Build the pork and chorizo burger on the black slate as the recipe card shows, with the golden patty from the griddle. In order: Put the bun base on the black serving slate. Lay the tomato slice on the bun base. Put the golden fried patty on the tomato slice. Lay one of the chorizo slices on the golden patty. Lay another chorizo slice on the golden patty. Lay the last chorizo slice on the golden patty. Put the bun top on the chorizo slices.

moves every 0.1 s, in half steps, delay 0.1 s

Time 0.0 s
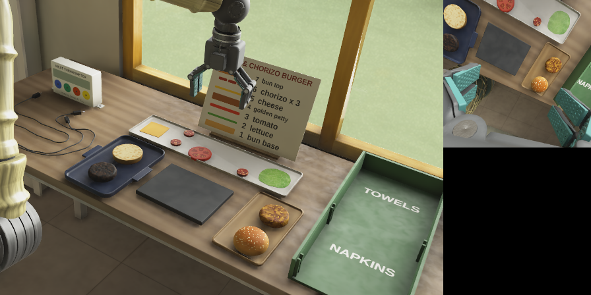C532 R515639522500600500593500464112e404554483

hold
R496500505
R490500513
R478500532e494500498
R466502551500502500493e496496490
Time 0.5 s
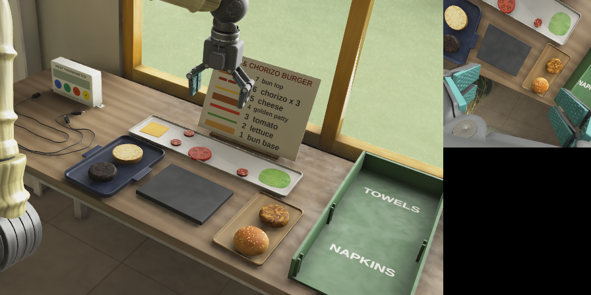C532 R513639524500600500593500464112e403555484

R453508567e498492484
R442514578500502500500e490498494
R435520581500504500500e489500495
R429526579e492498493
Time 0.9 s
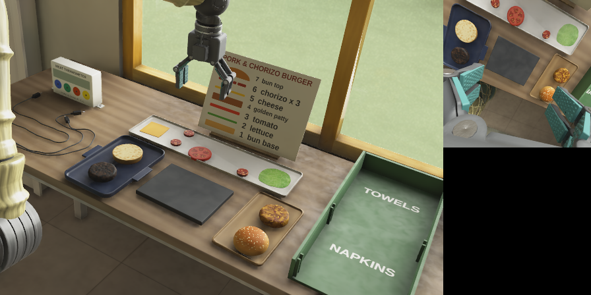C532 R503641539501600499593499463105e402554482

R426532571502504501500e498494488
R426538565e493498497
R424546560501504503500e496500498
R421554556501504503500e497502503
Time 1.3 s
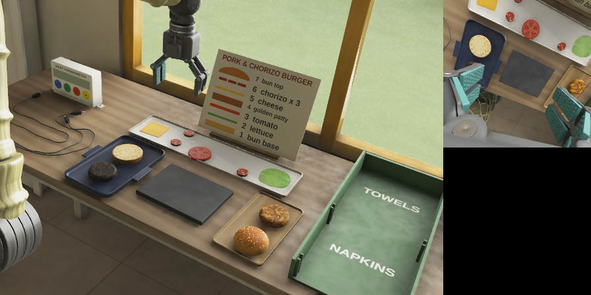C532 R487649554501600499592499460105e399554481

R424558549502504501500e503500499
R426564543502504501500e517498496
R429570536502504501500e523498501
R433576531e527500507
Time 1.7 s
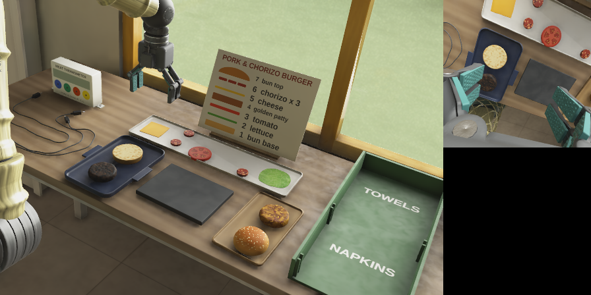C532 R470662565501600500590499457105e400554482

R437584526501504503500e524506516
R443588522e531510524
R452594517500504500500e523514533
R460596514500504500500
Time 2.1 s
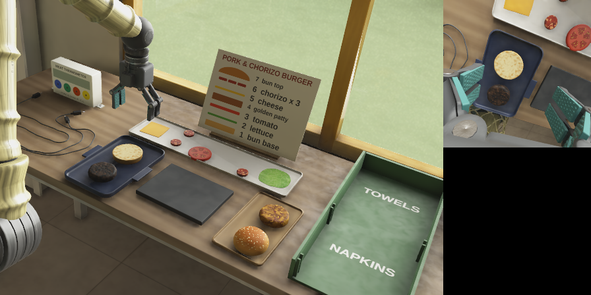C532 R457681570500600500589500455105e405556486

R468594509
R480586507502502501500
R490568503
R496546500
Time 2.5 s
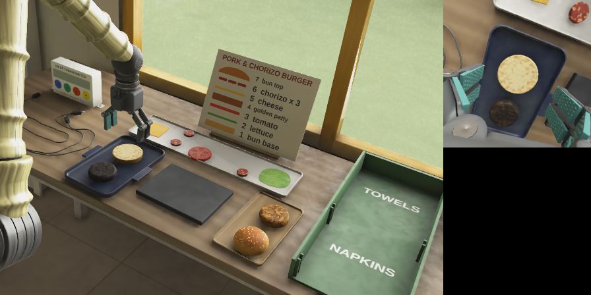C532 R452698572500600499588500453105e407561496

R498522499
hold
hold
hold
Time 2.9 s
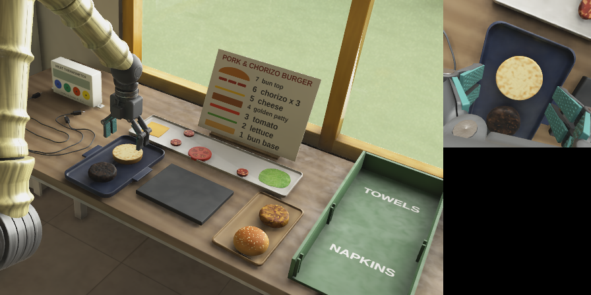C532 R451705572500600500588500453105e409563499

R500500500
R502504501500504500500
R506512502500510500500
R505524504500510500500
R503534503500506500500
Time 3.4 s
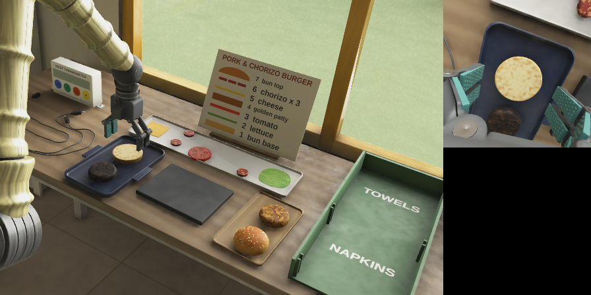C532 R452706572500600500587500451105e409563500

R502542501
R502544501
R500538500
R498526499
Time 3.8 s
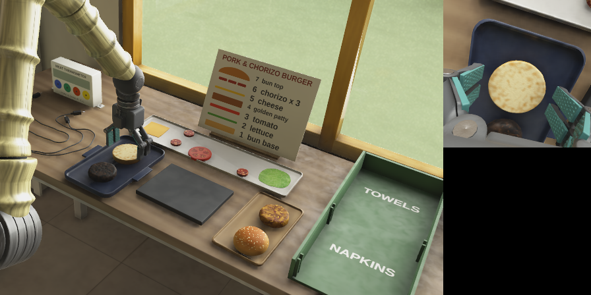C532 R453715573500600500585500448105e412567506

R499512497
hold
R500500500
hold
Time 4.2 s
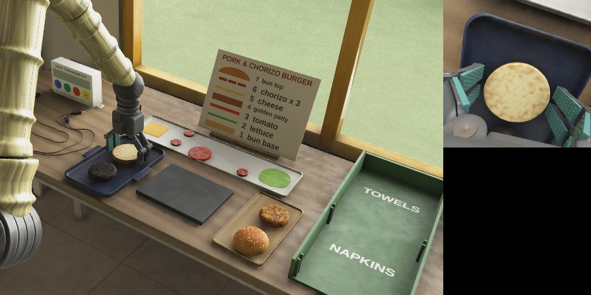C532 R452718573500600500585500448105e413568508

hold
R500504500
R500508500
R500510500
R500510500
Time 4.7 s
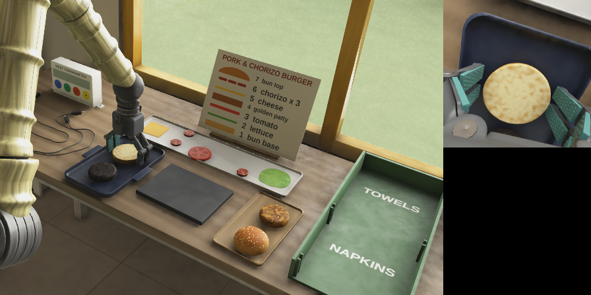C532 R452719573500600500585500448105e413569509

R500510500
R500498500
hold
hold
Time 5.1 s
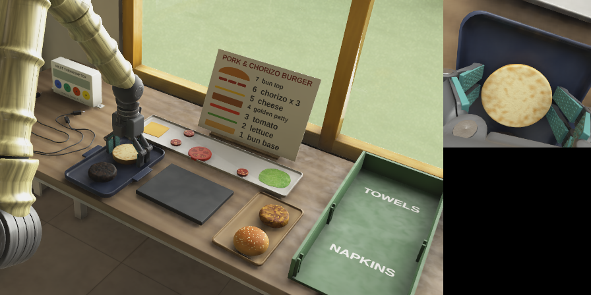C532 R453720573500600500585500448105e413569509

hold
hold
hold
R500494500
R498490499500500500476
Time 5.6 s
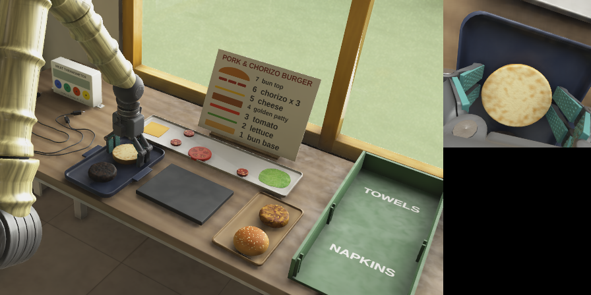C532 R453720573500600500585500448105e414569509

R498490499
R500494500
hold
hold
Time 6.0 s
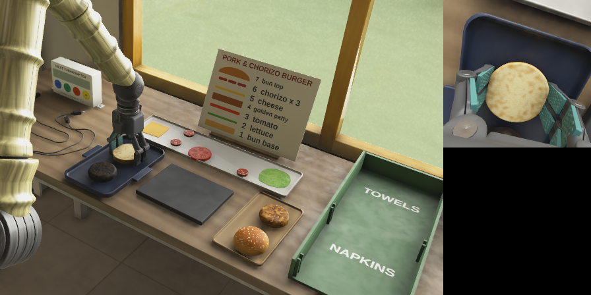C532 R453718573500600500585500448081e413568508

R500502500500500500497
hold
hold
R498502499
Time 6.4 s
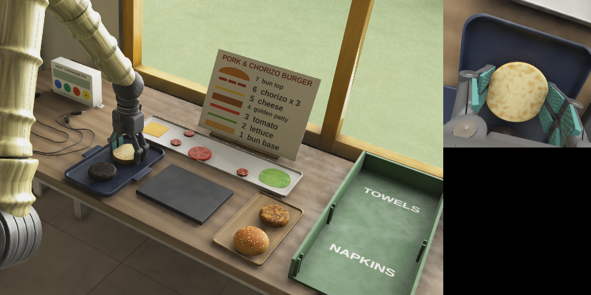C532 R453718573500600500585500448079e412569508

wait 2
R498492499
R501478498
R510456491
R524440479
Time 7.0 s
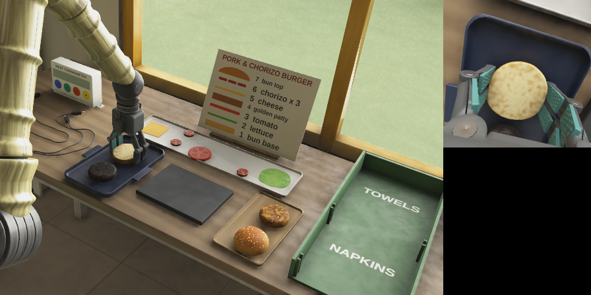C532 R453716573500600500585500448078e412567506

R547442459
R569454442
R578464435
R580468431
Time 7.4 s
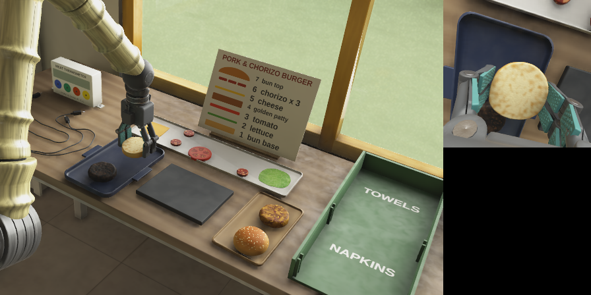C532 R462704565500600500585500448078e416561496

R580472431e535480456
R582476430
R582486430
R582496430
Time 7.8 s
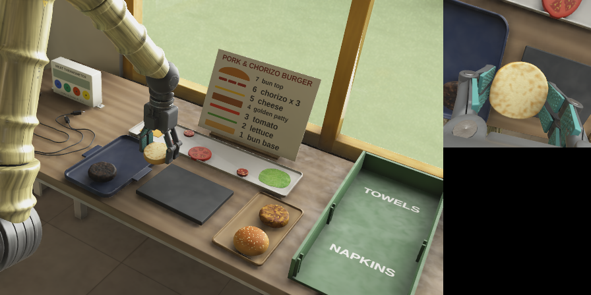C532 R480698550499600501585501448078e426556485

R573512437
R560524449
R536528469
R514526486
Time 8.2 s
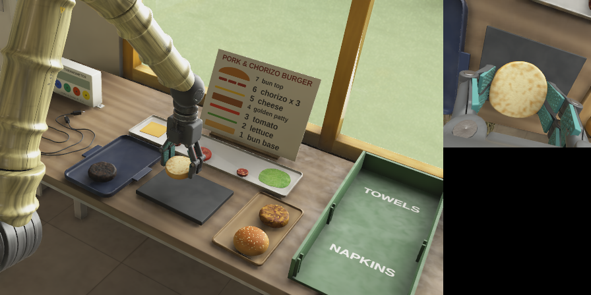C532 R496700536499600501585501448078e438555479

R503516497
hold
hold
hold
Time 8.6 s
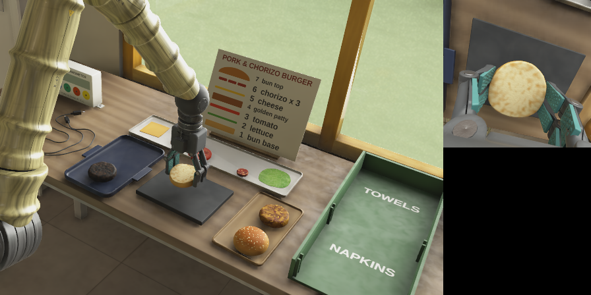C532 R498704534500600500585500448078e441556480

hold
hold
R500506500
R503516499
R503528497
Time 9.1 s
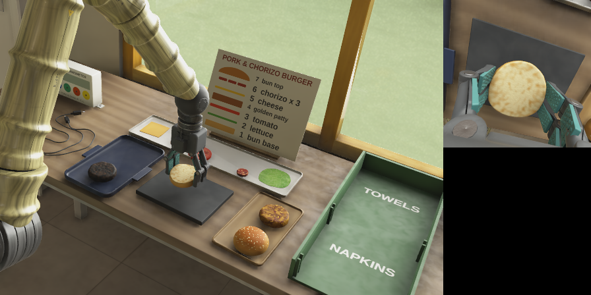C532 R498705534500600500585500448078e441557480

R503536497
R501532498
R500526500
R498522499
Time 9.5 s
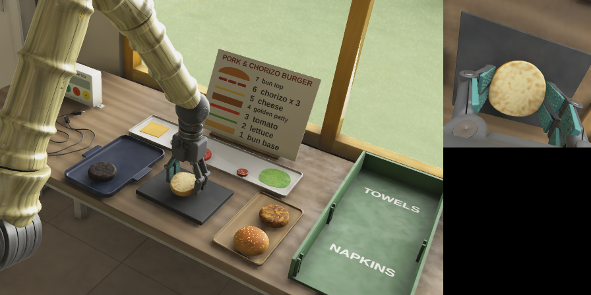C532 R498711534500600500585500448078e445559484

R498520499
hold
R500502500
hold
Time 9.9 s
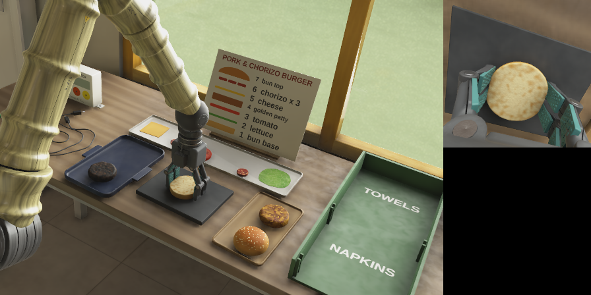C532 R498715534500600500585500448078e447561486

hold
R500500500500500500528
hold
hold
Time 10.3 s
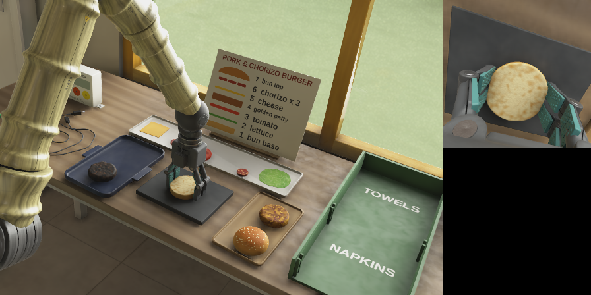C532 R499715534500600500585500448079e447561486

hold
hold
hold
R497490501
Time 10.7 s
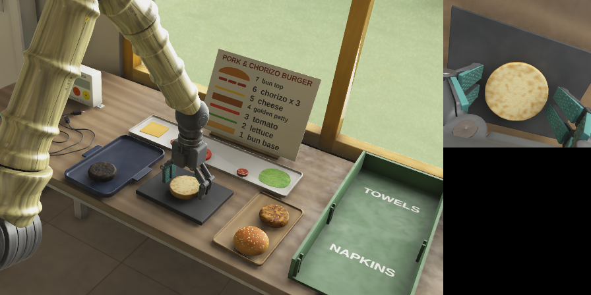C532 R499715534500600500585500448106e447561486

R501476503
R511456505
R526446511
R558454522
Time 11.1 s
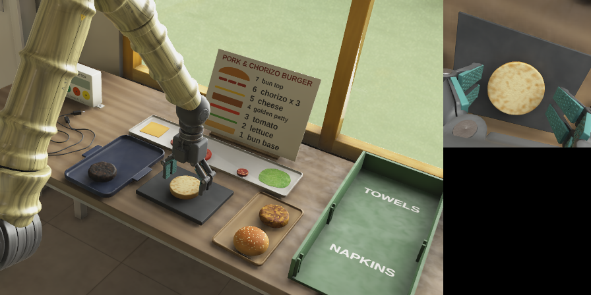C532 R499710535500600500585500448106e445559483

R584468532
R596478539
R599480538e545528527
R597482537e547532528
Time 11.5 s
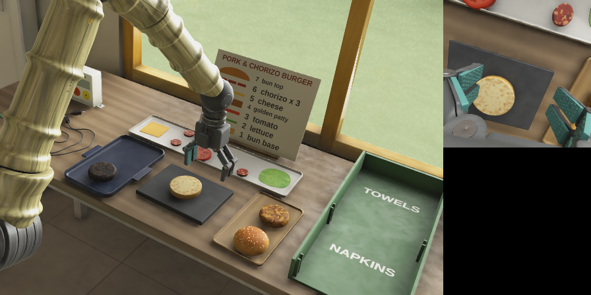C532 R516702541499600500585500448106e452561483

R596486539e553536524
R599494538e558540522
R601500539e561544525
R599508538e564550528
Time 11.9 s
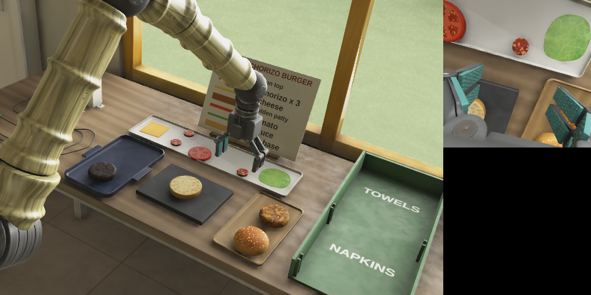C532 R537699549499600500585501448106e463569489

R595516537e562556527
R582530531e558558528
R565538526e549552524
R540534518e534538518
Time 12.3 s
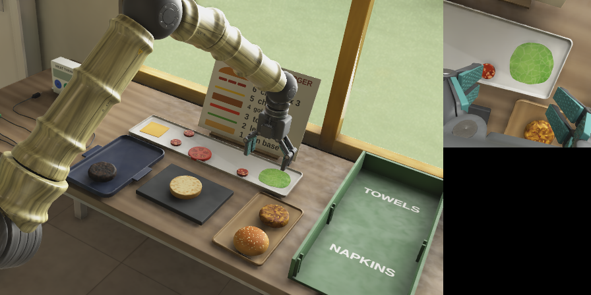C532 R557703557499600499585500448106e477581495

R520526510e517522511
R505512504e507508505
R499502502
hold
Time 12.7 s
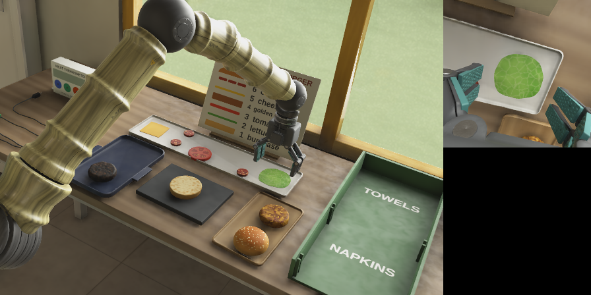C532 R564708559499600500585500448106e483587498

hold
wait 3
R497498501
hold
R498498499
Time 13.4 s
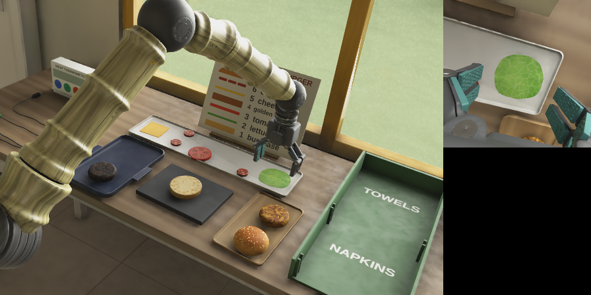C532 R563708559500600500585500448106e483587498

hold
hold
R493500506499500497460
R485502511499500497460
R475508520499500497460
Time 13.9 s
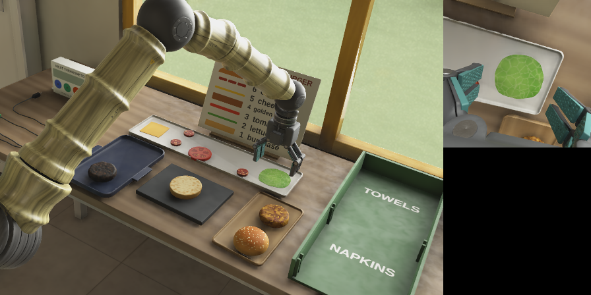C532 R563708560500600500585500448106e482587499

R471516523500500500460
R481528516500500500480
R494536504
R498532499
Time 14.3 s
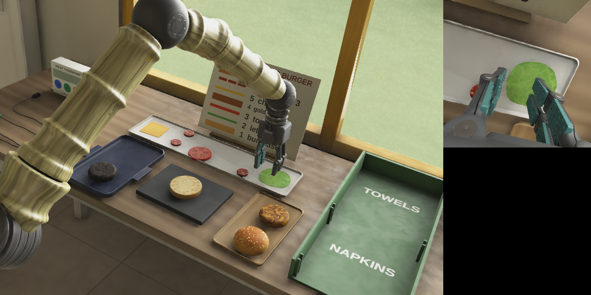C532 R558712564501600499585499448046e479588502

R500522500
R497510501
R498506499
hold
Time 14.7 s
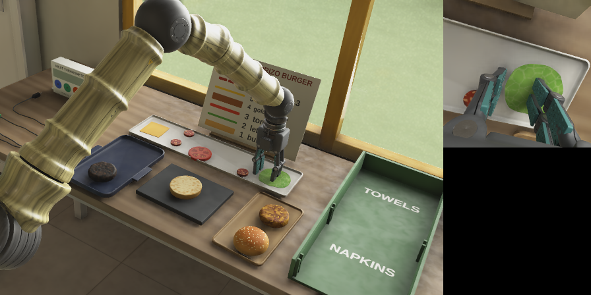C532 R558717564502600499585498448046e481590504

hold
hold
R506504496500500500466
R515502491
R515500489
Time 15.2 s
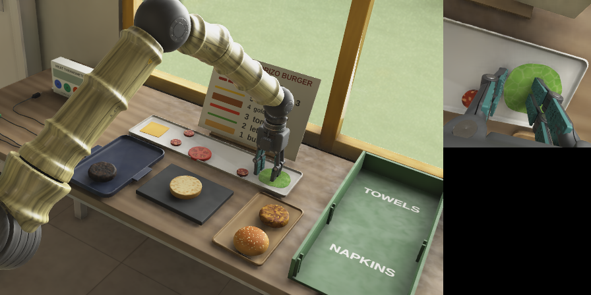C532 R559716563502600499585497448034e480590504

R512502492
hold
hold
hold
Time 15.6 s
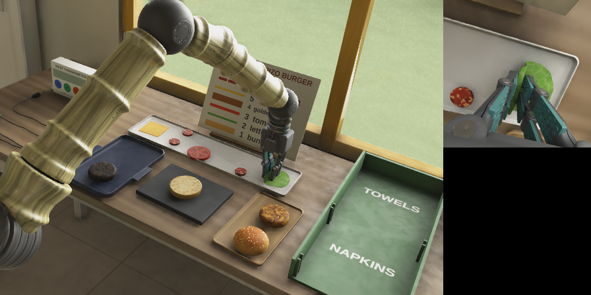C532 R561716562502600499585498448012e482591503

R500492500499500502500
R498478499501500503500
R498452499
R493432495
R468430483
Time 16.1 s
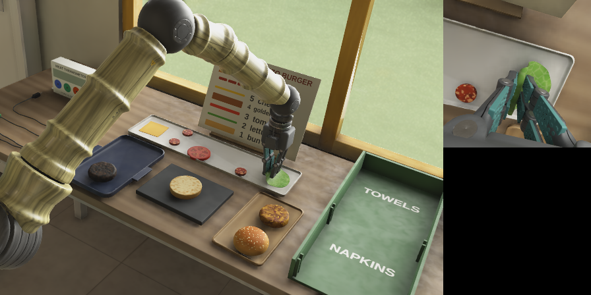C532 R561712562501600500585499448012e482588500

R442442468
R421460455
R412476447499500502500
R410486446
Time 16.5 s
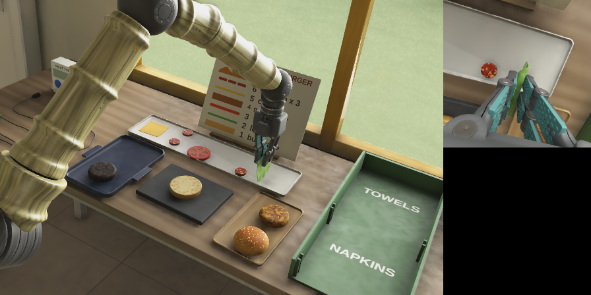C532 R551700555501600500585499448012e472576493

R410486446
R408486445
R408486445
R408488445
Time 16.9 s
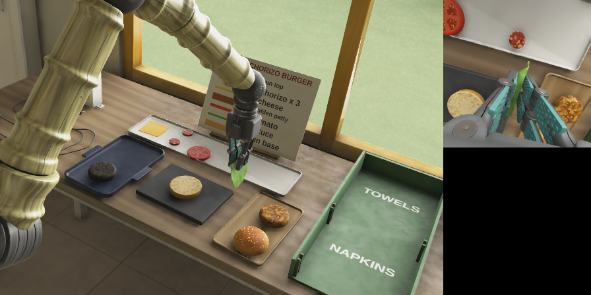C532 R531697544501600500585500448012e459564484

R408492450
R406504460e436472478
R408520478
R420540504
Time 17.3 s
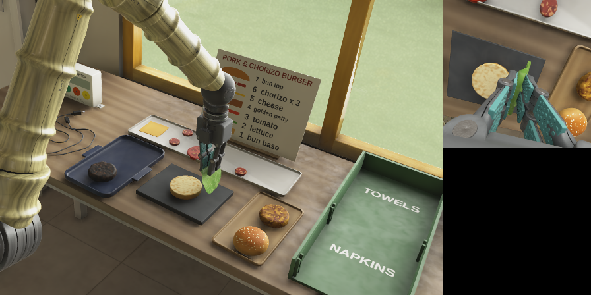C532 R511696533501600500585500448012e445556476

R436550524
R455544525
R468532519
R478520512
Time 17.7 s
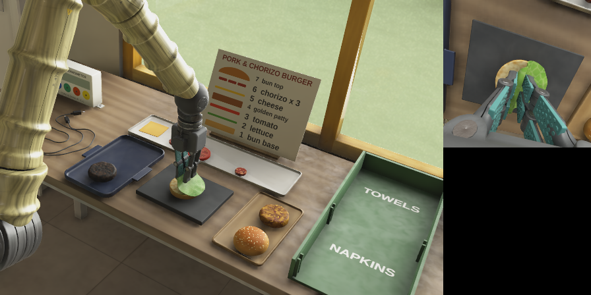C532 R497705536500600499585499448012e439557482

R483516510
R491508507
hold
hold
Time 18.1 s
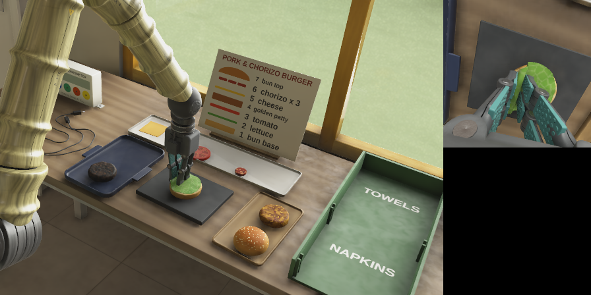C532 R493709538500600500585500448012e439558485

hold
hold
R498500499
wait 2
R500500500
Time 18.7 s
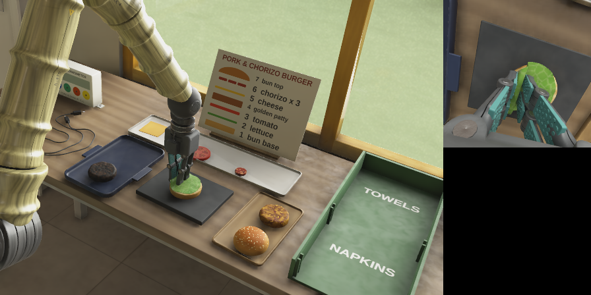C532 R493709538500600500585500448012e439558485

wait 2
R500500500500500500540
R498500499500500500540
R498500499500500500540
R500500500500500500540
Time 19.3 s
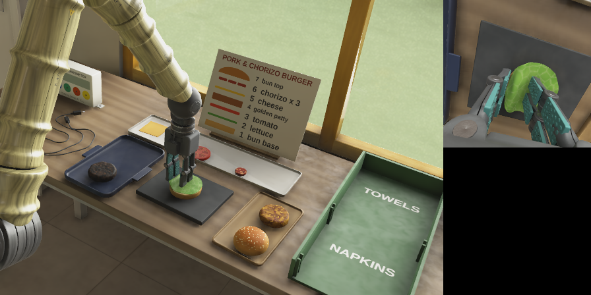C532 R493709538500600500585500448046e439558485

R500500500500500500533
hold
hold
hold
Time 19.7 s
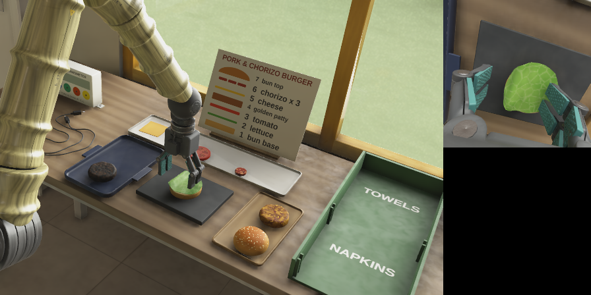C532 R493709538500600500585500448087e440558485

R500498500
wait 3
R500490500
R499476502
R503460514
R510452534500500500497
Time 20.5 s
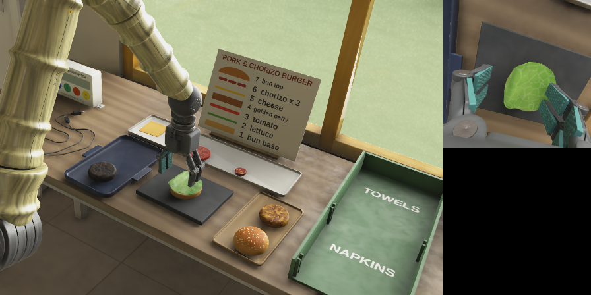C532 R493706538500600500585500448087e438557484

R519468564
R528490591
R531504603
R531506603
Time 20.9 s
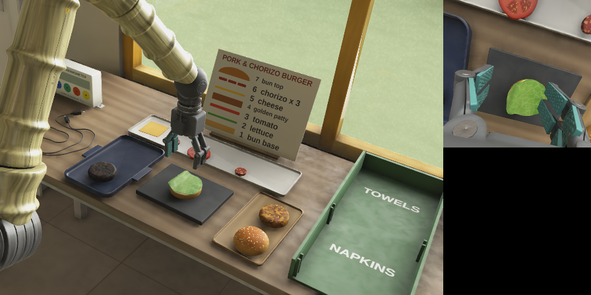C532 R497699551500600500585500448084e438559488

R530512601
R531522599e522552569
R527536587
R520542568
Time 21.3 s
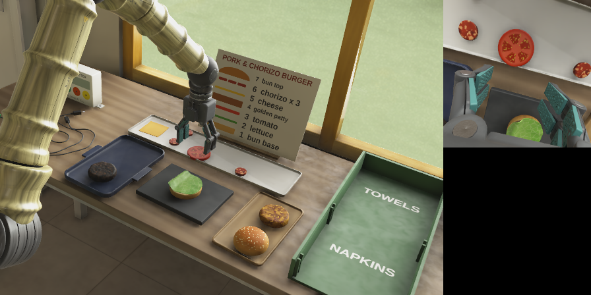C532 R504702573500600499585500448084e443570503

R512536544
R505526524
R503514510
hold
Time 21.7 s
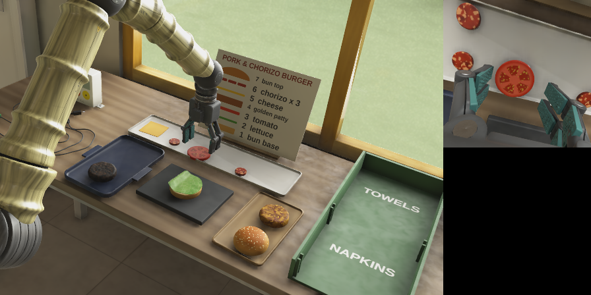C532 R507710583500600499585500448084e447578512

hold
hold
R496506500501500498503
R495514502
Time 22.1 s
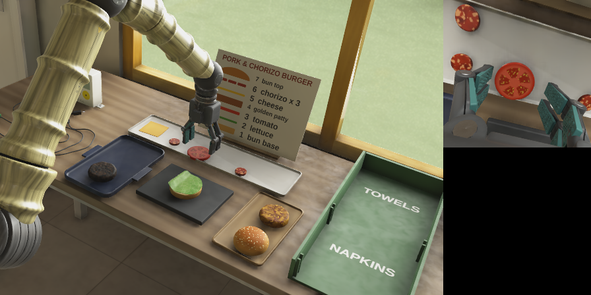C532 R507710584500600500585500448084e447578512

R495524502
R497532501
R498532499
R498522499500500500477
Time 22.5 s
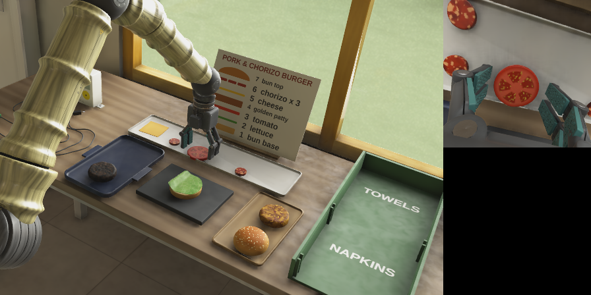C532 R507716584501600500585499448087e447580514

R498510499
hold
hold
R500504500
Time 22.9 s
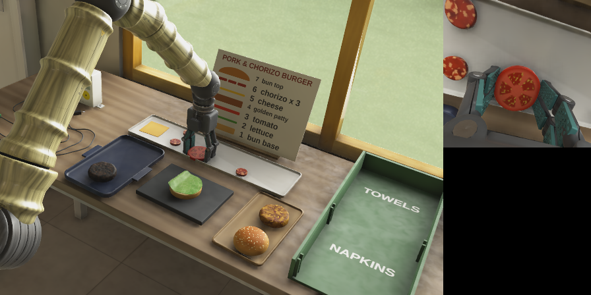C532 R506717584501600500585500448065e448581515

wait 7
R500498500
R500490500
R500476500
R500466500
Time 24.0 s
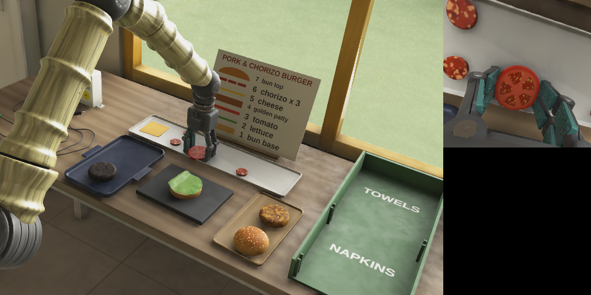C532 R507716584500600500585500448065e448581515

R499468502
R499478502
R498488499
hold
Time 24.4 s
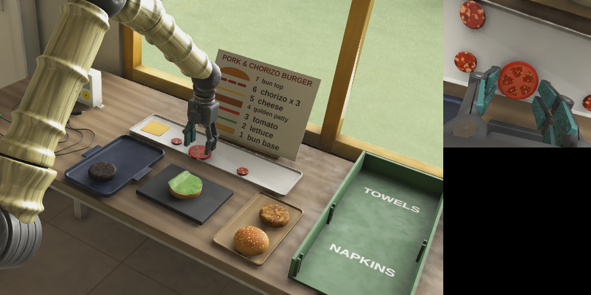C532 R506710584501600500585499448064e446578513

R500500500
hold
hold
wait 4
R500500506500486500513
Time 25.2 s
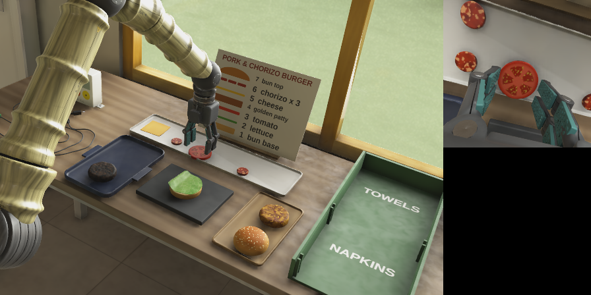C532 R507710584501600500585499448064e446578512

R501502513500472500526
R505504515501466503500
R503504514501466503512
R503504514499466502500
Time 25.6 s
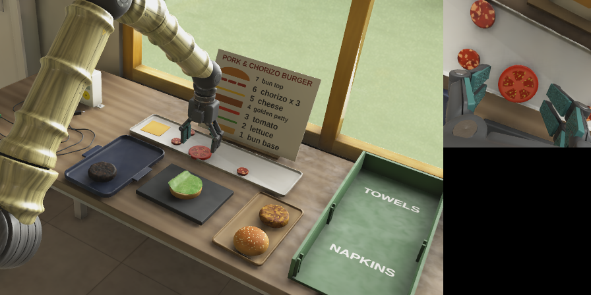C532 R507711586500600500592500460090e451579512

R500506515500466500500
R501506513502466501500
R502506512501466503500
R504508512501466503500
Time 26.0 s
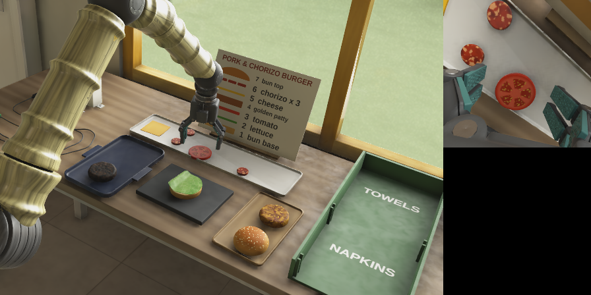C532 R507712590499600500599501488100e457581511

R501510513499466502500
R502510512500468500500
R500508511502470501500
R501504507502480501500
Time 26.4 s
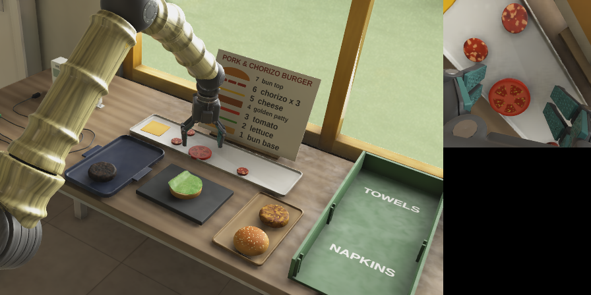C532 R508714592498600499599502514100e463584510

hold
R497500501500500500500
hold
hold
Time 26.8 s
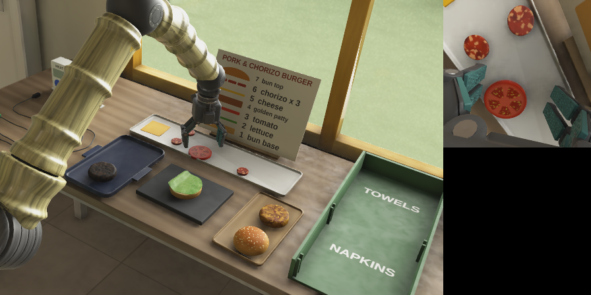C532 R508715593498600499597502522100e465585510

R498508499
R496518500
R496524500
R498522499
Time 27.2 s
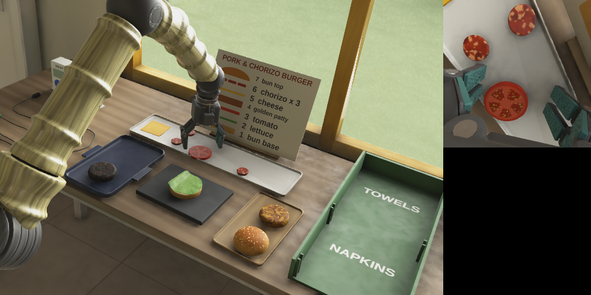C532 R508717593498600499598502522100e465585510

R500514500
hold
R498504499499500502500
hold
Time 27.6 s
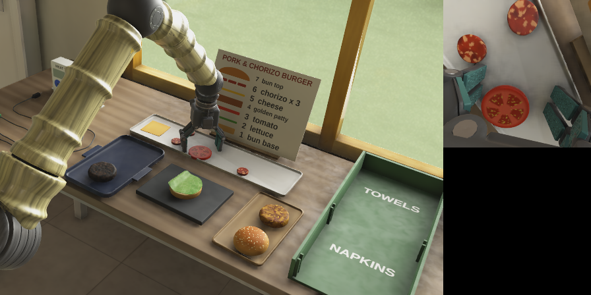C532 R508719593498600500598502522100e466587511

R500504500499500502495
R502504501
R502506501499500502494
R504504500
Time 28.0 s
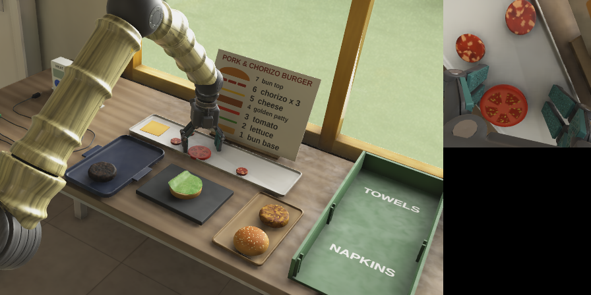C532 R508719593499600500598501522096e465586511

R504506500498500504494
R506504500
R504506500498500504495
R504506500
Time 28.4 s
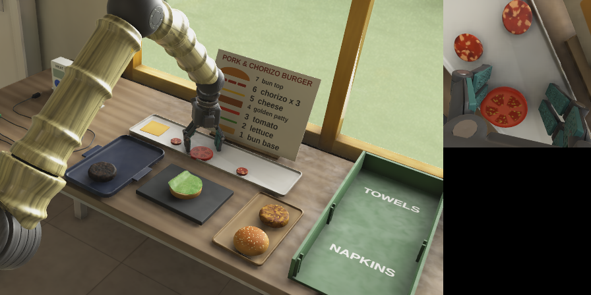C532 R509718594499600500598501522087e466587511

R502506501
hold
hold
hold
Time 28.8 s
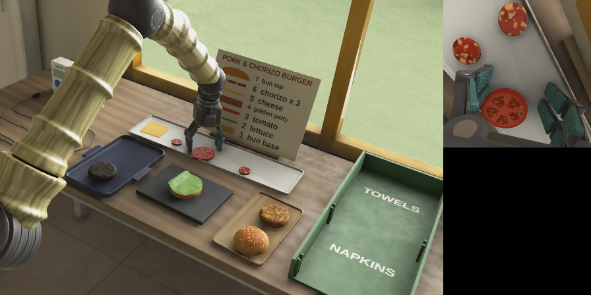C532 R510718594499600500598501522083e466587511

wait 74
R501510498498500504500
R501512498498500504495
hold
R503510499498500506492
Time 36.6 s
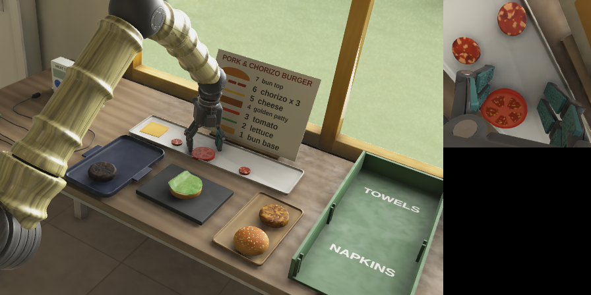C532 R510718594499600500598501522082e467587511

hold
R504512500500500506495
R504512500
R503512499498500504495
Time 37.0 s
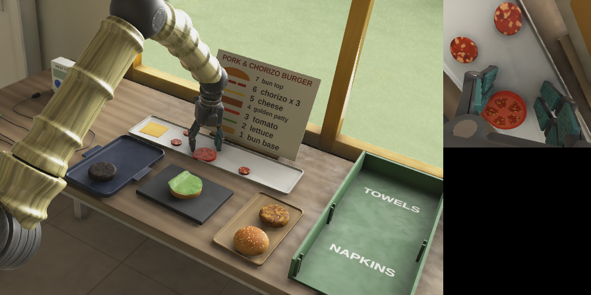C532 R511717594498600500598502522071e467587511

R504512500
hold
R503512499
hold
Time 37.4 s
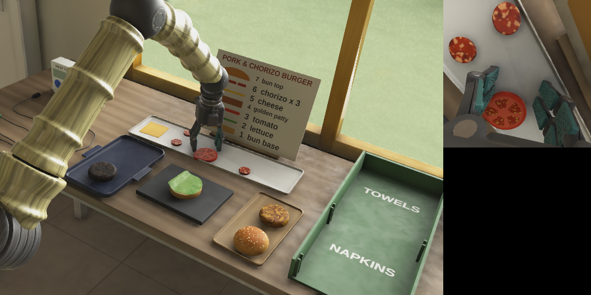C532 R511717594498600500598502522067e467587511

hold
hold
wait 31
R503512499498500504495
R504512500498500504491
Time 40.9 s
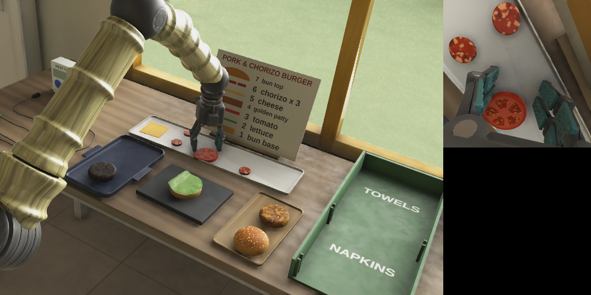C532 R512717594498600500598502522067e468587511

R504514500
R504514500500498506495
R506514500
R504514500498500504494
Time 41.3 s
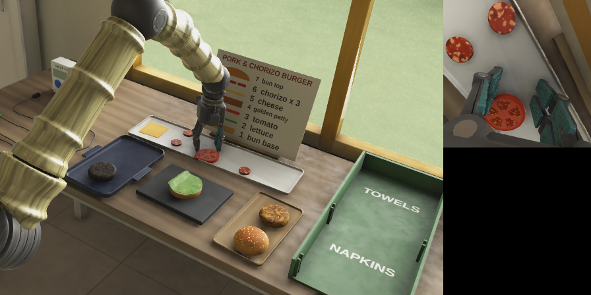C532 R513717595498600500598502522055e468588511

R503514499
R500514500
R503514499
hold
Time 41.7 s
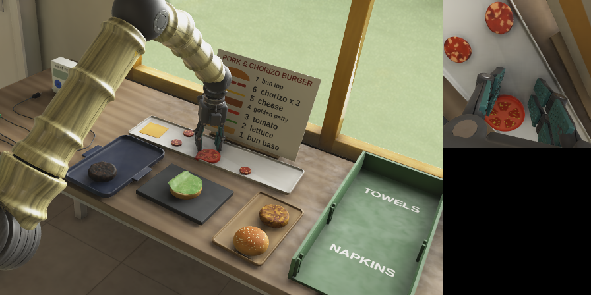C532 R513717595498600500598502521051e469588511

hold
hold
R494514498498498504509
R490514498498498504519
R486514497
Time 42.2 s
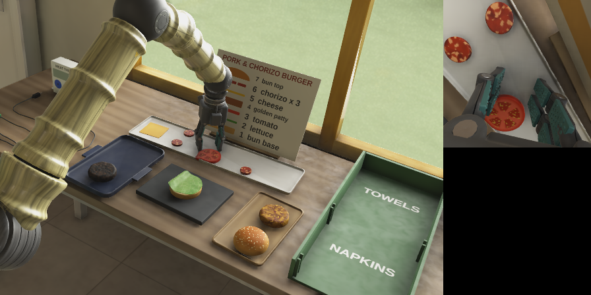C532 R514717595498600500598502522051e469588511

R487510495499500502513
R487510495
R488506497499500502508
R488506497500500500500
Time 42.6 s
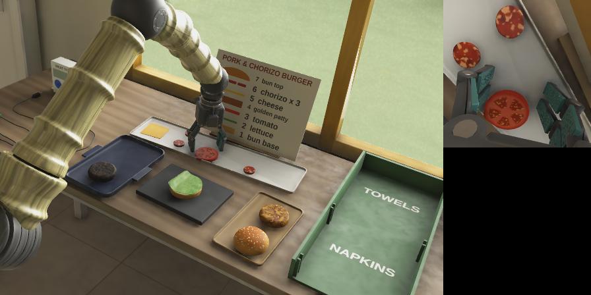C532 R511718594498600500598502522080e467587511

R490500498
R492486499499502497500
R498472499499506497500
R500468496501518498500
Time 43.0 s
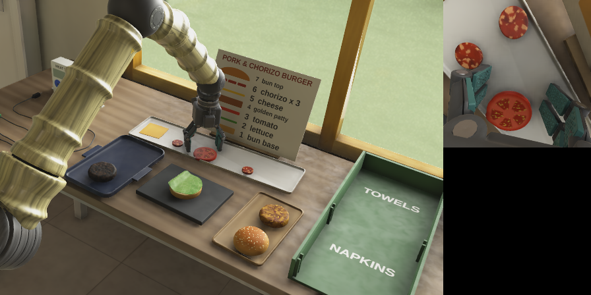C532 R509718594499600500598501521088e465586511

R499474491500530500500
R501482487500536500500
R501490481500538500500e468486504
R501496477500536500500e470488505
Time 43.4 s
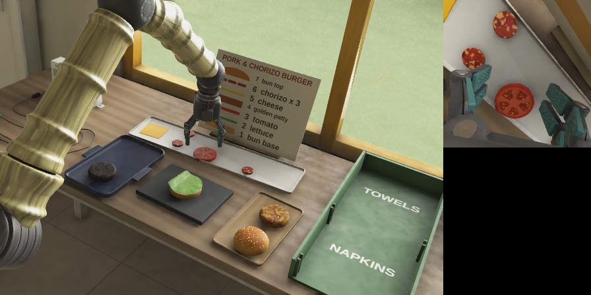C532 R509712592500600500600500502088e460582510

R500500474500536500500e475490503
R502502475498536499500e478492502
R500502474498536499500
R499500476500536500500
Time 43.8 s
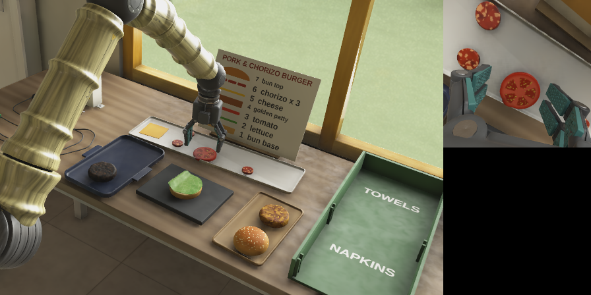C532 R510712587500600500597500474088e455580511

R500500478500532500500
R502500486500520500500
R500502496
hold
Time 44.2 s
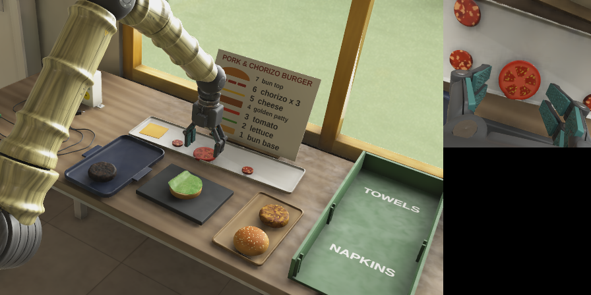C532 R510712582500600500589500454088e451578510

R500500500498500499500
hold
hold
R503502503500498500497
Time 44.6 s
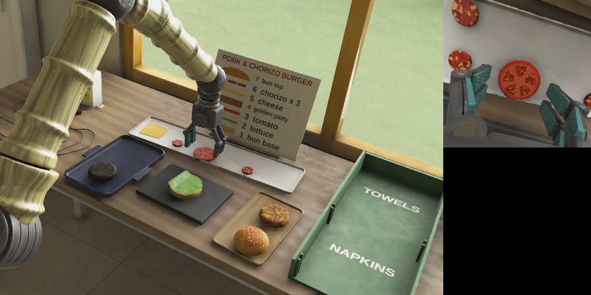C532 R510712582500600500588500453088e451579511

R505506509
R505516509500498500500
R504522506
R501522503
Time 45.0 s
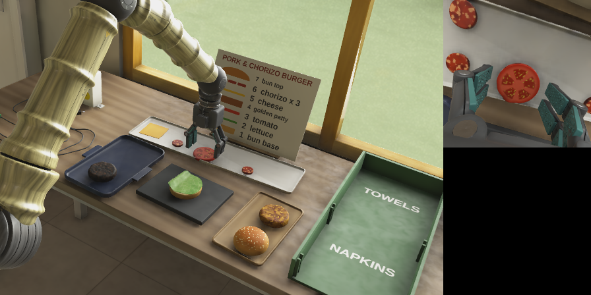C532 R511714583500600500589500454085e452580512

R500518500500500500474
hold
hold
hold
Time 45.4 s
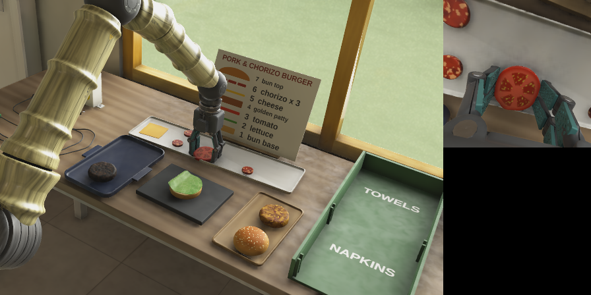C532 R511717584500600500589500454066e453582514

hold
R499502502502500501497
hold
R498502499500500500500
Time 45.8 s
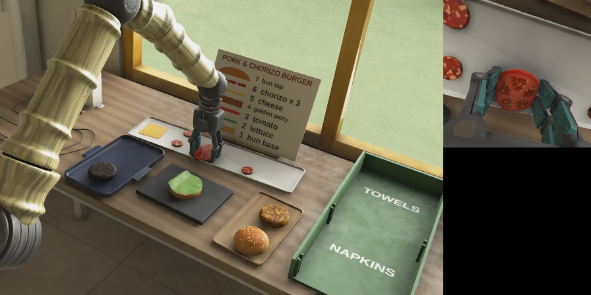C532 R511717584500600500589500454061e453582513

hold
hold
R500500500495500502500
R500500500491500505500
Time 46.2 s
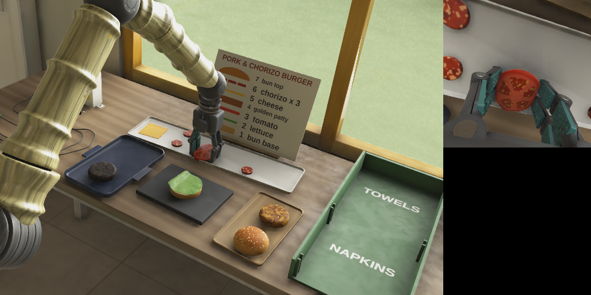C532 R511717584500600500589500454060e453582513

R501500503489500506500
R501500503489500506500
R501500503489500506500
R499500502489500506500
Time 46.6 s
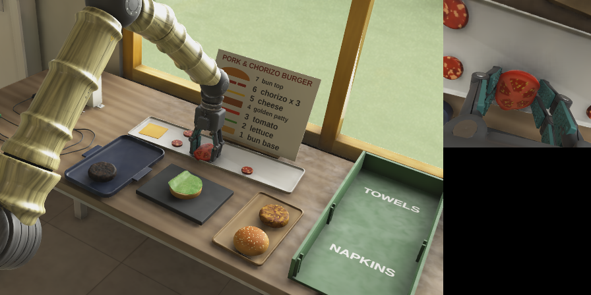C532 R511717584497600493589500454060e454584516

R499500502489500506500
R499500502491500505500
hold
hold
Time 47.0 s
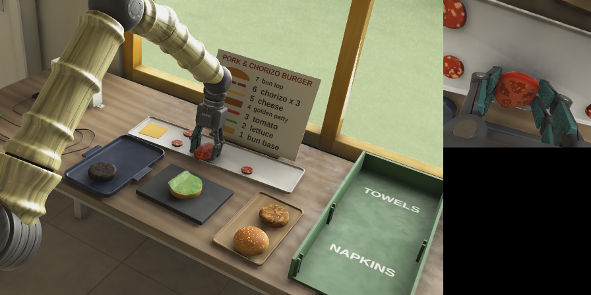C532 R511716585493599486589500454060e455587519

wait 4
R500502500
R500500500
R500492500
R501484498503500499500
R499476497509500495500
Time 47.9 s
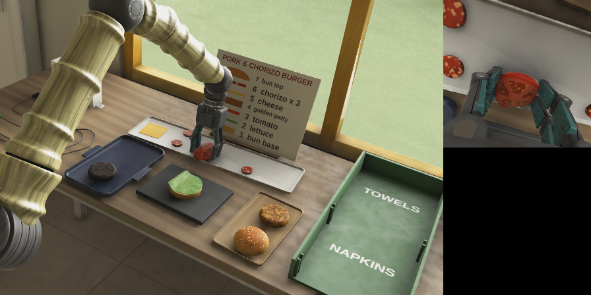C532 R511716584493599486589500454060e455587519

R497474497514500493500
R497474497516500493500
R499478497514500493500
R500484500510500496500
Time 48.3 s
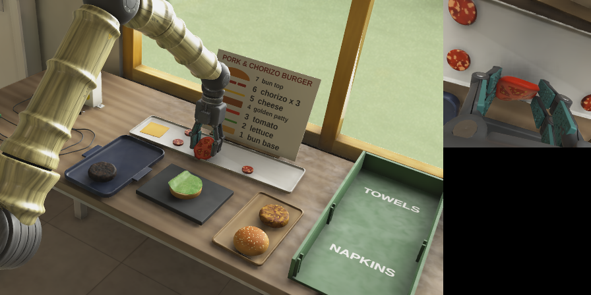C532 R511711584497600494589500454060e453581513

R497490501506500496500
R500496500503500499500
hold
hold
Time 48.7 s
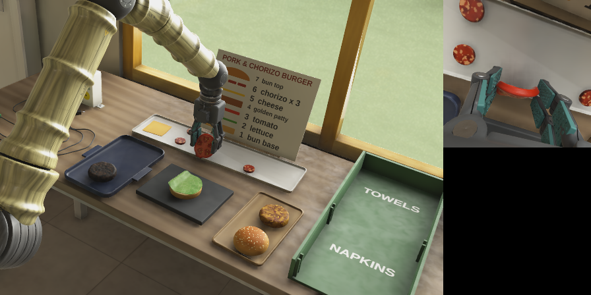C532 R511709584500600500589500454060e451578510

hold
hold
hold
hold
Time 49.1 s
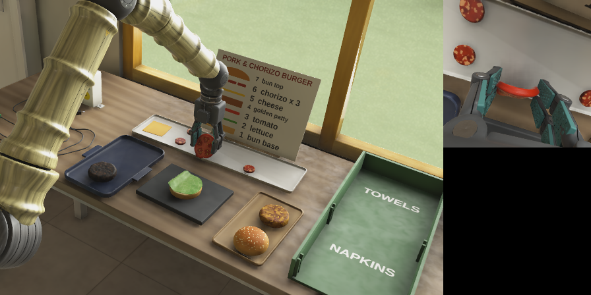C532 R511709584500600500589500454060e452578510

hold
hold
hold
hold
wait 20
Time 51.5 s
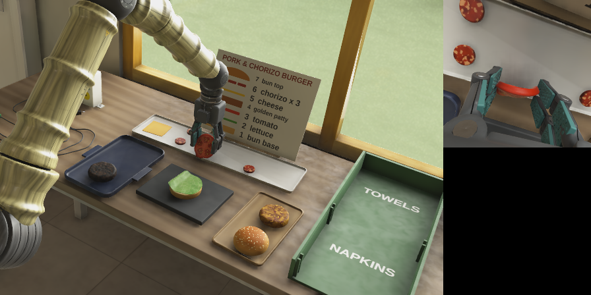C532 R511709584500600500589500454060e452579510

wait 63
R497496497
R494496493
R494494489
R493492486
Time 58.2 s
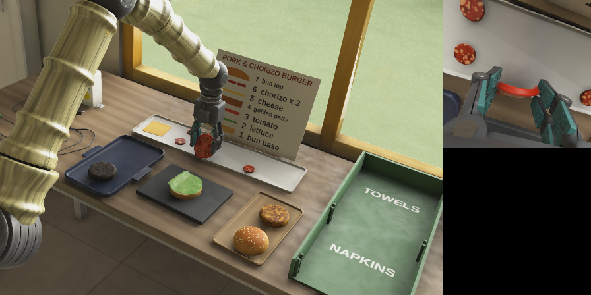C532 R511709583500600500589500454060e451578510

R493488486
R491486485
R492486488
R496486490
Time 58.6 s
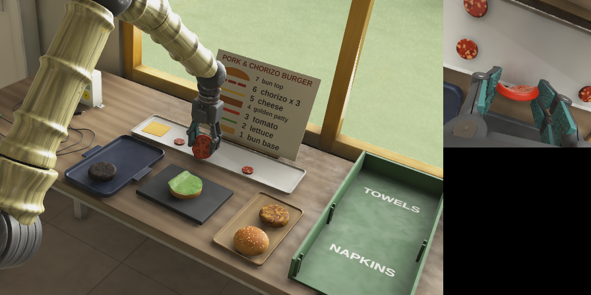C532 R509708580500600500589500454060e450575507

R497486492
R496486494
hold
hold
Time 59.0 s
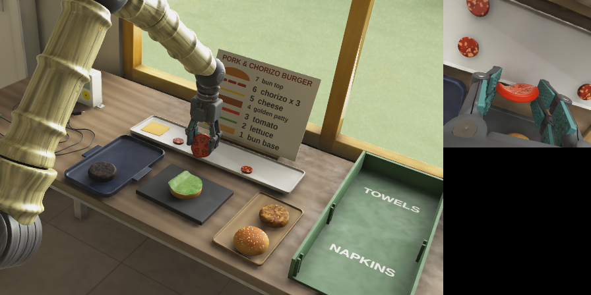C532 R508705578500600500589500454060e449573505

R500498500
hold
hold
hold
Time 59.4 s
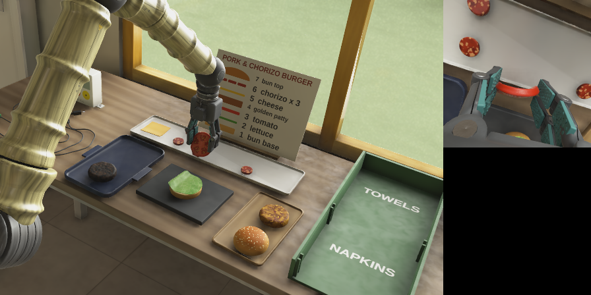C532 R508704578500600500589500454060e449573505

hold
hold
R499496497
R495484485495500502500
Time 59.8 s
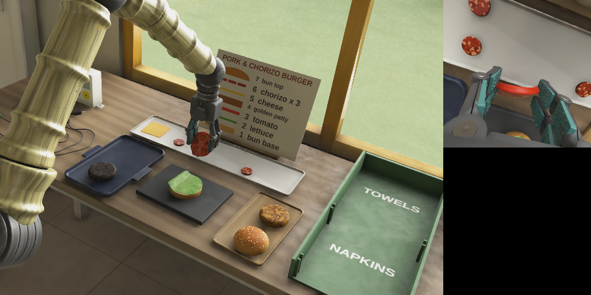C532 R508704578500600500589500454060e449573505

R492470471490500504500e484488491
R487458452484500507500e481482484
R484458433481500510500e484478476
R481468419478500511500e486478475
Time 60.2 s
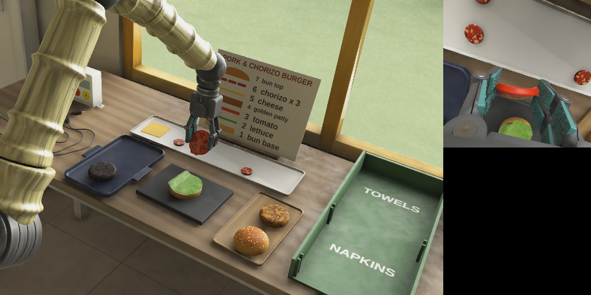C532 R507699572497600493589500454060e446571503

R480480412478500512500e490482477
R479490407475500514500
R479496407476500512500
R480504412478500511500
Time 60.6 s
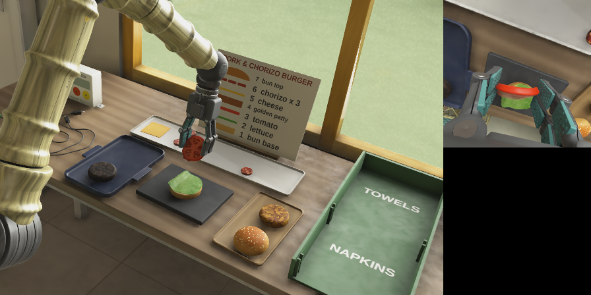C532 R503694553488597477589500454060e444566497

R480514421478500511500
R488528443
R493540469492500503500
R495540485
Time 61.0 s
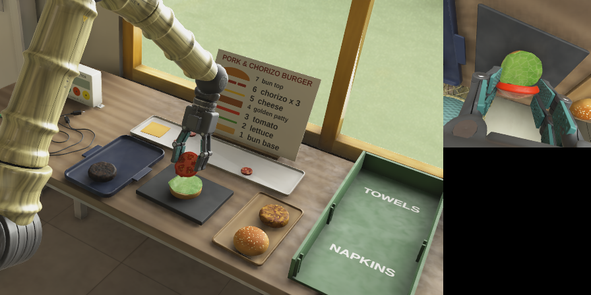C532 R499697537482592465589500454060e444565495

R498538495
R499530497
R498522499
hold
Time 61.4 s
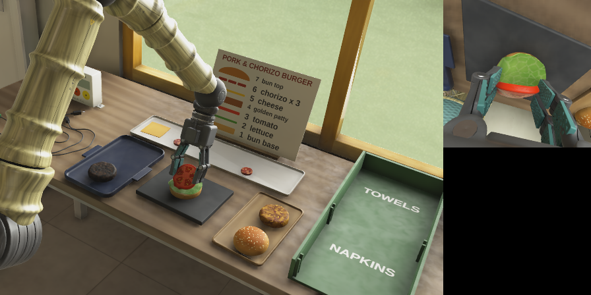C532 R499706535481591463589500454060e447568499

R500502500
hold
hold
hold
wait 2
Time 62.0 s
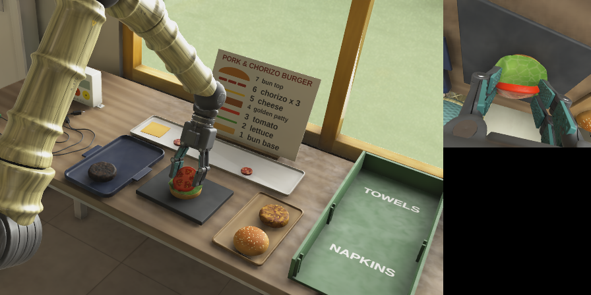C532 R499707535481591463589500454060e448569500

R501498503
hold
hold
hold
R498502499500500500512
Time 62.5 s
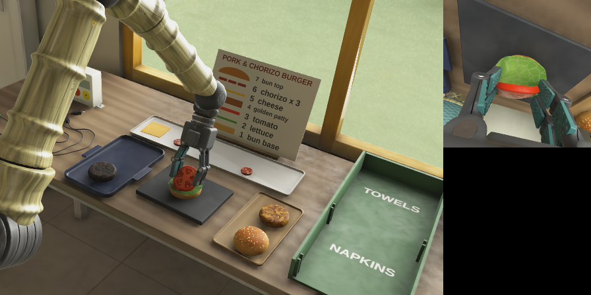C532 R499707535481591463589500454060e448569500

R498504499500500500527
hold
R500502500
hold
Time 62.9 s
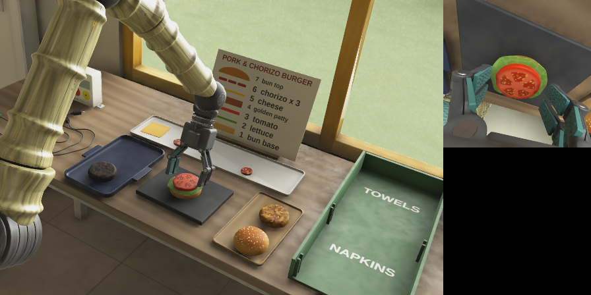C532 R499707535481591463589500454087e448569500

hold
hold
R500488500505500498500
R500478500509502495500
R503464497511512494500
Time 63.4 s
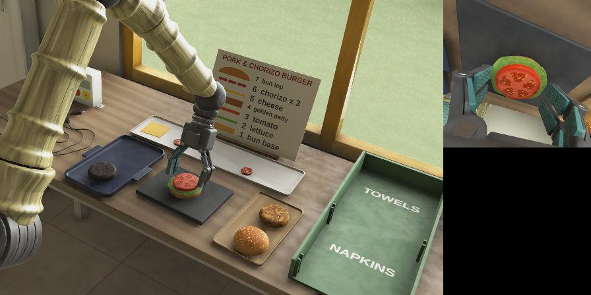C532 R499707535482592465589500454087e448569499

R508460497509524495500
R520466493509532495500
R531476489507534494500
R541484484506534496500
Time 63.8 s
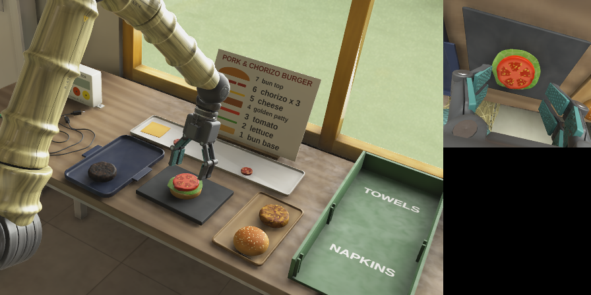C532 R501700535481595474581500441087e445564492

R546490482504534495510e512498492
R549494481505534493500e510500496
R549494481505534493500
R549494481505534493500
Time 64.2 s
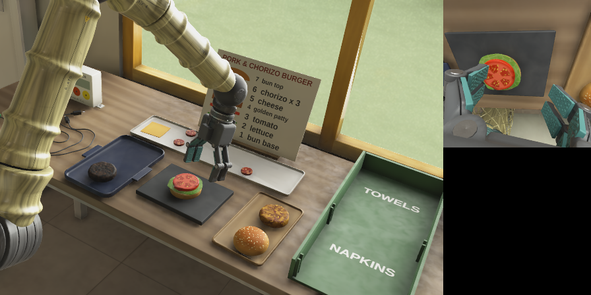C532 R511697531479596484563500422097e448563489

R551496480504534491500
R551496482504534491500
R549496481503534493500
R551498480501534492500
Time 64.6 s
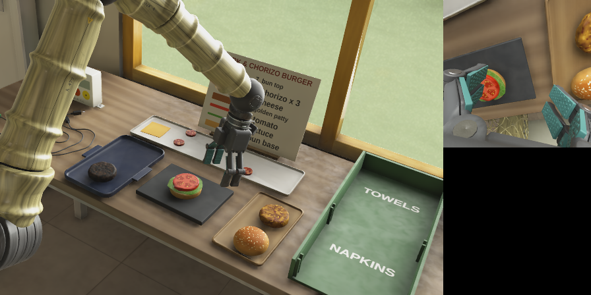C532 R522696527481598492540500408097e451563488

R551502480501532492500
R549502481502532490500
R550502479502534490500
R549506481499534491500
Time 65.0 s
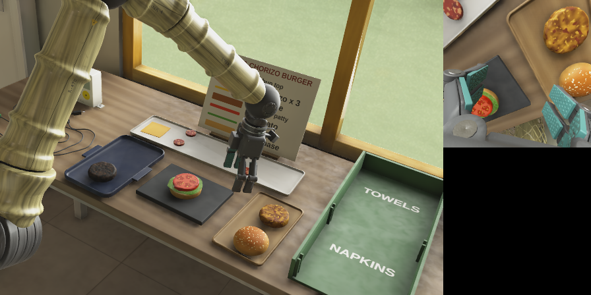C532 R532696523485599497519500402097e454565489

R549510481499534491500
R549512481499534491500
R549512481499534491500e511520526
R547516480497534490500e511524531
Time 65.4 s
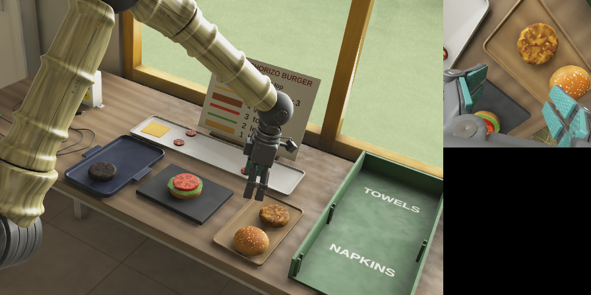C532 R544698518491600501490500401097e457568492

R546522482497532490500e514526529
R542530482497528490500e518528529
R537534483497522492500e519528527
R523532490498512495500e520522519
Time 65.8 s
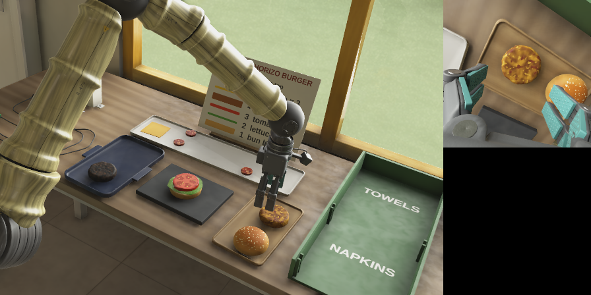C532 R554703514498600501466500406097e461573498

R513526495e519514508
R505514498e510508502
Re503504499
hold
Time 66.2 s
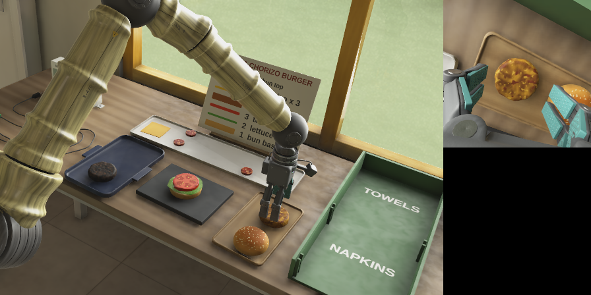C532 R558709513500600500461500408097e465577501

hold
R503506499
R505516498
R505530498
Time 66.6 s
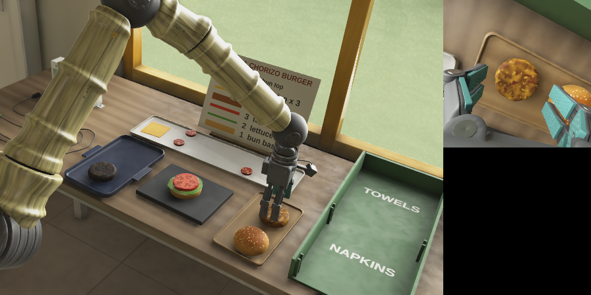C532 R558709513500600500461500408097e465577500

R503536499
R500534500
R500526500500500500463
hold
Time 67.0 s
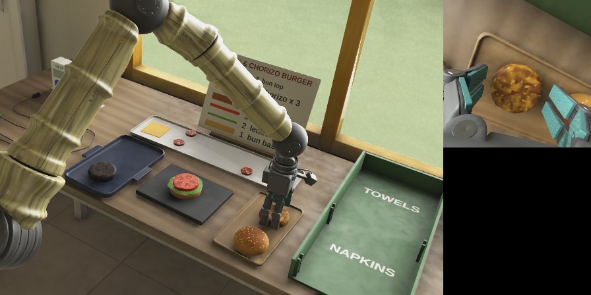C532 R559716512500600500461500408097e469580501

hold
hold
hold
hold
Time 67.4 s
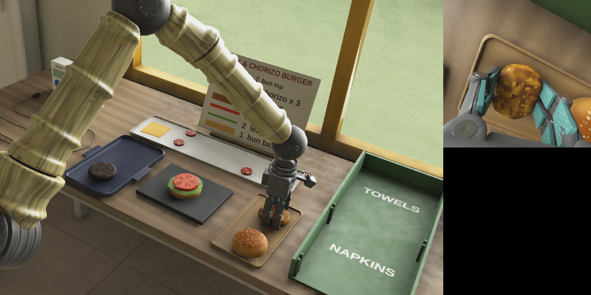C532 R559717512500600500461500408061e470581501

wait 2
R500494500
R497480501
R485456505500492500500
R468438511500482500500
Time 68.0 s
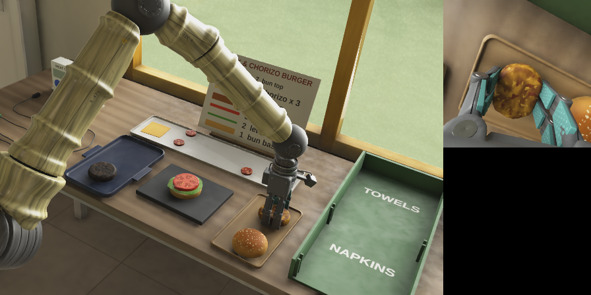C532 R559717512500600500461500408061e469580501

R437440522500478500500e435458491
R413456534500476500500e422458496
R400468539500474500500e418460495
R399470537500474500500
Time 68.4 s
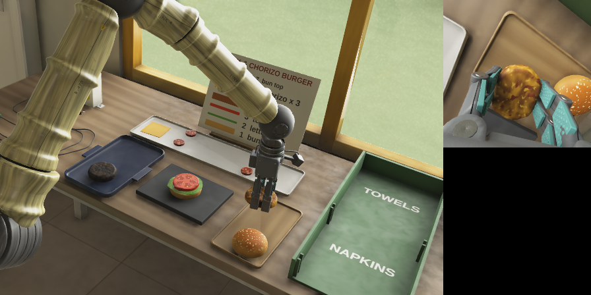C532 R550706516500600500473500404061e456571498

R399474537499474502500
R398480538499474502500
R396488538499474502500
R397496536499474502500
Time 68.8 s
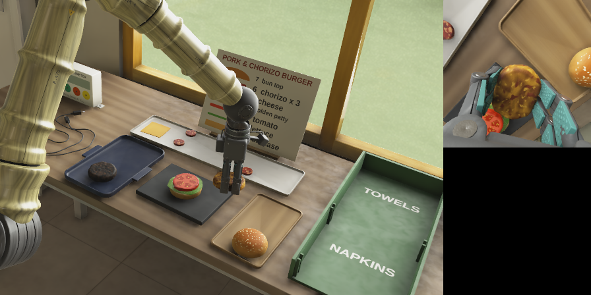C532 R525700525501600500495500400061e438564496

R401506535502476501500
R411514533502478501500e453492498
R436522524499484502500e472500506
R462526515499492502500e494506509
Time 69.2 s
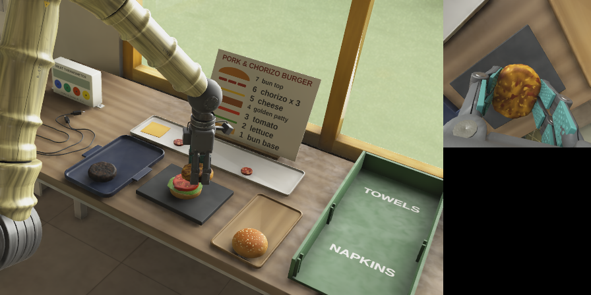C532 R504701532501600500514500401061e425561495

R483528506e508506507
R492522503e512506507
R496512500e509504504
Re504500502
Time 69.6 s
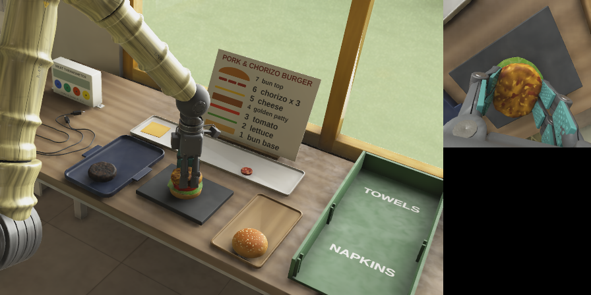C532 R499706534500600500517500402061e425562497

R500498500
hold
R500500500500500500534
hold
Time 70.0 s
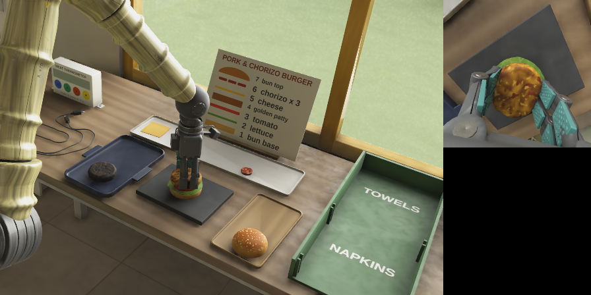C532 R498707535500600500517500402061e425562497

hold
hold
hold
hold
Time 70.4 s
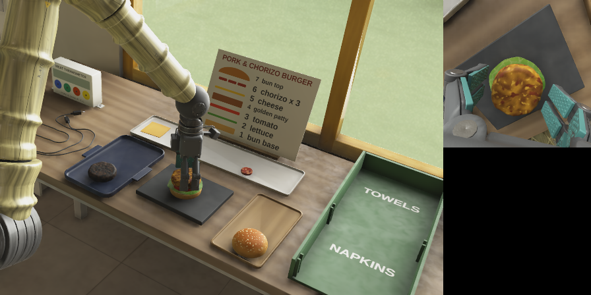C532 R498707534500600500517500402095e425562497

R499488502
R498474504
R493458517500508500500
R485450537500516500488
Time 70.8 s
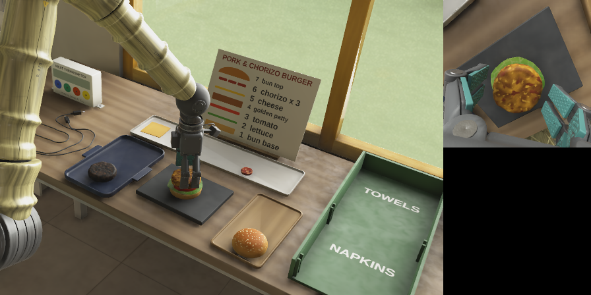C532 R498704535500600500517500401095e423561496

R474464569500520500500
R466482594500520500500
R464496604500522500500e464532546
R463498606500522500500e496518526
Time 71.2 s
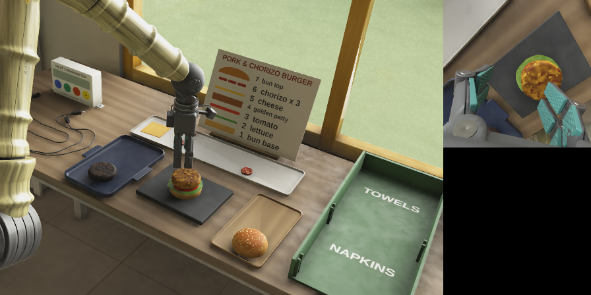C532 R493696548500600500504500400083e412564502

R462496603502522501500e512514518
R464498604502522501500e521512517
R462502605502522501500e527516519
R463506608502522501500e528520527
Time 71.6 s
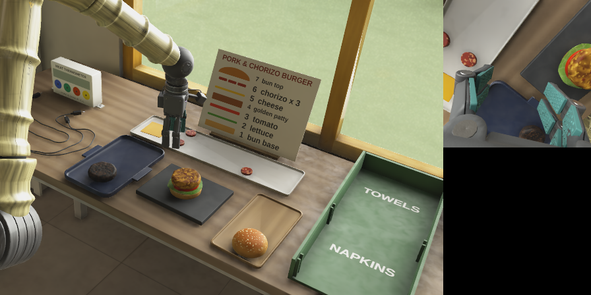C532 R485696571500600499487500401083e412568508

R463510606502522501500e522528535
R464516604502524501500e525532538
R463524602502524501500e516542545
R466530599502522501500e519546549
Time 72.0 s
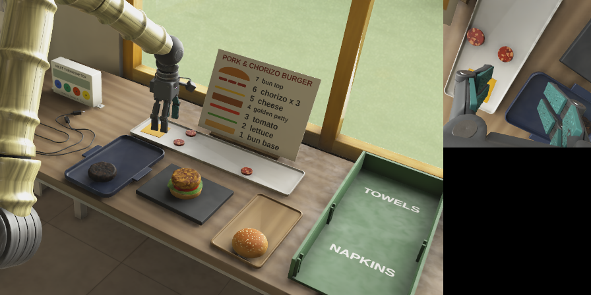C532 R477698594500600499470499405083e417574515

R469540587502516501500e516548550
R475544572502510501500e507548546
R483540547503506499500e504538534
R492530525e513520516
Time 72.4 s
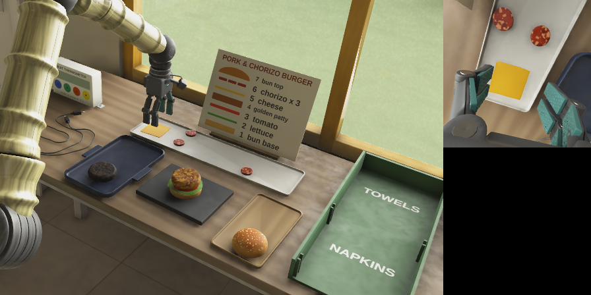C532 R471706613500600499458499409083e419585526

R497514507e516506504
Re509498499
R500498500
hold
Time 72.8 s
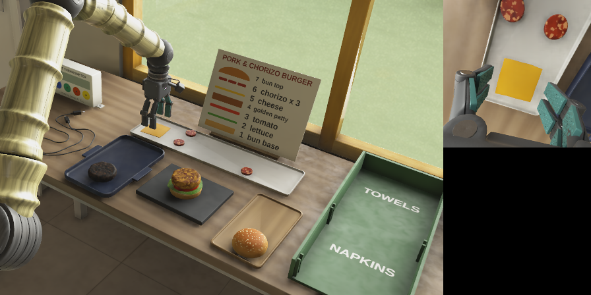C532 R470710616500600500457500410083e421588528

R500502500
R501508498500498500500
R500516496
R500528496500498500500
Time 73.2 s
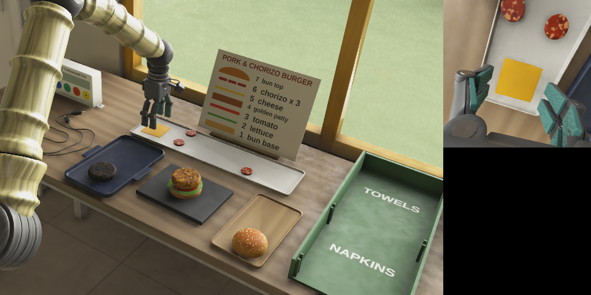C532 R470710616500600500457500410083e421588528

R501536498
R500534500
R498526499
R498512499
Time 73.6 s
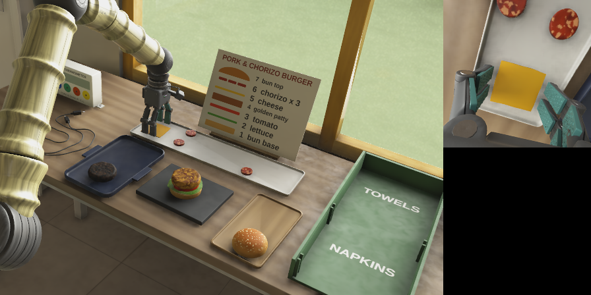C532 R470717616500600500458500409083e422590530

hold
hold
R500502500499500502490
R500500500499500502490
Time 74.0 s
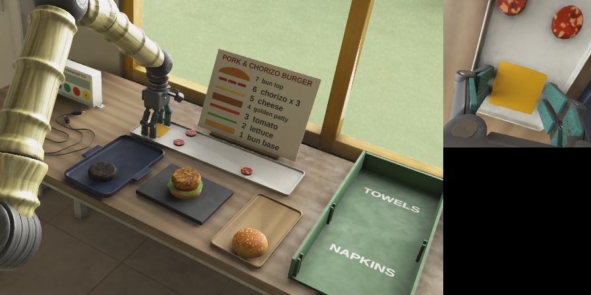C532 R470718616500600500458500409083e422591531

R500498500500500500470
R498500499
R498502499
hold
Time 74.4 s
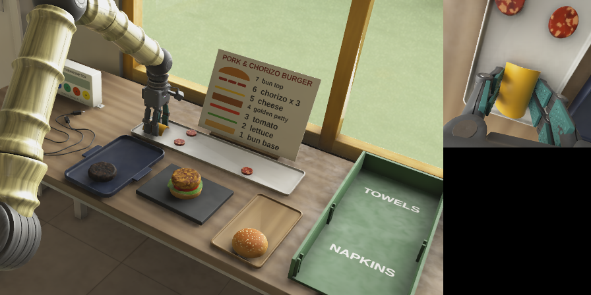C532 R470717616501600500458500409053e422591531

hold
hold
R500504500499500502490
R500502500499500502490
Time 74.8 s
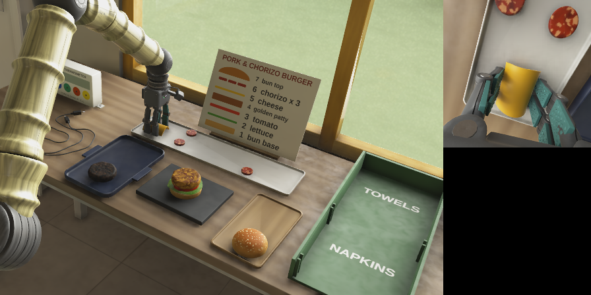C532 R470717616501600500458500409053e422590531

R501502498500500500490
R499504497500500500490
R498504499499500502490
R500504500499500502490
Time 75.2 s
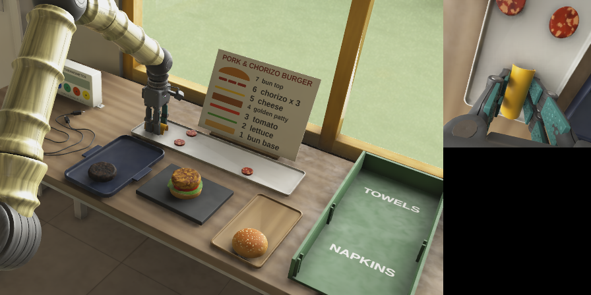C532 R470717616500600500458500409031e422590530

R500504500500500500490
R498504499500500500497
hold
R500504500
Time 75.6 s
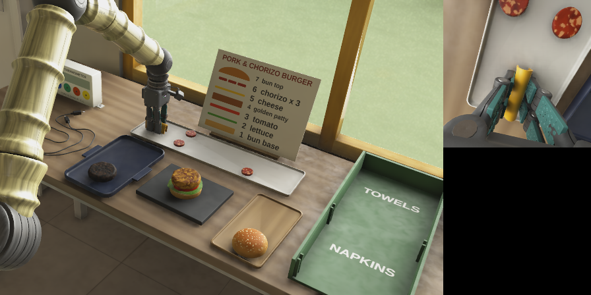C532 R470717616501600500458501409019e422590530

hold
R500502500
R500494500
R501482498
R505458489500494500500
R509440471500488500500
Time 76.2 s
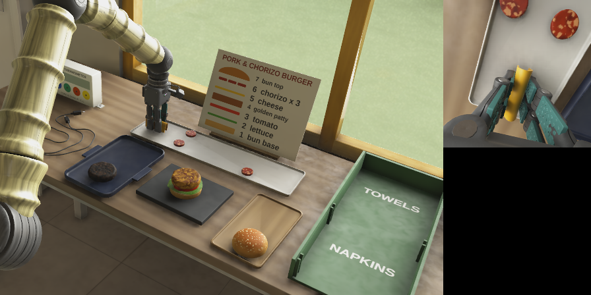C532 R470714616500600500459500409019e422590530

R520444441500482500500
R529458417499480502500
R535468404499478502500
R535470402500478500500
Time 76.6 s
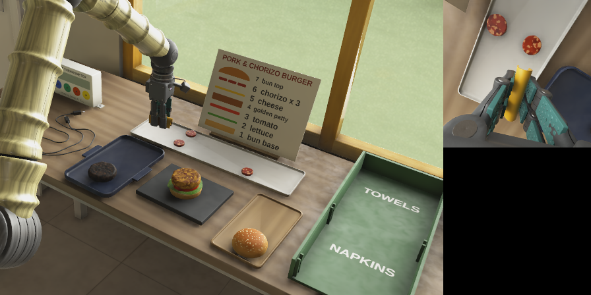C532 R475703602500600500471500404019e424579519

R534472401498480499500
R534472401498480499500
R536474400498478499500
R537478398498478499500
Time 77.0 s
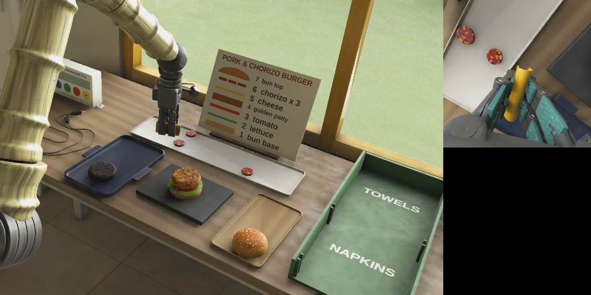C532 R482698580500600501487501401019e430567503

R535482398497480501500
R534486400499480502500
R536492400500480500500
R537496398498480499500e537476424
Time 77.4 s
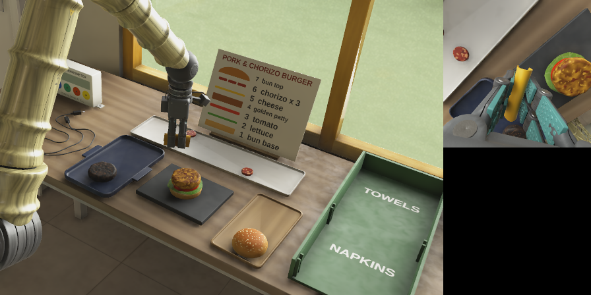C532 R490694558500600501503501400019e438559486

R534502406498480499500
R530508415498482499500
R521516437498488499500
R513522462
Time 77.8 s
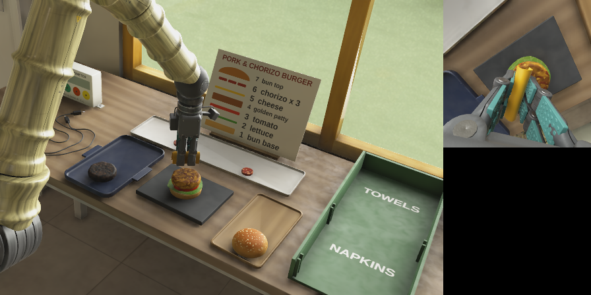C532 R497695539500600501517501401019e446554471

R508524481
R504522491
R502512496
R500504500
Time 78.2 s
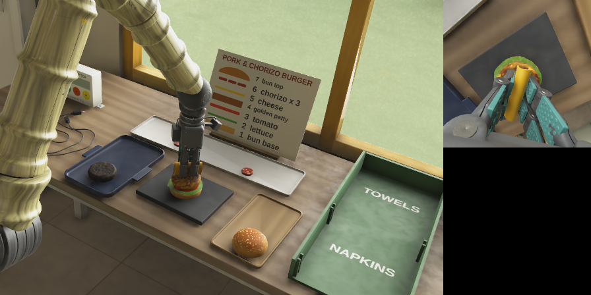C532 R499700535500600500518500402019e449555470

hold
hold
R498500499500500500540
R498500499500500500540
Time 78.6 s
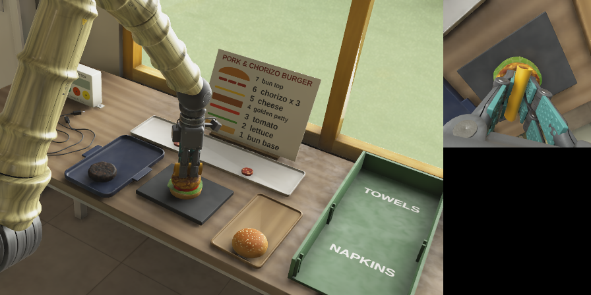C532 R499701535500600500518500402019e449555470

R500498500500500500540
R500498500500500500540
R500500500500500500525
hold
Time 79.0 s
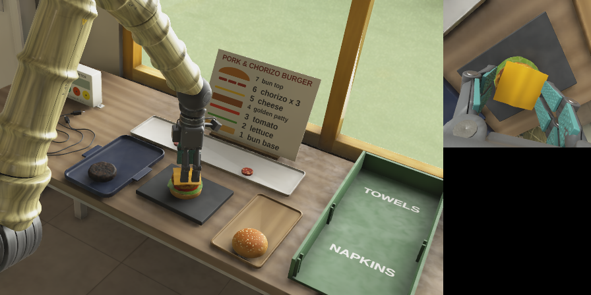C532 R499700535500600500518500402074e449555470

hold
hold
R497490501
R498478504
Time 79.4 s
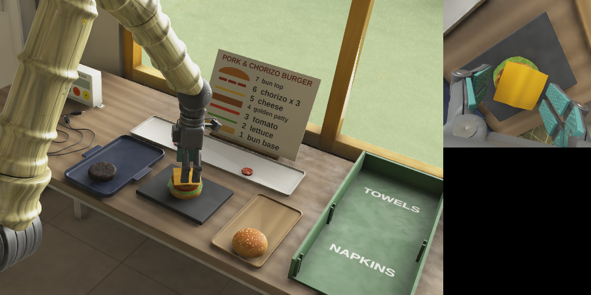C532 R499700535500600500518500402088e449555470

R497460512500492500500
R497452524500484500494
R493466555500478500500
R487488585500476500482
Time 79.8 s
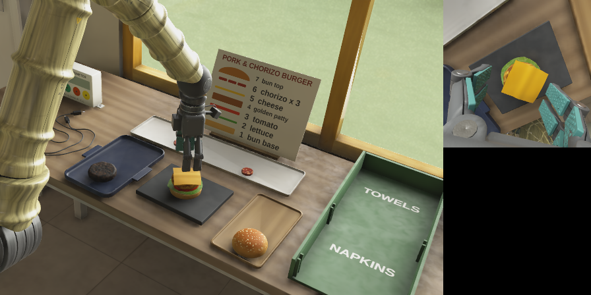C532 R498692539500600500525500403088e447553467

R486502602500476500500
R486504602500476500470e523528555
R485506600502476501500
R486512598502476501483
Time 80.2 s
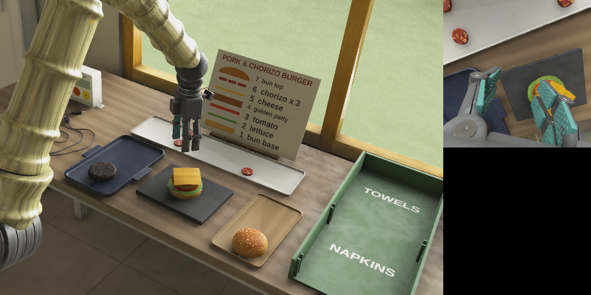C532 R495692560500600499543499410057e450558478

R485520600502476501500
R486526598502476501500
R488534594503476499500
R488542588503476499500
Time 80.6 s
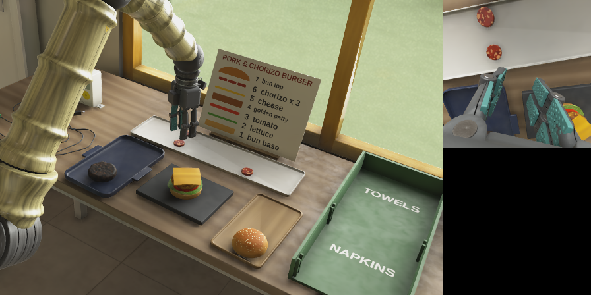C532 R492696582500600499558500419046e454567492

R490550573502480501500
R493552553502488501500
R496542531
R496526516501498498500
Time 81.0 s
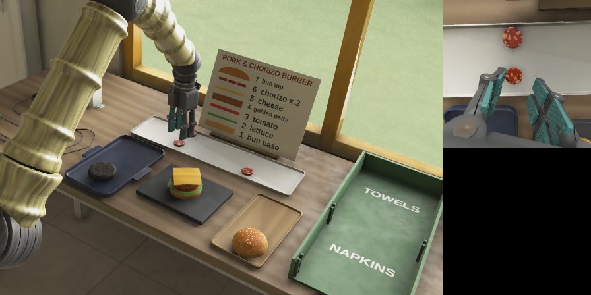C532 R491707596500600499568500426046e458577505

R497510507
hold
hold
hold
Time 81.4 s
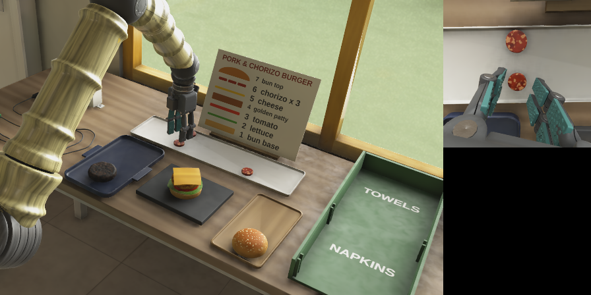C532 R490709598500600500568499427046e457579508

R498506499500494500500
R498514499500488500500
R501522498500490500500
R501526498
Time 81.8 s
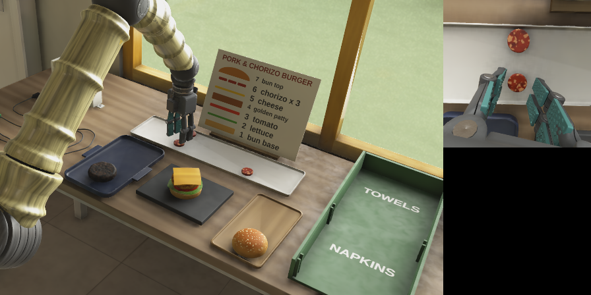C532 R490711597500600500571500430046e459580508

R498526499502498501500
R498520499502498501484
R500512500500500500500
hold
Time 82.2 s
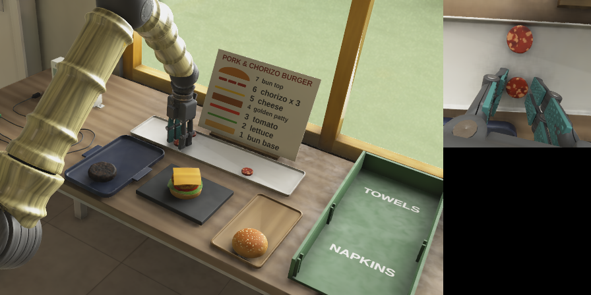C532 R490716597500600500573500432032e460582510

R498502499
hold
hold
hold
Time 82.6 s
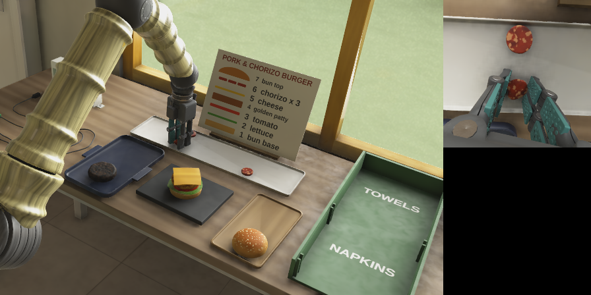C532 R490717597500600500573500432030e460582510

R500492500
R501480498
R501458492
R503442477e501468460
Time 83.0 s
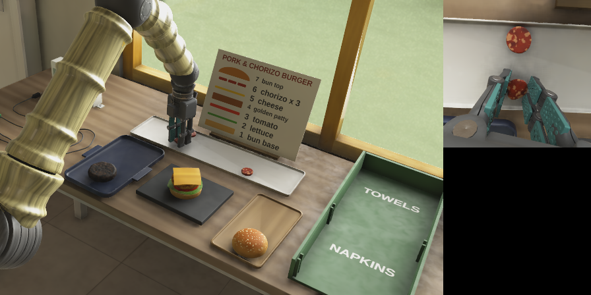C532 R490714597500600500573500432030e460582509

R508442449
R515454420
R516462407
R515464405
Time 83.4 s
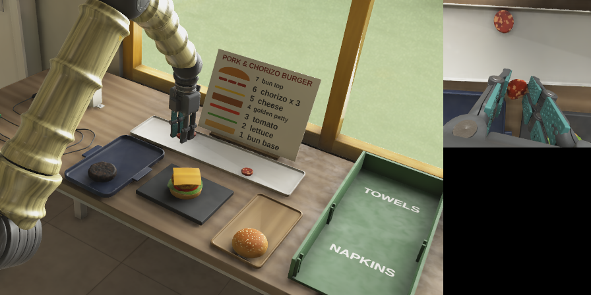C532 R492704587500600500573500432030e460573497

R518468404
R518470404
R517474401
R517480401
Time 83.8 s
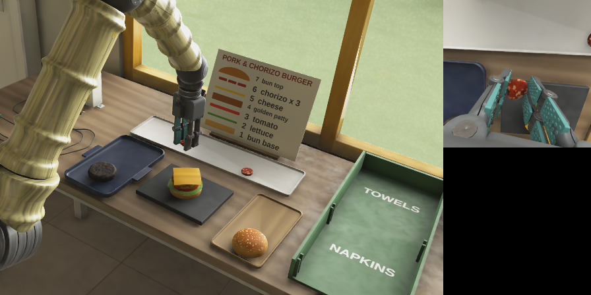C532 R496696563500600501573501432030e461563480

R517486399e506476421
R519494400e510480422
R517502405
R513508419
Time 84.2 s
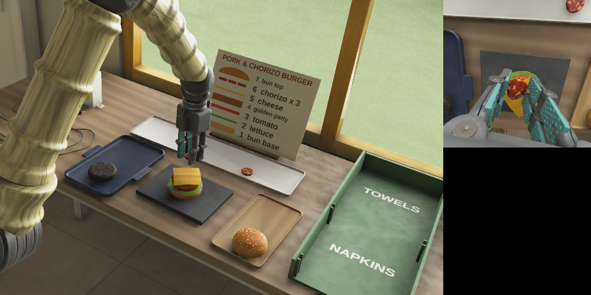C532 R500694541500600501573501432030e462557462

R510516444
R507522466
R504524484
R499522493
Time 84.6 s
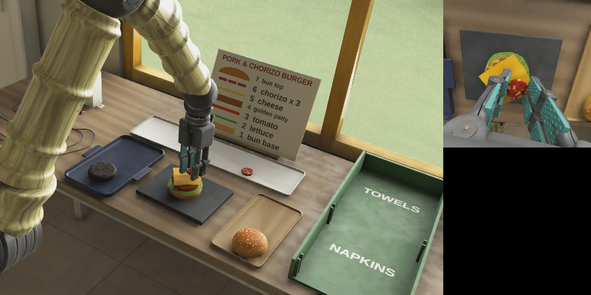C532 R502698530500600501573500432030e463556454

R499512497
R501504498
R500500500
hold
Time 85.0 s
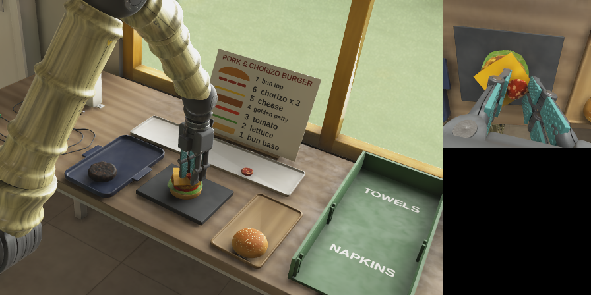C532 R502700530500600500573500432030e464557456

R499500502500500500512
R500500500
hold
hold
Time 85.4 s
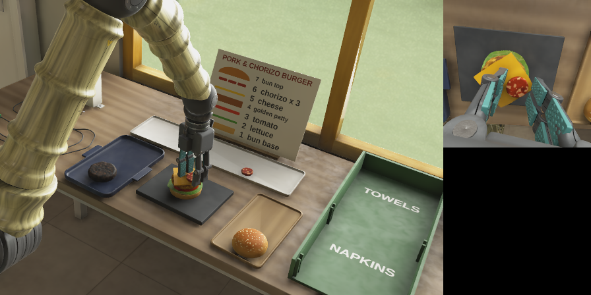C532 R502700530500600500573500432042e464557456

hold
hold
R500488500
R501476503
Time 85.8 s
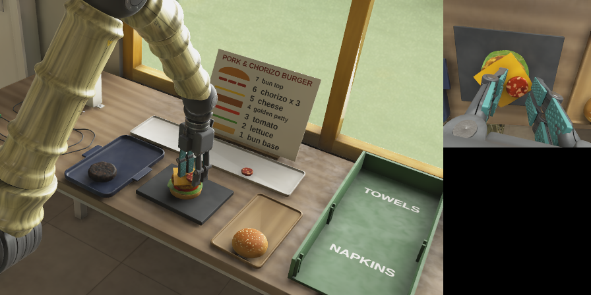C532 R502700530500600500573500432042e464557456

R511460511
R525452523500500500503
R549470544
R572496562e548532541
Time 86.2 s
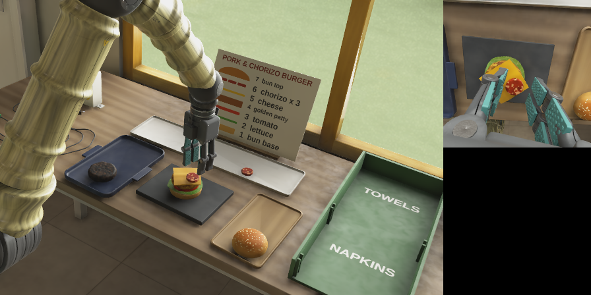C532 R506692533500600500573500432045e463556453

R583510573e558542554
R584512571e555544557
R579514567e552548558
R578522568e551552560
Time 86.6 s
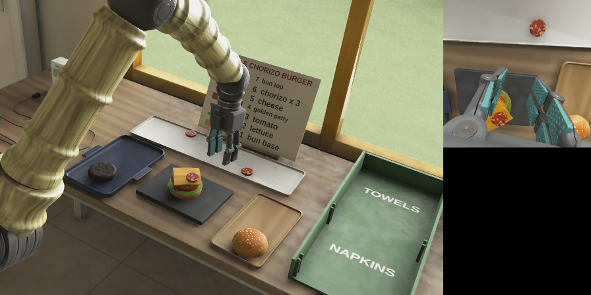C532 R524693548499600500573500432045e474564463

R578534568e551558562
R575544565e549562561
R562550553
R548552541
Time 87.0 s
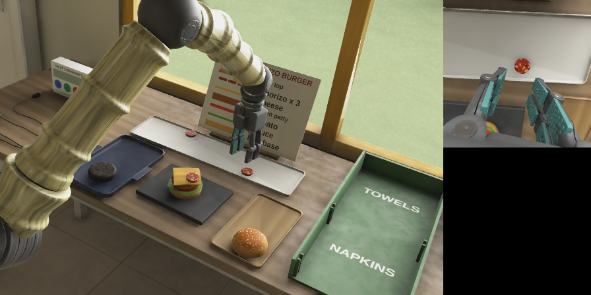C532 R539699561499600499573500432045e485576477

R529542525
R514530514
R504514506
hold
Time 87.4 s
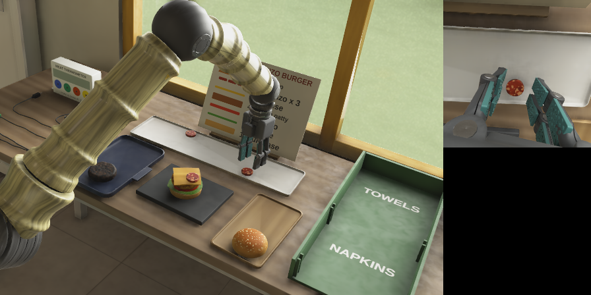C532 R546709567499600500573500431045e491585484

hold
hold
R498506499
R497512497
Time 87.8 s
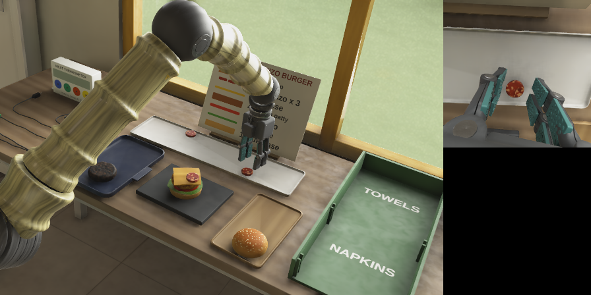C532 R546709568500600500573500432045e491585485

R497522497
R499528497
R500526500
R500520500500500500486
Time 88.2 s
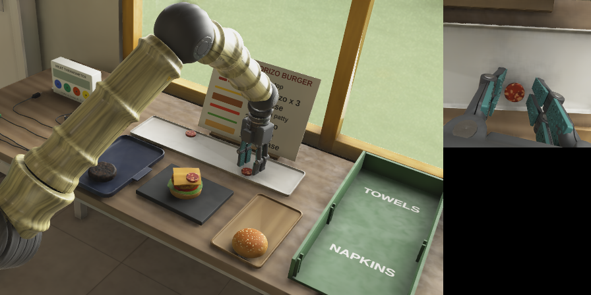C532 R546715567500600500573500432045e492587486

R498510499
R498504499
R497502501
hold
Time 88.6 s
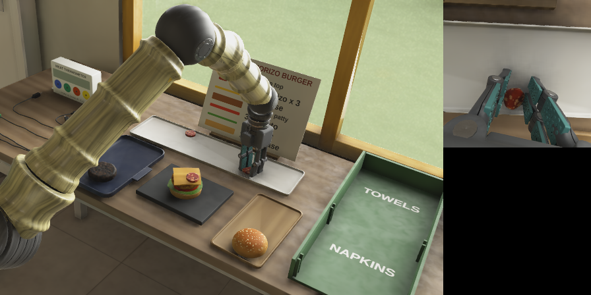C532 R546717567500600500573500432031e493588487

hold
hold
R498492499
R496478498500498500500
R488454493500488500500
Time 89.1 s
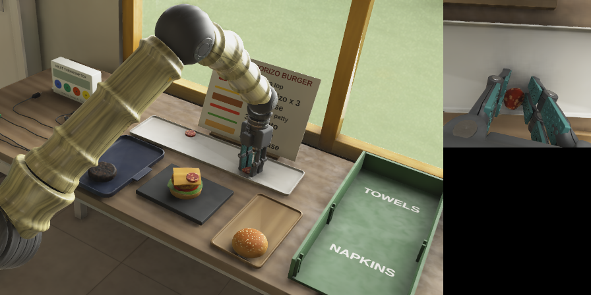C532 R546716567500600500573500432031e492588487

R471438486500478500500
R444440473500472500500
R421450461500470500500e474446437
R409458452500468500500
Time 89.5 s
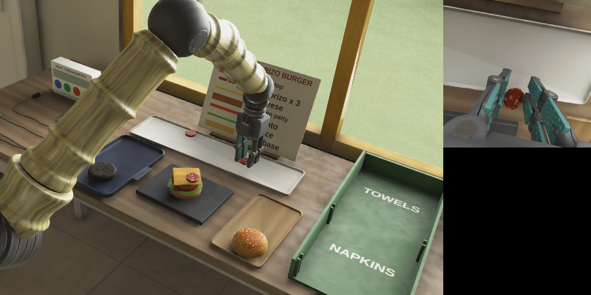C532 R542707565500600500580500440031e489580479

R407462452499468502500
R407468452497468501500
R406474451497468501500
R407484452499470502500
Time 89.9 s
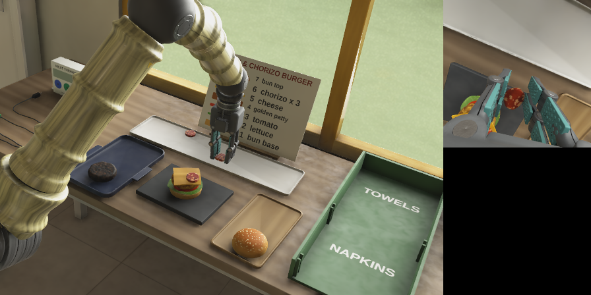C532 R520698554501600500593500464031e482569465

R416492457499474502500
R437506468499480502500
R460518482499486502500e503498486
R480524490e509506499
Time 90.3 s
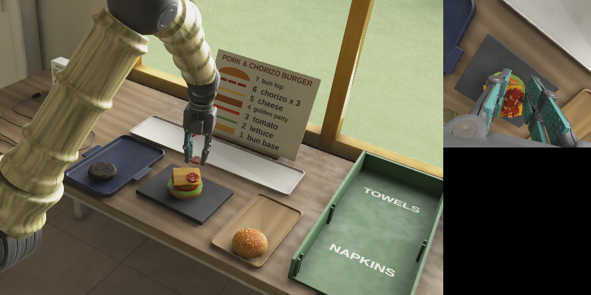C532 R503696544501600500598499483031e476563456

R491522494e508506507
R496512498
hold
R498500499
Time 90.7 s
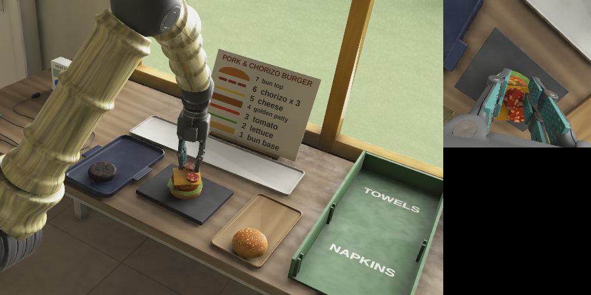C532 R500700543500600500599500485031e477563456

hold
R499500502500500500511
hold
hold
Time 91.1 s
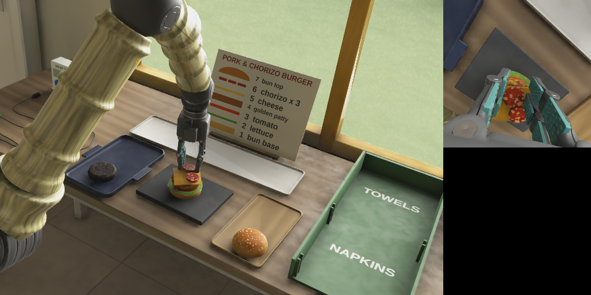C532 R500700543500600500599500485042e477564456

hold
R498498499
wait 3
R500490500
R498478504
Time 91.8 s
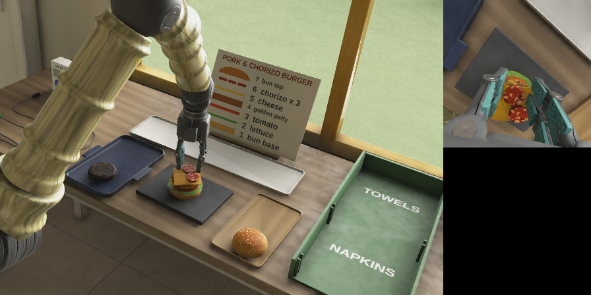C532 R500700543500600500599500485042e477564456

R498460514500504500500
R498450532500510500503
R498466564500514500500
R495490591498514499500
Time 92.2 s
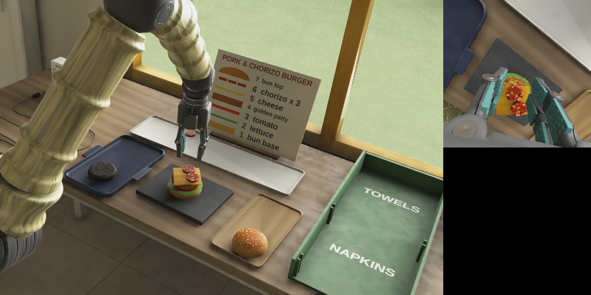C532 R500692546500600500598500482044e474562455

R496504606498514499500
R496506606500516500500e492528589
R494508605503516499500e493532586
R495514604503516499500
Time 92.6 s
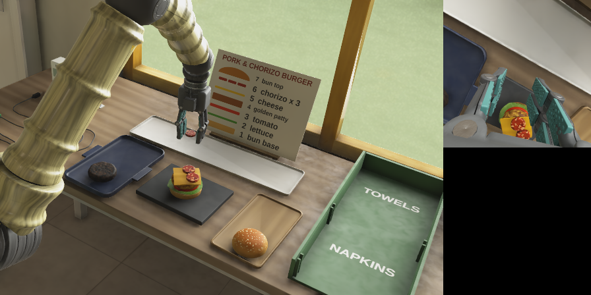C532 R499692570500600499595500469045e471566474

R496520604500514500500
R495524602502514501500
R496534600503516499500
R496542594503516499500
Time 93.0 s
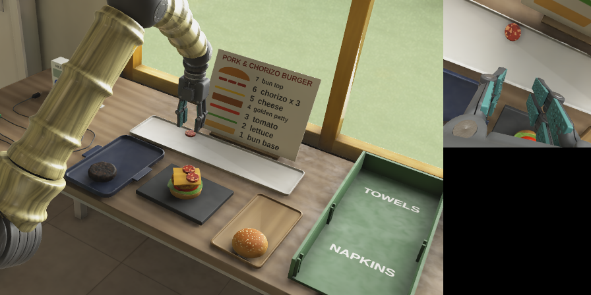C532 R498696593500600499591500459045e469575493

R495550580503512499500
R497552559503508499500
R500542537
R501528518
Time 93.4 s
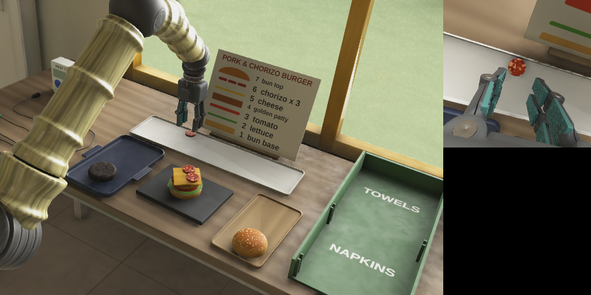C532 R497707608500600500587500451045e467586510

R500514506500500500500
hold
hold
hold
hold
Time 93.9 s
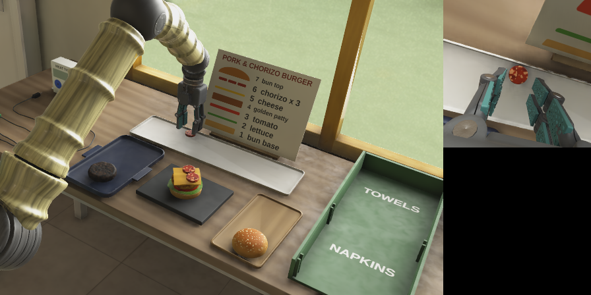C532 R497709610500600500587500451045e467589513

hold
R498506499
R497512501
R497522501
R497528501
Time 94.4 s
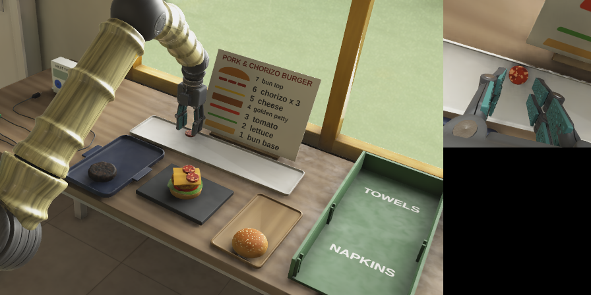C532 R497711610500600500587500451045e467590514

R498526499
R500520500500500500486
R500512500
R500506500
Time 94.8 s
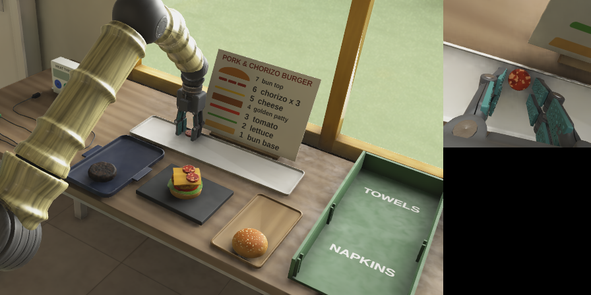C532 R497716610500600500587500451044e467592516

hold
R499504497500500500500
hold
hold
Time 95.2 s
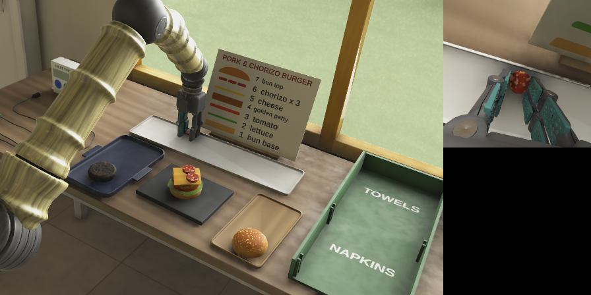C532 R497716610500600500587500451031e467592516

hold
hold
R500494500
R499482497
R497460490500508500500
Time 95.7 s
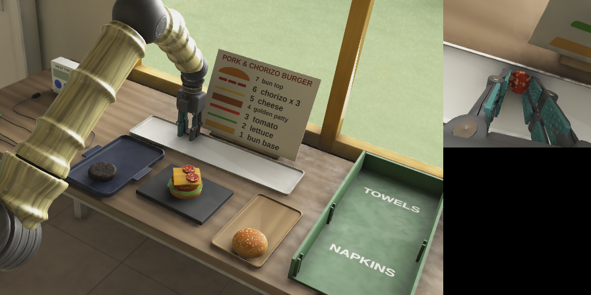C532 R497716610500600500587500451032e467592516

R497442475500516500500e489460468
R494442446500522500500e486446449
R492456419500526500500e480436438
R489466405500528500500e475434434
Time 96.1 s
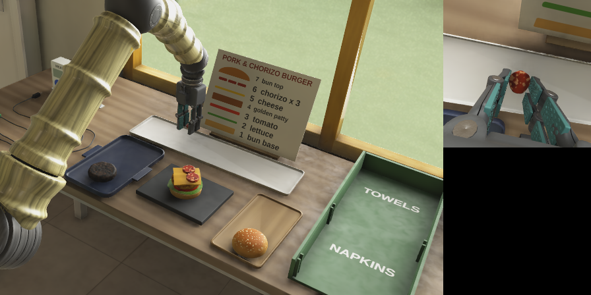C532 R496706604500600500582500443032e465584509

R489466400500528500500
R489470400497528501500
R491470401497528501500
R491474399498528499500
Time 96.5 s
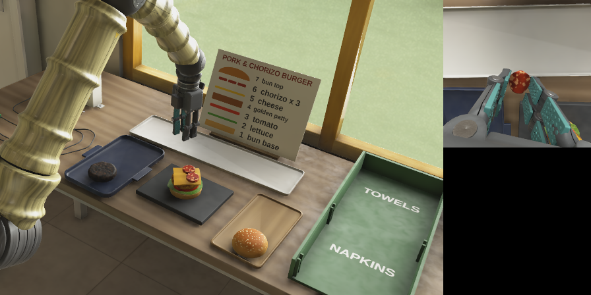C532 R494699580500600501566500425032e459570494

R490476397498528499500
R488480398498528499500
R489484399497528501500
R490488397497526501500e471466434
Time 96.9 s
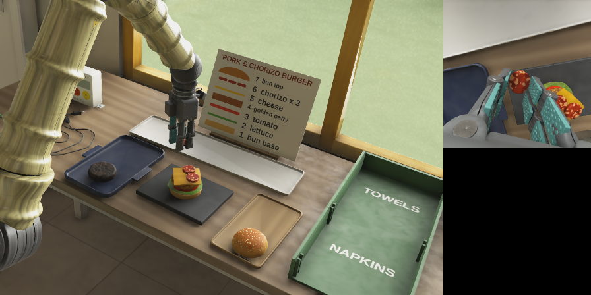C532 R492694558500600501549501413032e451559479

R489490399498526499500e470468436
R491498406498526499500e469474449
R491510421497524501500e475482466
R493524448497514501500
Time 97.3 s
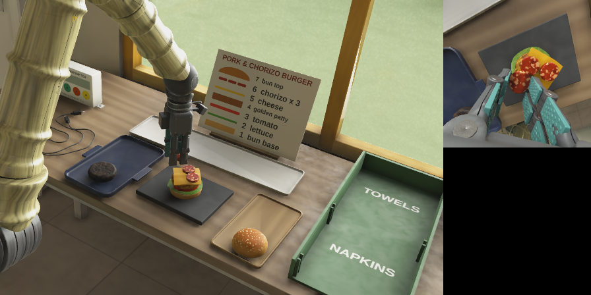C532 R490693537500600501531501405032e445552466

R499530471
R500528489
R498522495500500500500
R499512497
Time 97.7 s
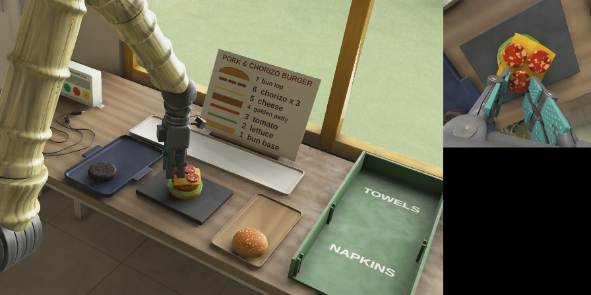C532 R489699531500600500528500404032e445552465

hold
R500500500
hold
R500500500500500500511
hold
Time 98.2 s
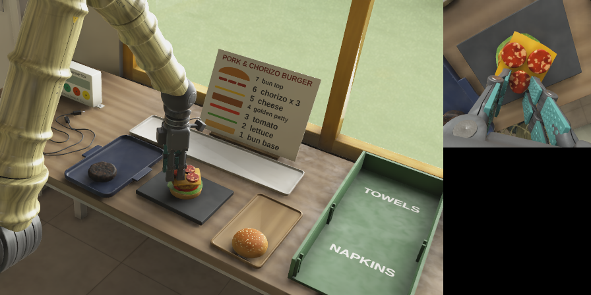C532 R489700531500600500527500404032e446553466

hold
hold
hold
hold
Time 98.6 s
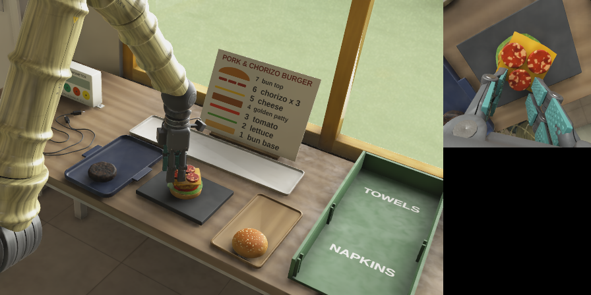C532 R489700531500600500527500404043e446553466

R498488499
R501476498500502500500
R510460491500510500500
R524452479500518500512
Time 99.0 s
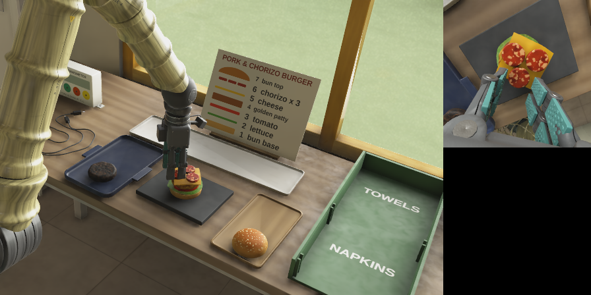C532 R490697531500600500526500403043e444552464

R547464459500524500500
R569486437498528499527
R581500429498528499500
R582504430498528499525
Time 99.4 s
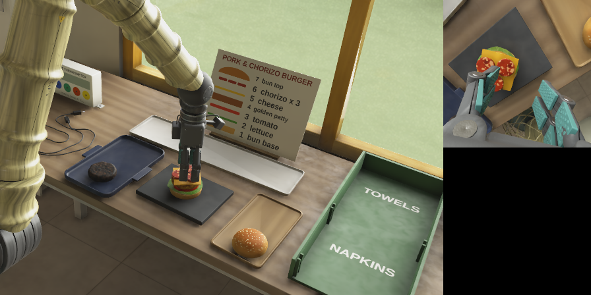C532 R499691522500600500510500401066e443550458

R581506429501528498500e534506481
R580510431501528498522e537508483
R580518431499528497500e538510492
R578524430498528499500
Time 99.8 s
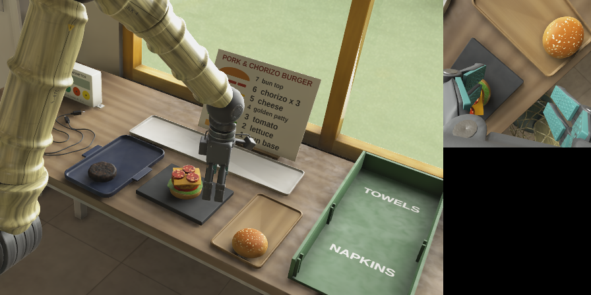C532 R517692507500600501489501401101e450551453

R575532431498526499500
R574538435498526499500
R561548445499522497500
R547552459499516497500
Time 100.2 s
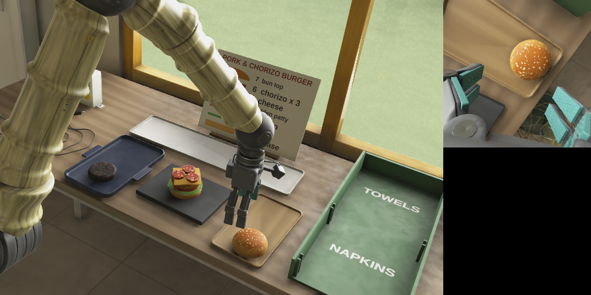C532 R535700491499600501467500406106e461555452

R530542473
R517528485
R504514495
hold
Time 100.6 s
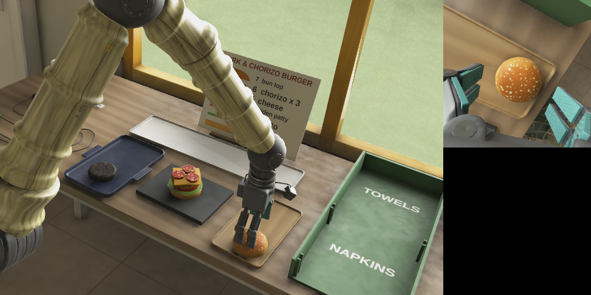C532 R541708486500600500462500407106e470559453

hold
hold
R499508497500506500497
R500516496500512500500
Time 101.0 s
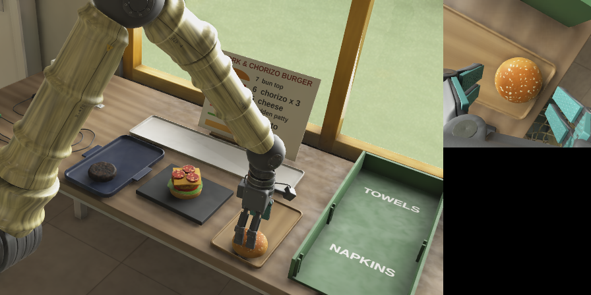C532 R541708486500600500463500407105e471559454

R500528496500510500500
R499536497498506499500
R498534499
R499526502
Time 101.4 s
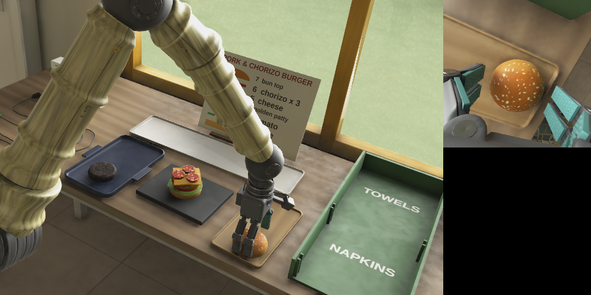C532 R541714485500600500456500410103e473562457

R502512505
R505502513
R510498523e509506504
R512500529e510508506
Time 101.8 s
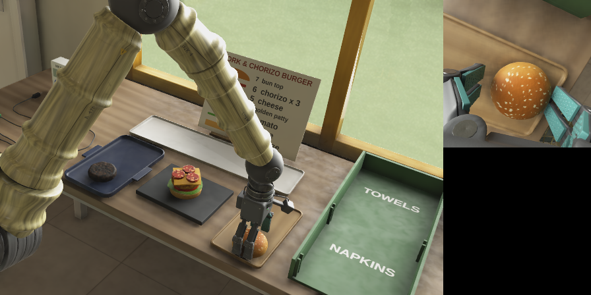C532 R542718487500600500456500410103e476564459

R512500522e507508509
R508500516e504506510
Re503502503
R496500498502500501473
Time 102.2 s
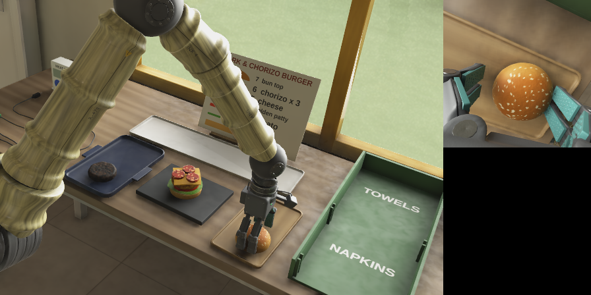C532 R544718492500600499456499410103e477565461

R497500497
R499498497
hold
hold
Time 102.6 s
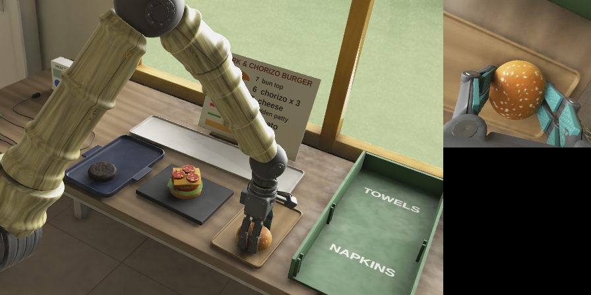C532 R544718491500600500456500410076e478565460

hold
hold
hold
R499488502
R497476503500498500500
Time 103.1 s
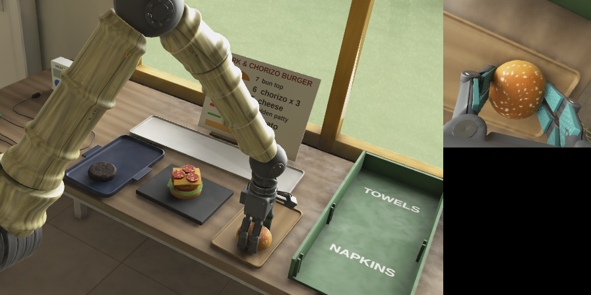C532 R544717491500600500456500410076e478565460

R490454509501490498500
R477438519501482498500
R456438540500476500500
R437450561497474501500
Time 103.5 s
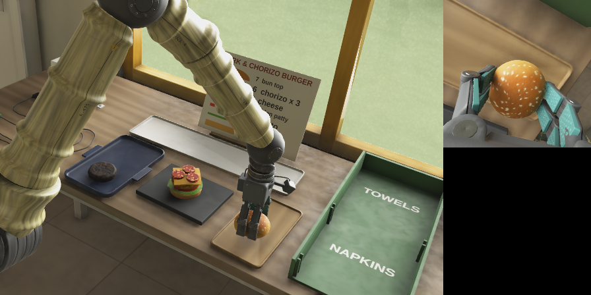C532 R541707494501600501465501406076e471561457

R428458572499472502500
R426460571500472500500
R423462568500472500500
R421466572502472501500
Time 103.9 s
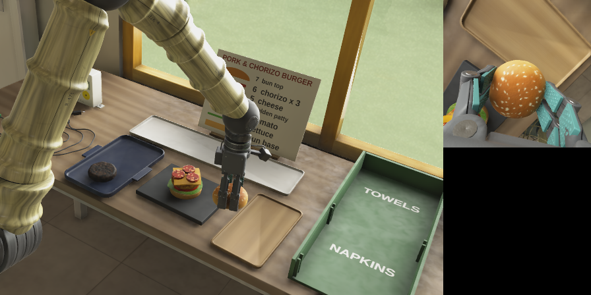C532 R525698509501600499485500401076e459555459

R422476576501472503500e469490502
R422484574501472503500e475494509
R426496571502474501500e480498518
R432504565502476501500e486502523
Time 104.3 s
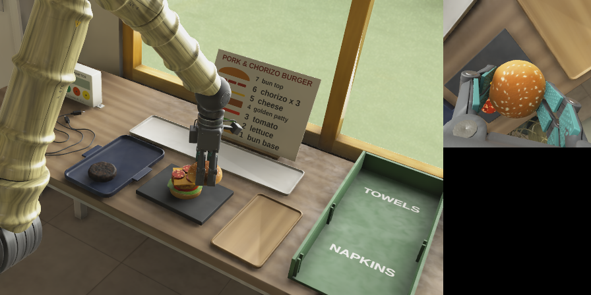C532 R508693525501600500506500400076e450553462

R451514547499482502500e497506523
R469522528501490503500
R486526514502496501500
R493524506
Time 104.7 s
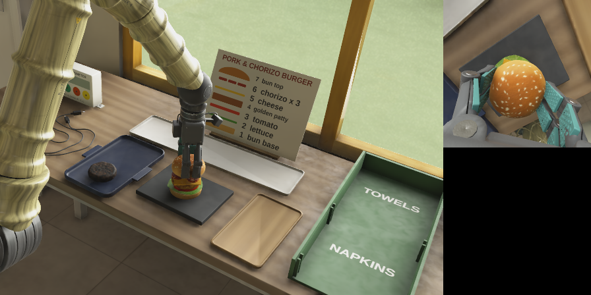C532 R499697534500600500517500401076e447553467

R497514503
hold
hold
hold
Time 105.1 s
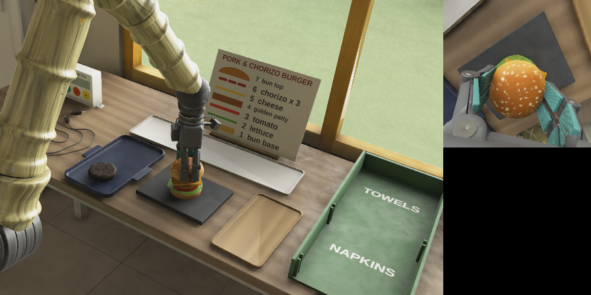C532 R498699534501600500517500402076e448554469

hold
R500500500500500500527
hold
hold
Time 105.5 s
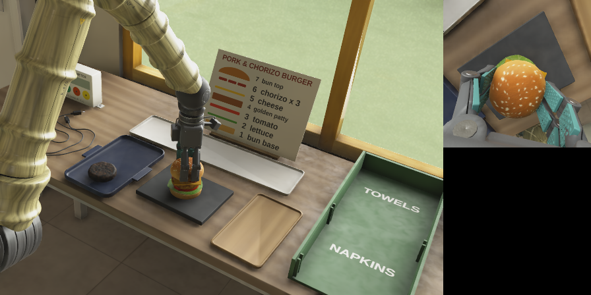C532 R498699534500600500517500402079e448554469

hold
hold
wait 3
R498490499
R498476499
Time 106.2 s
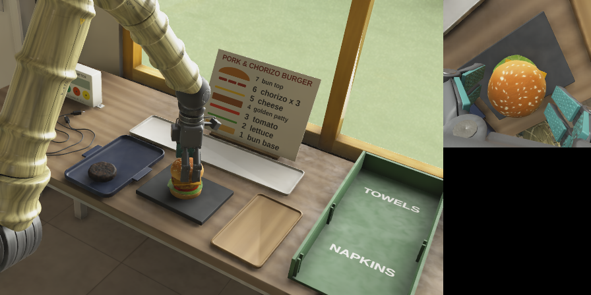C532 R498699534500600500517500402103e449554469

R498454499
R496436498
R491418494
R487408488
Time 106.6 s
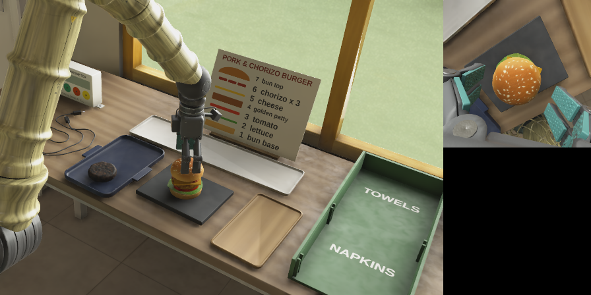C532 R498690534501600500517500402103e444552464

R483420482e426478474
R483440478e388486521
R482456482e381496542
R483470484e406504540
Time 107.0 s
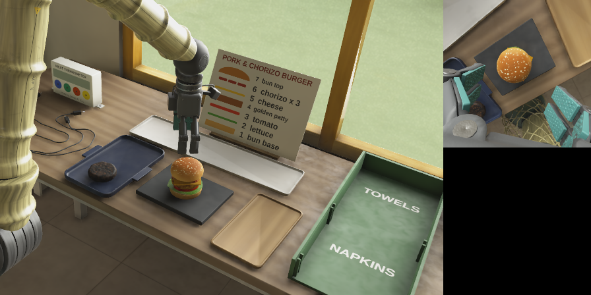C532 R495674530501600500517500402103e427547459

R490484487e442504526
Re478502512
R500500500
R500500500
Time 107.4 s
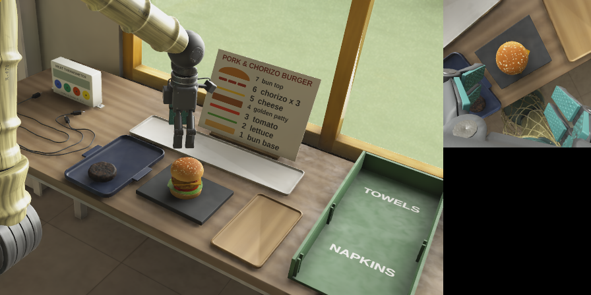C532 R493669528501600500517500402103e413547464

hold
hold
hold
hold
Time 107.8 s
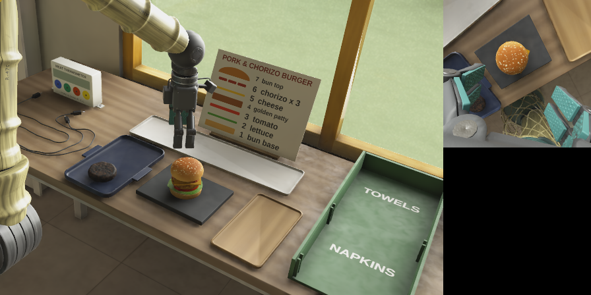C532 R493669528500600500517500402103e414547464

hold
hold
hold
hold
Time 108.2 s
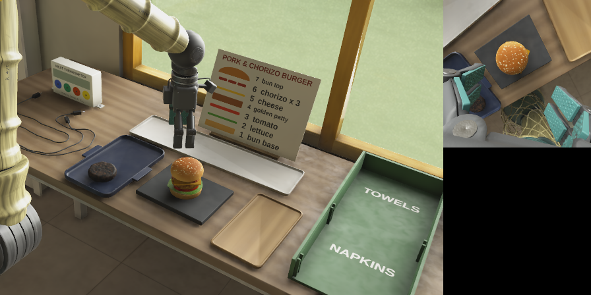C532 R493669528500600500517500402103e414548464

done
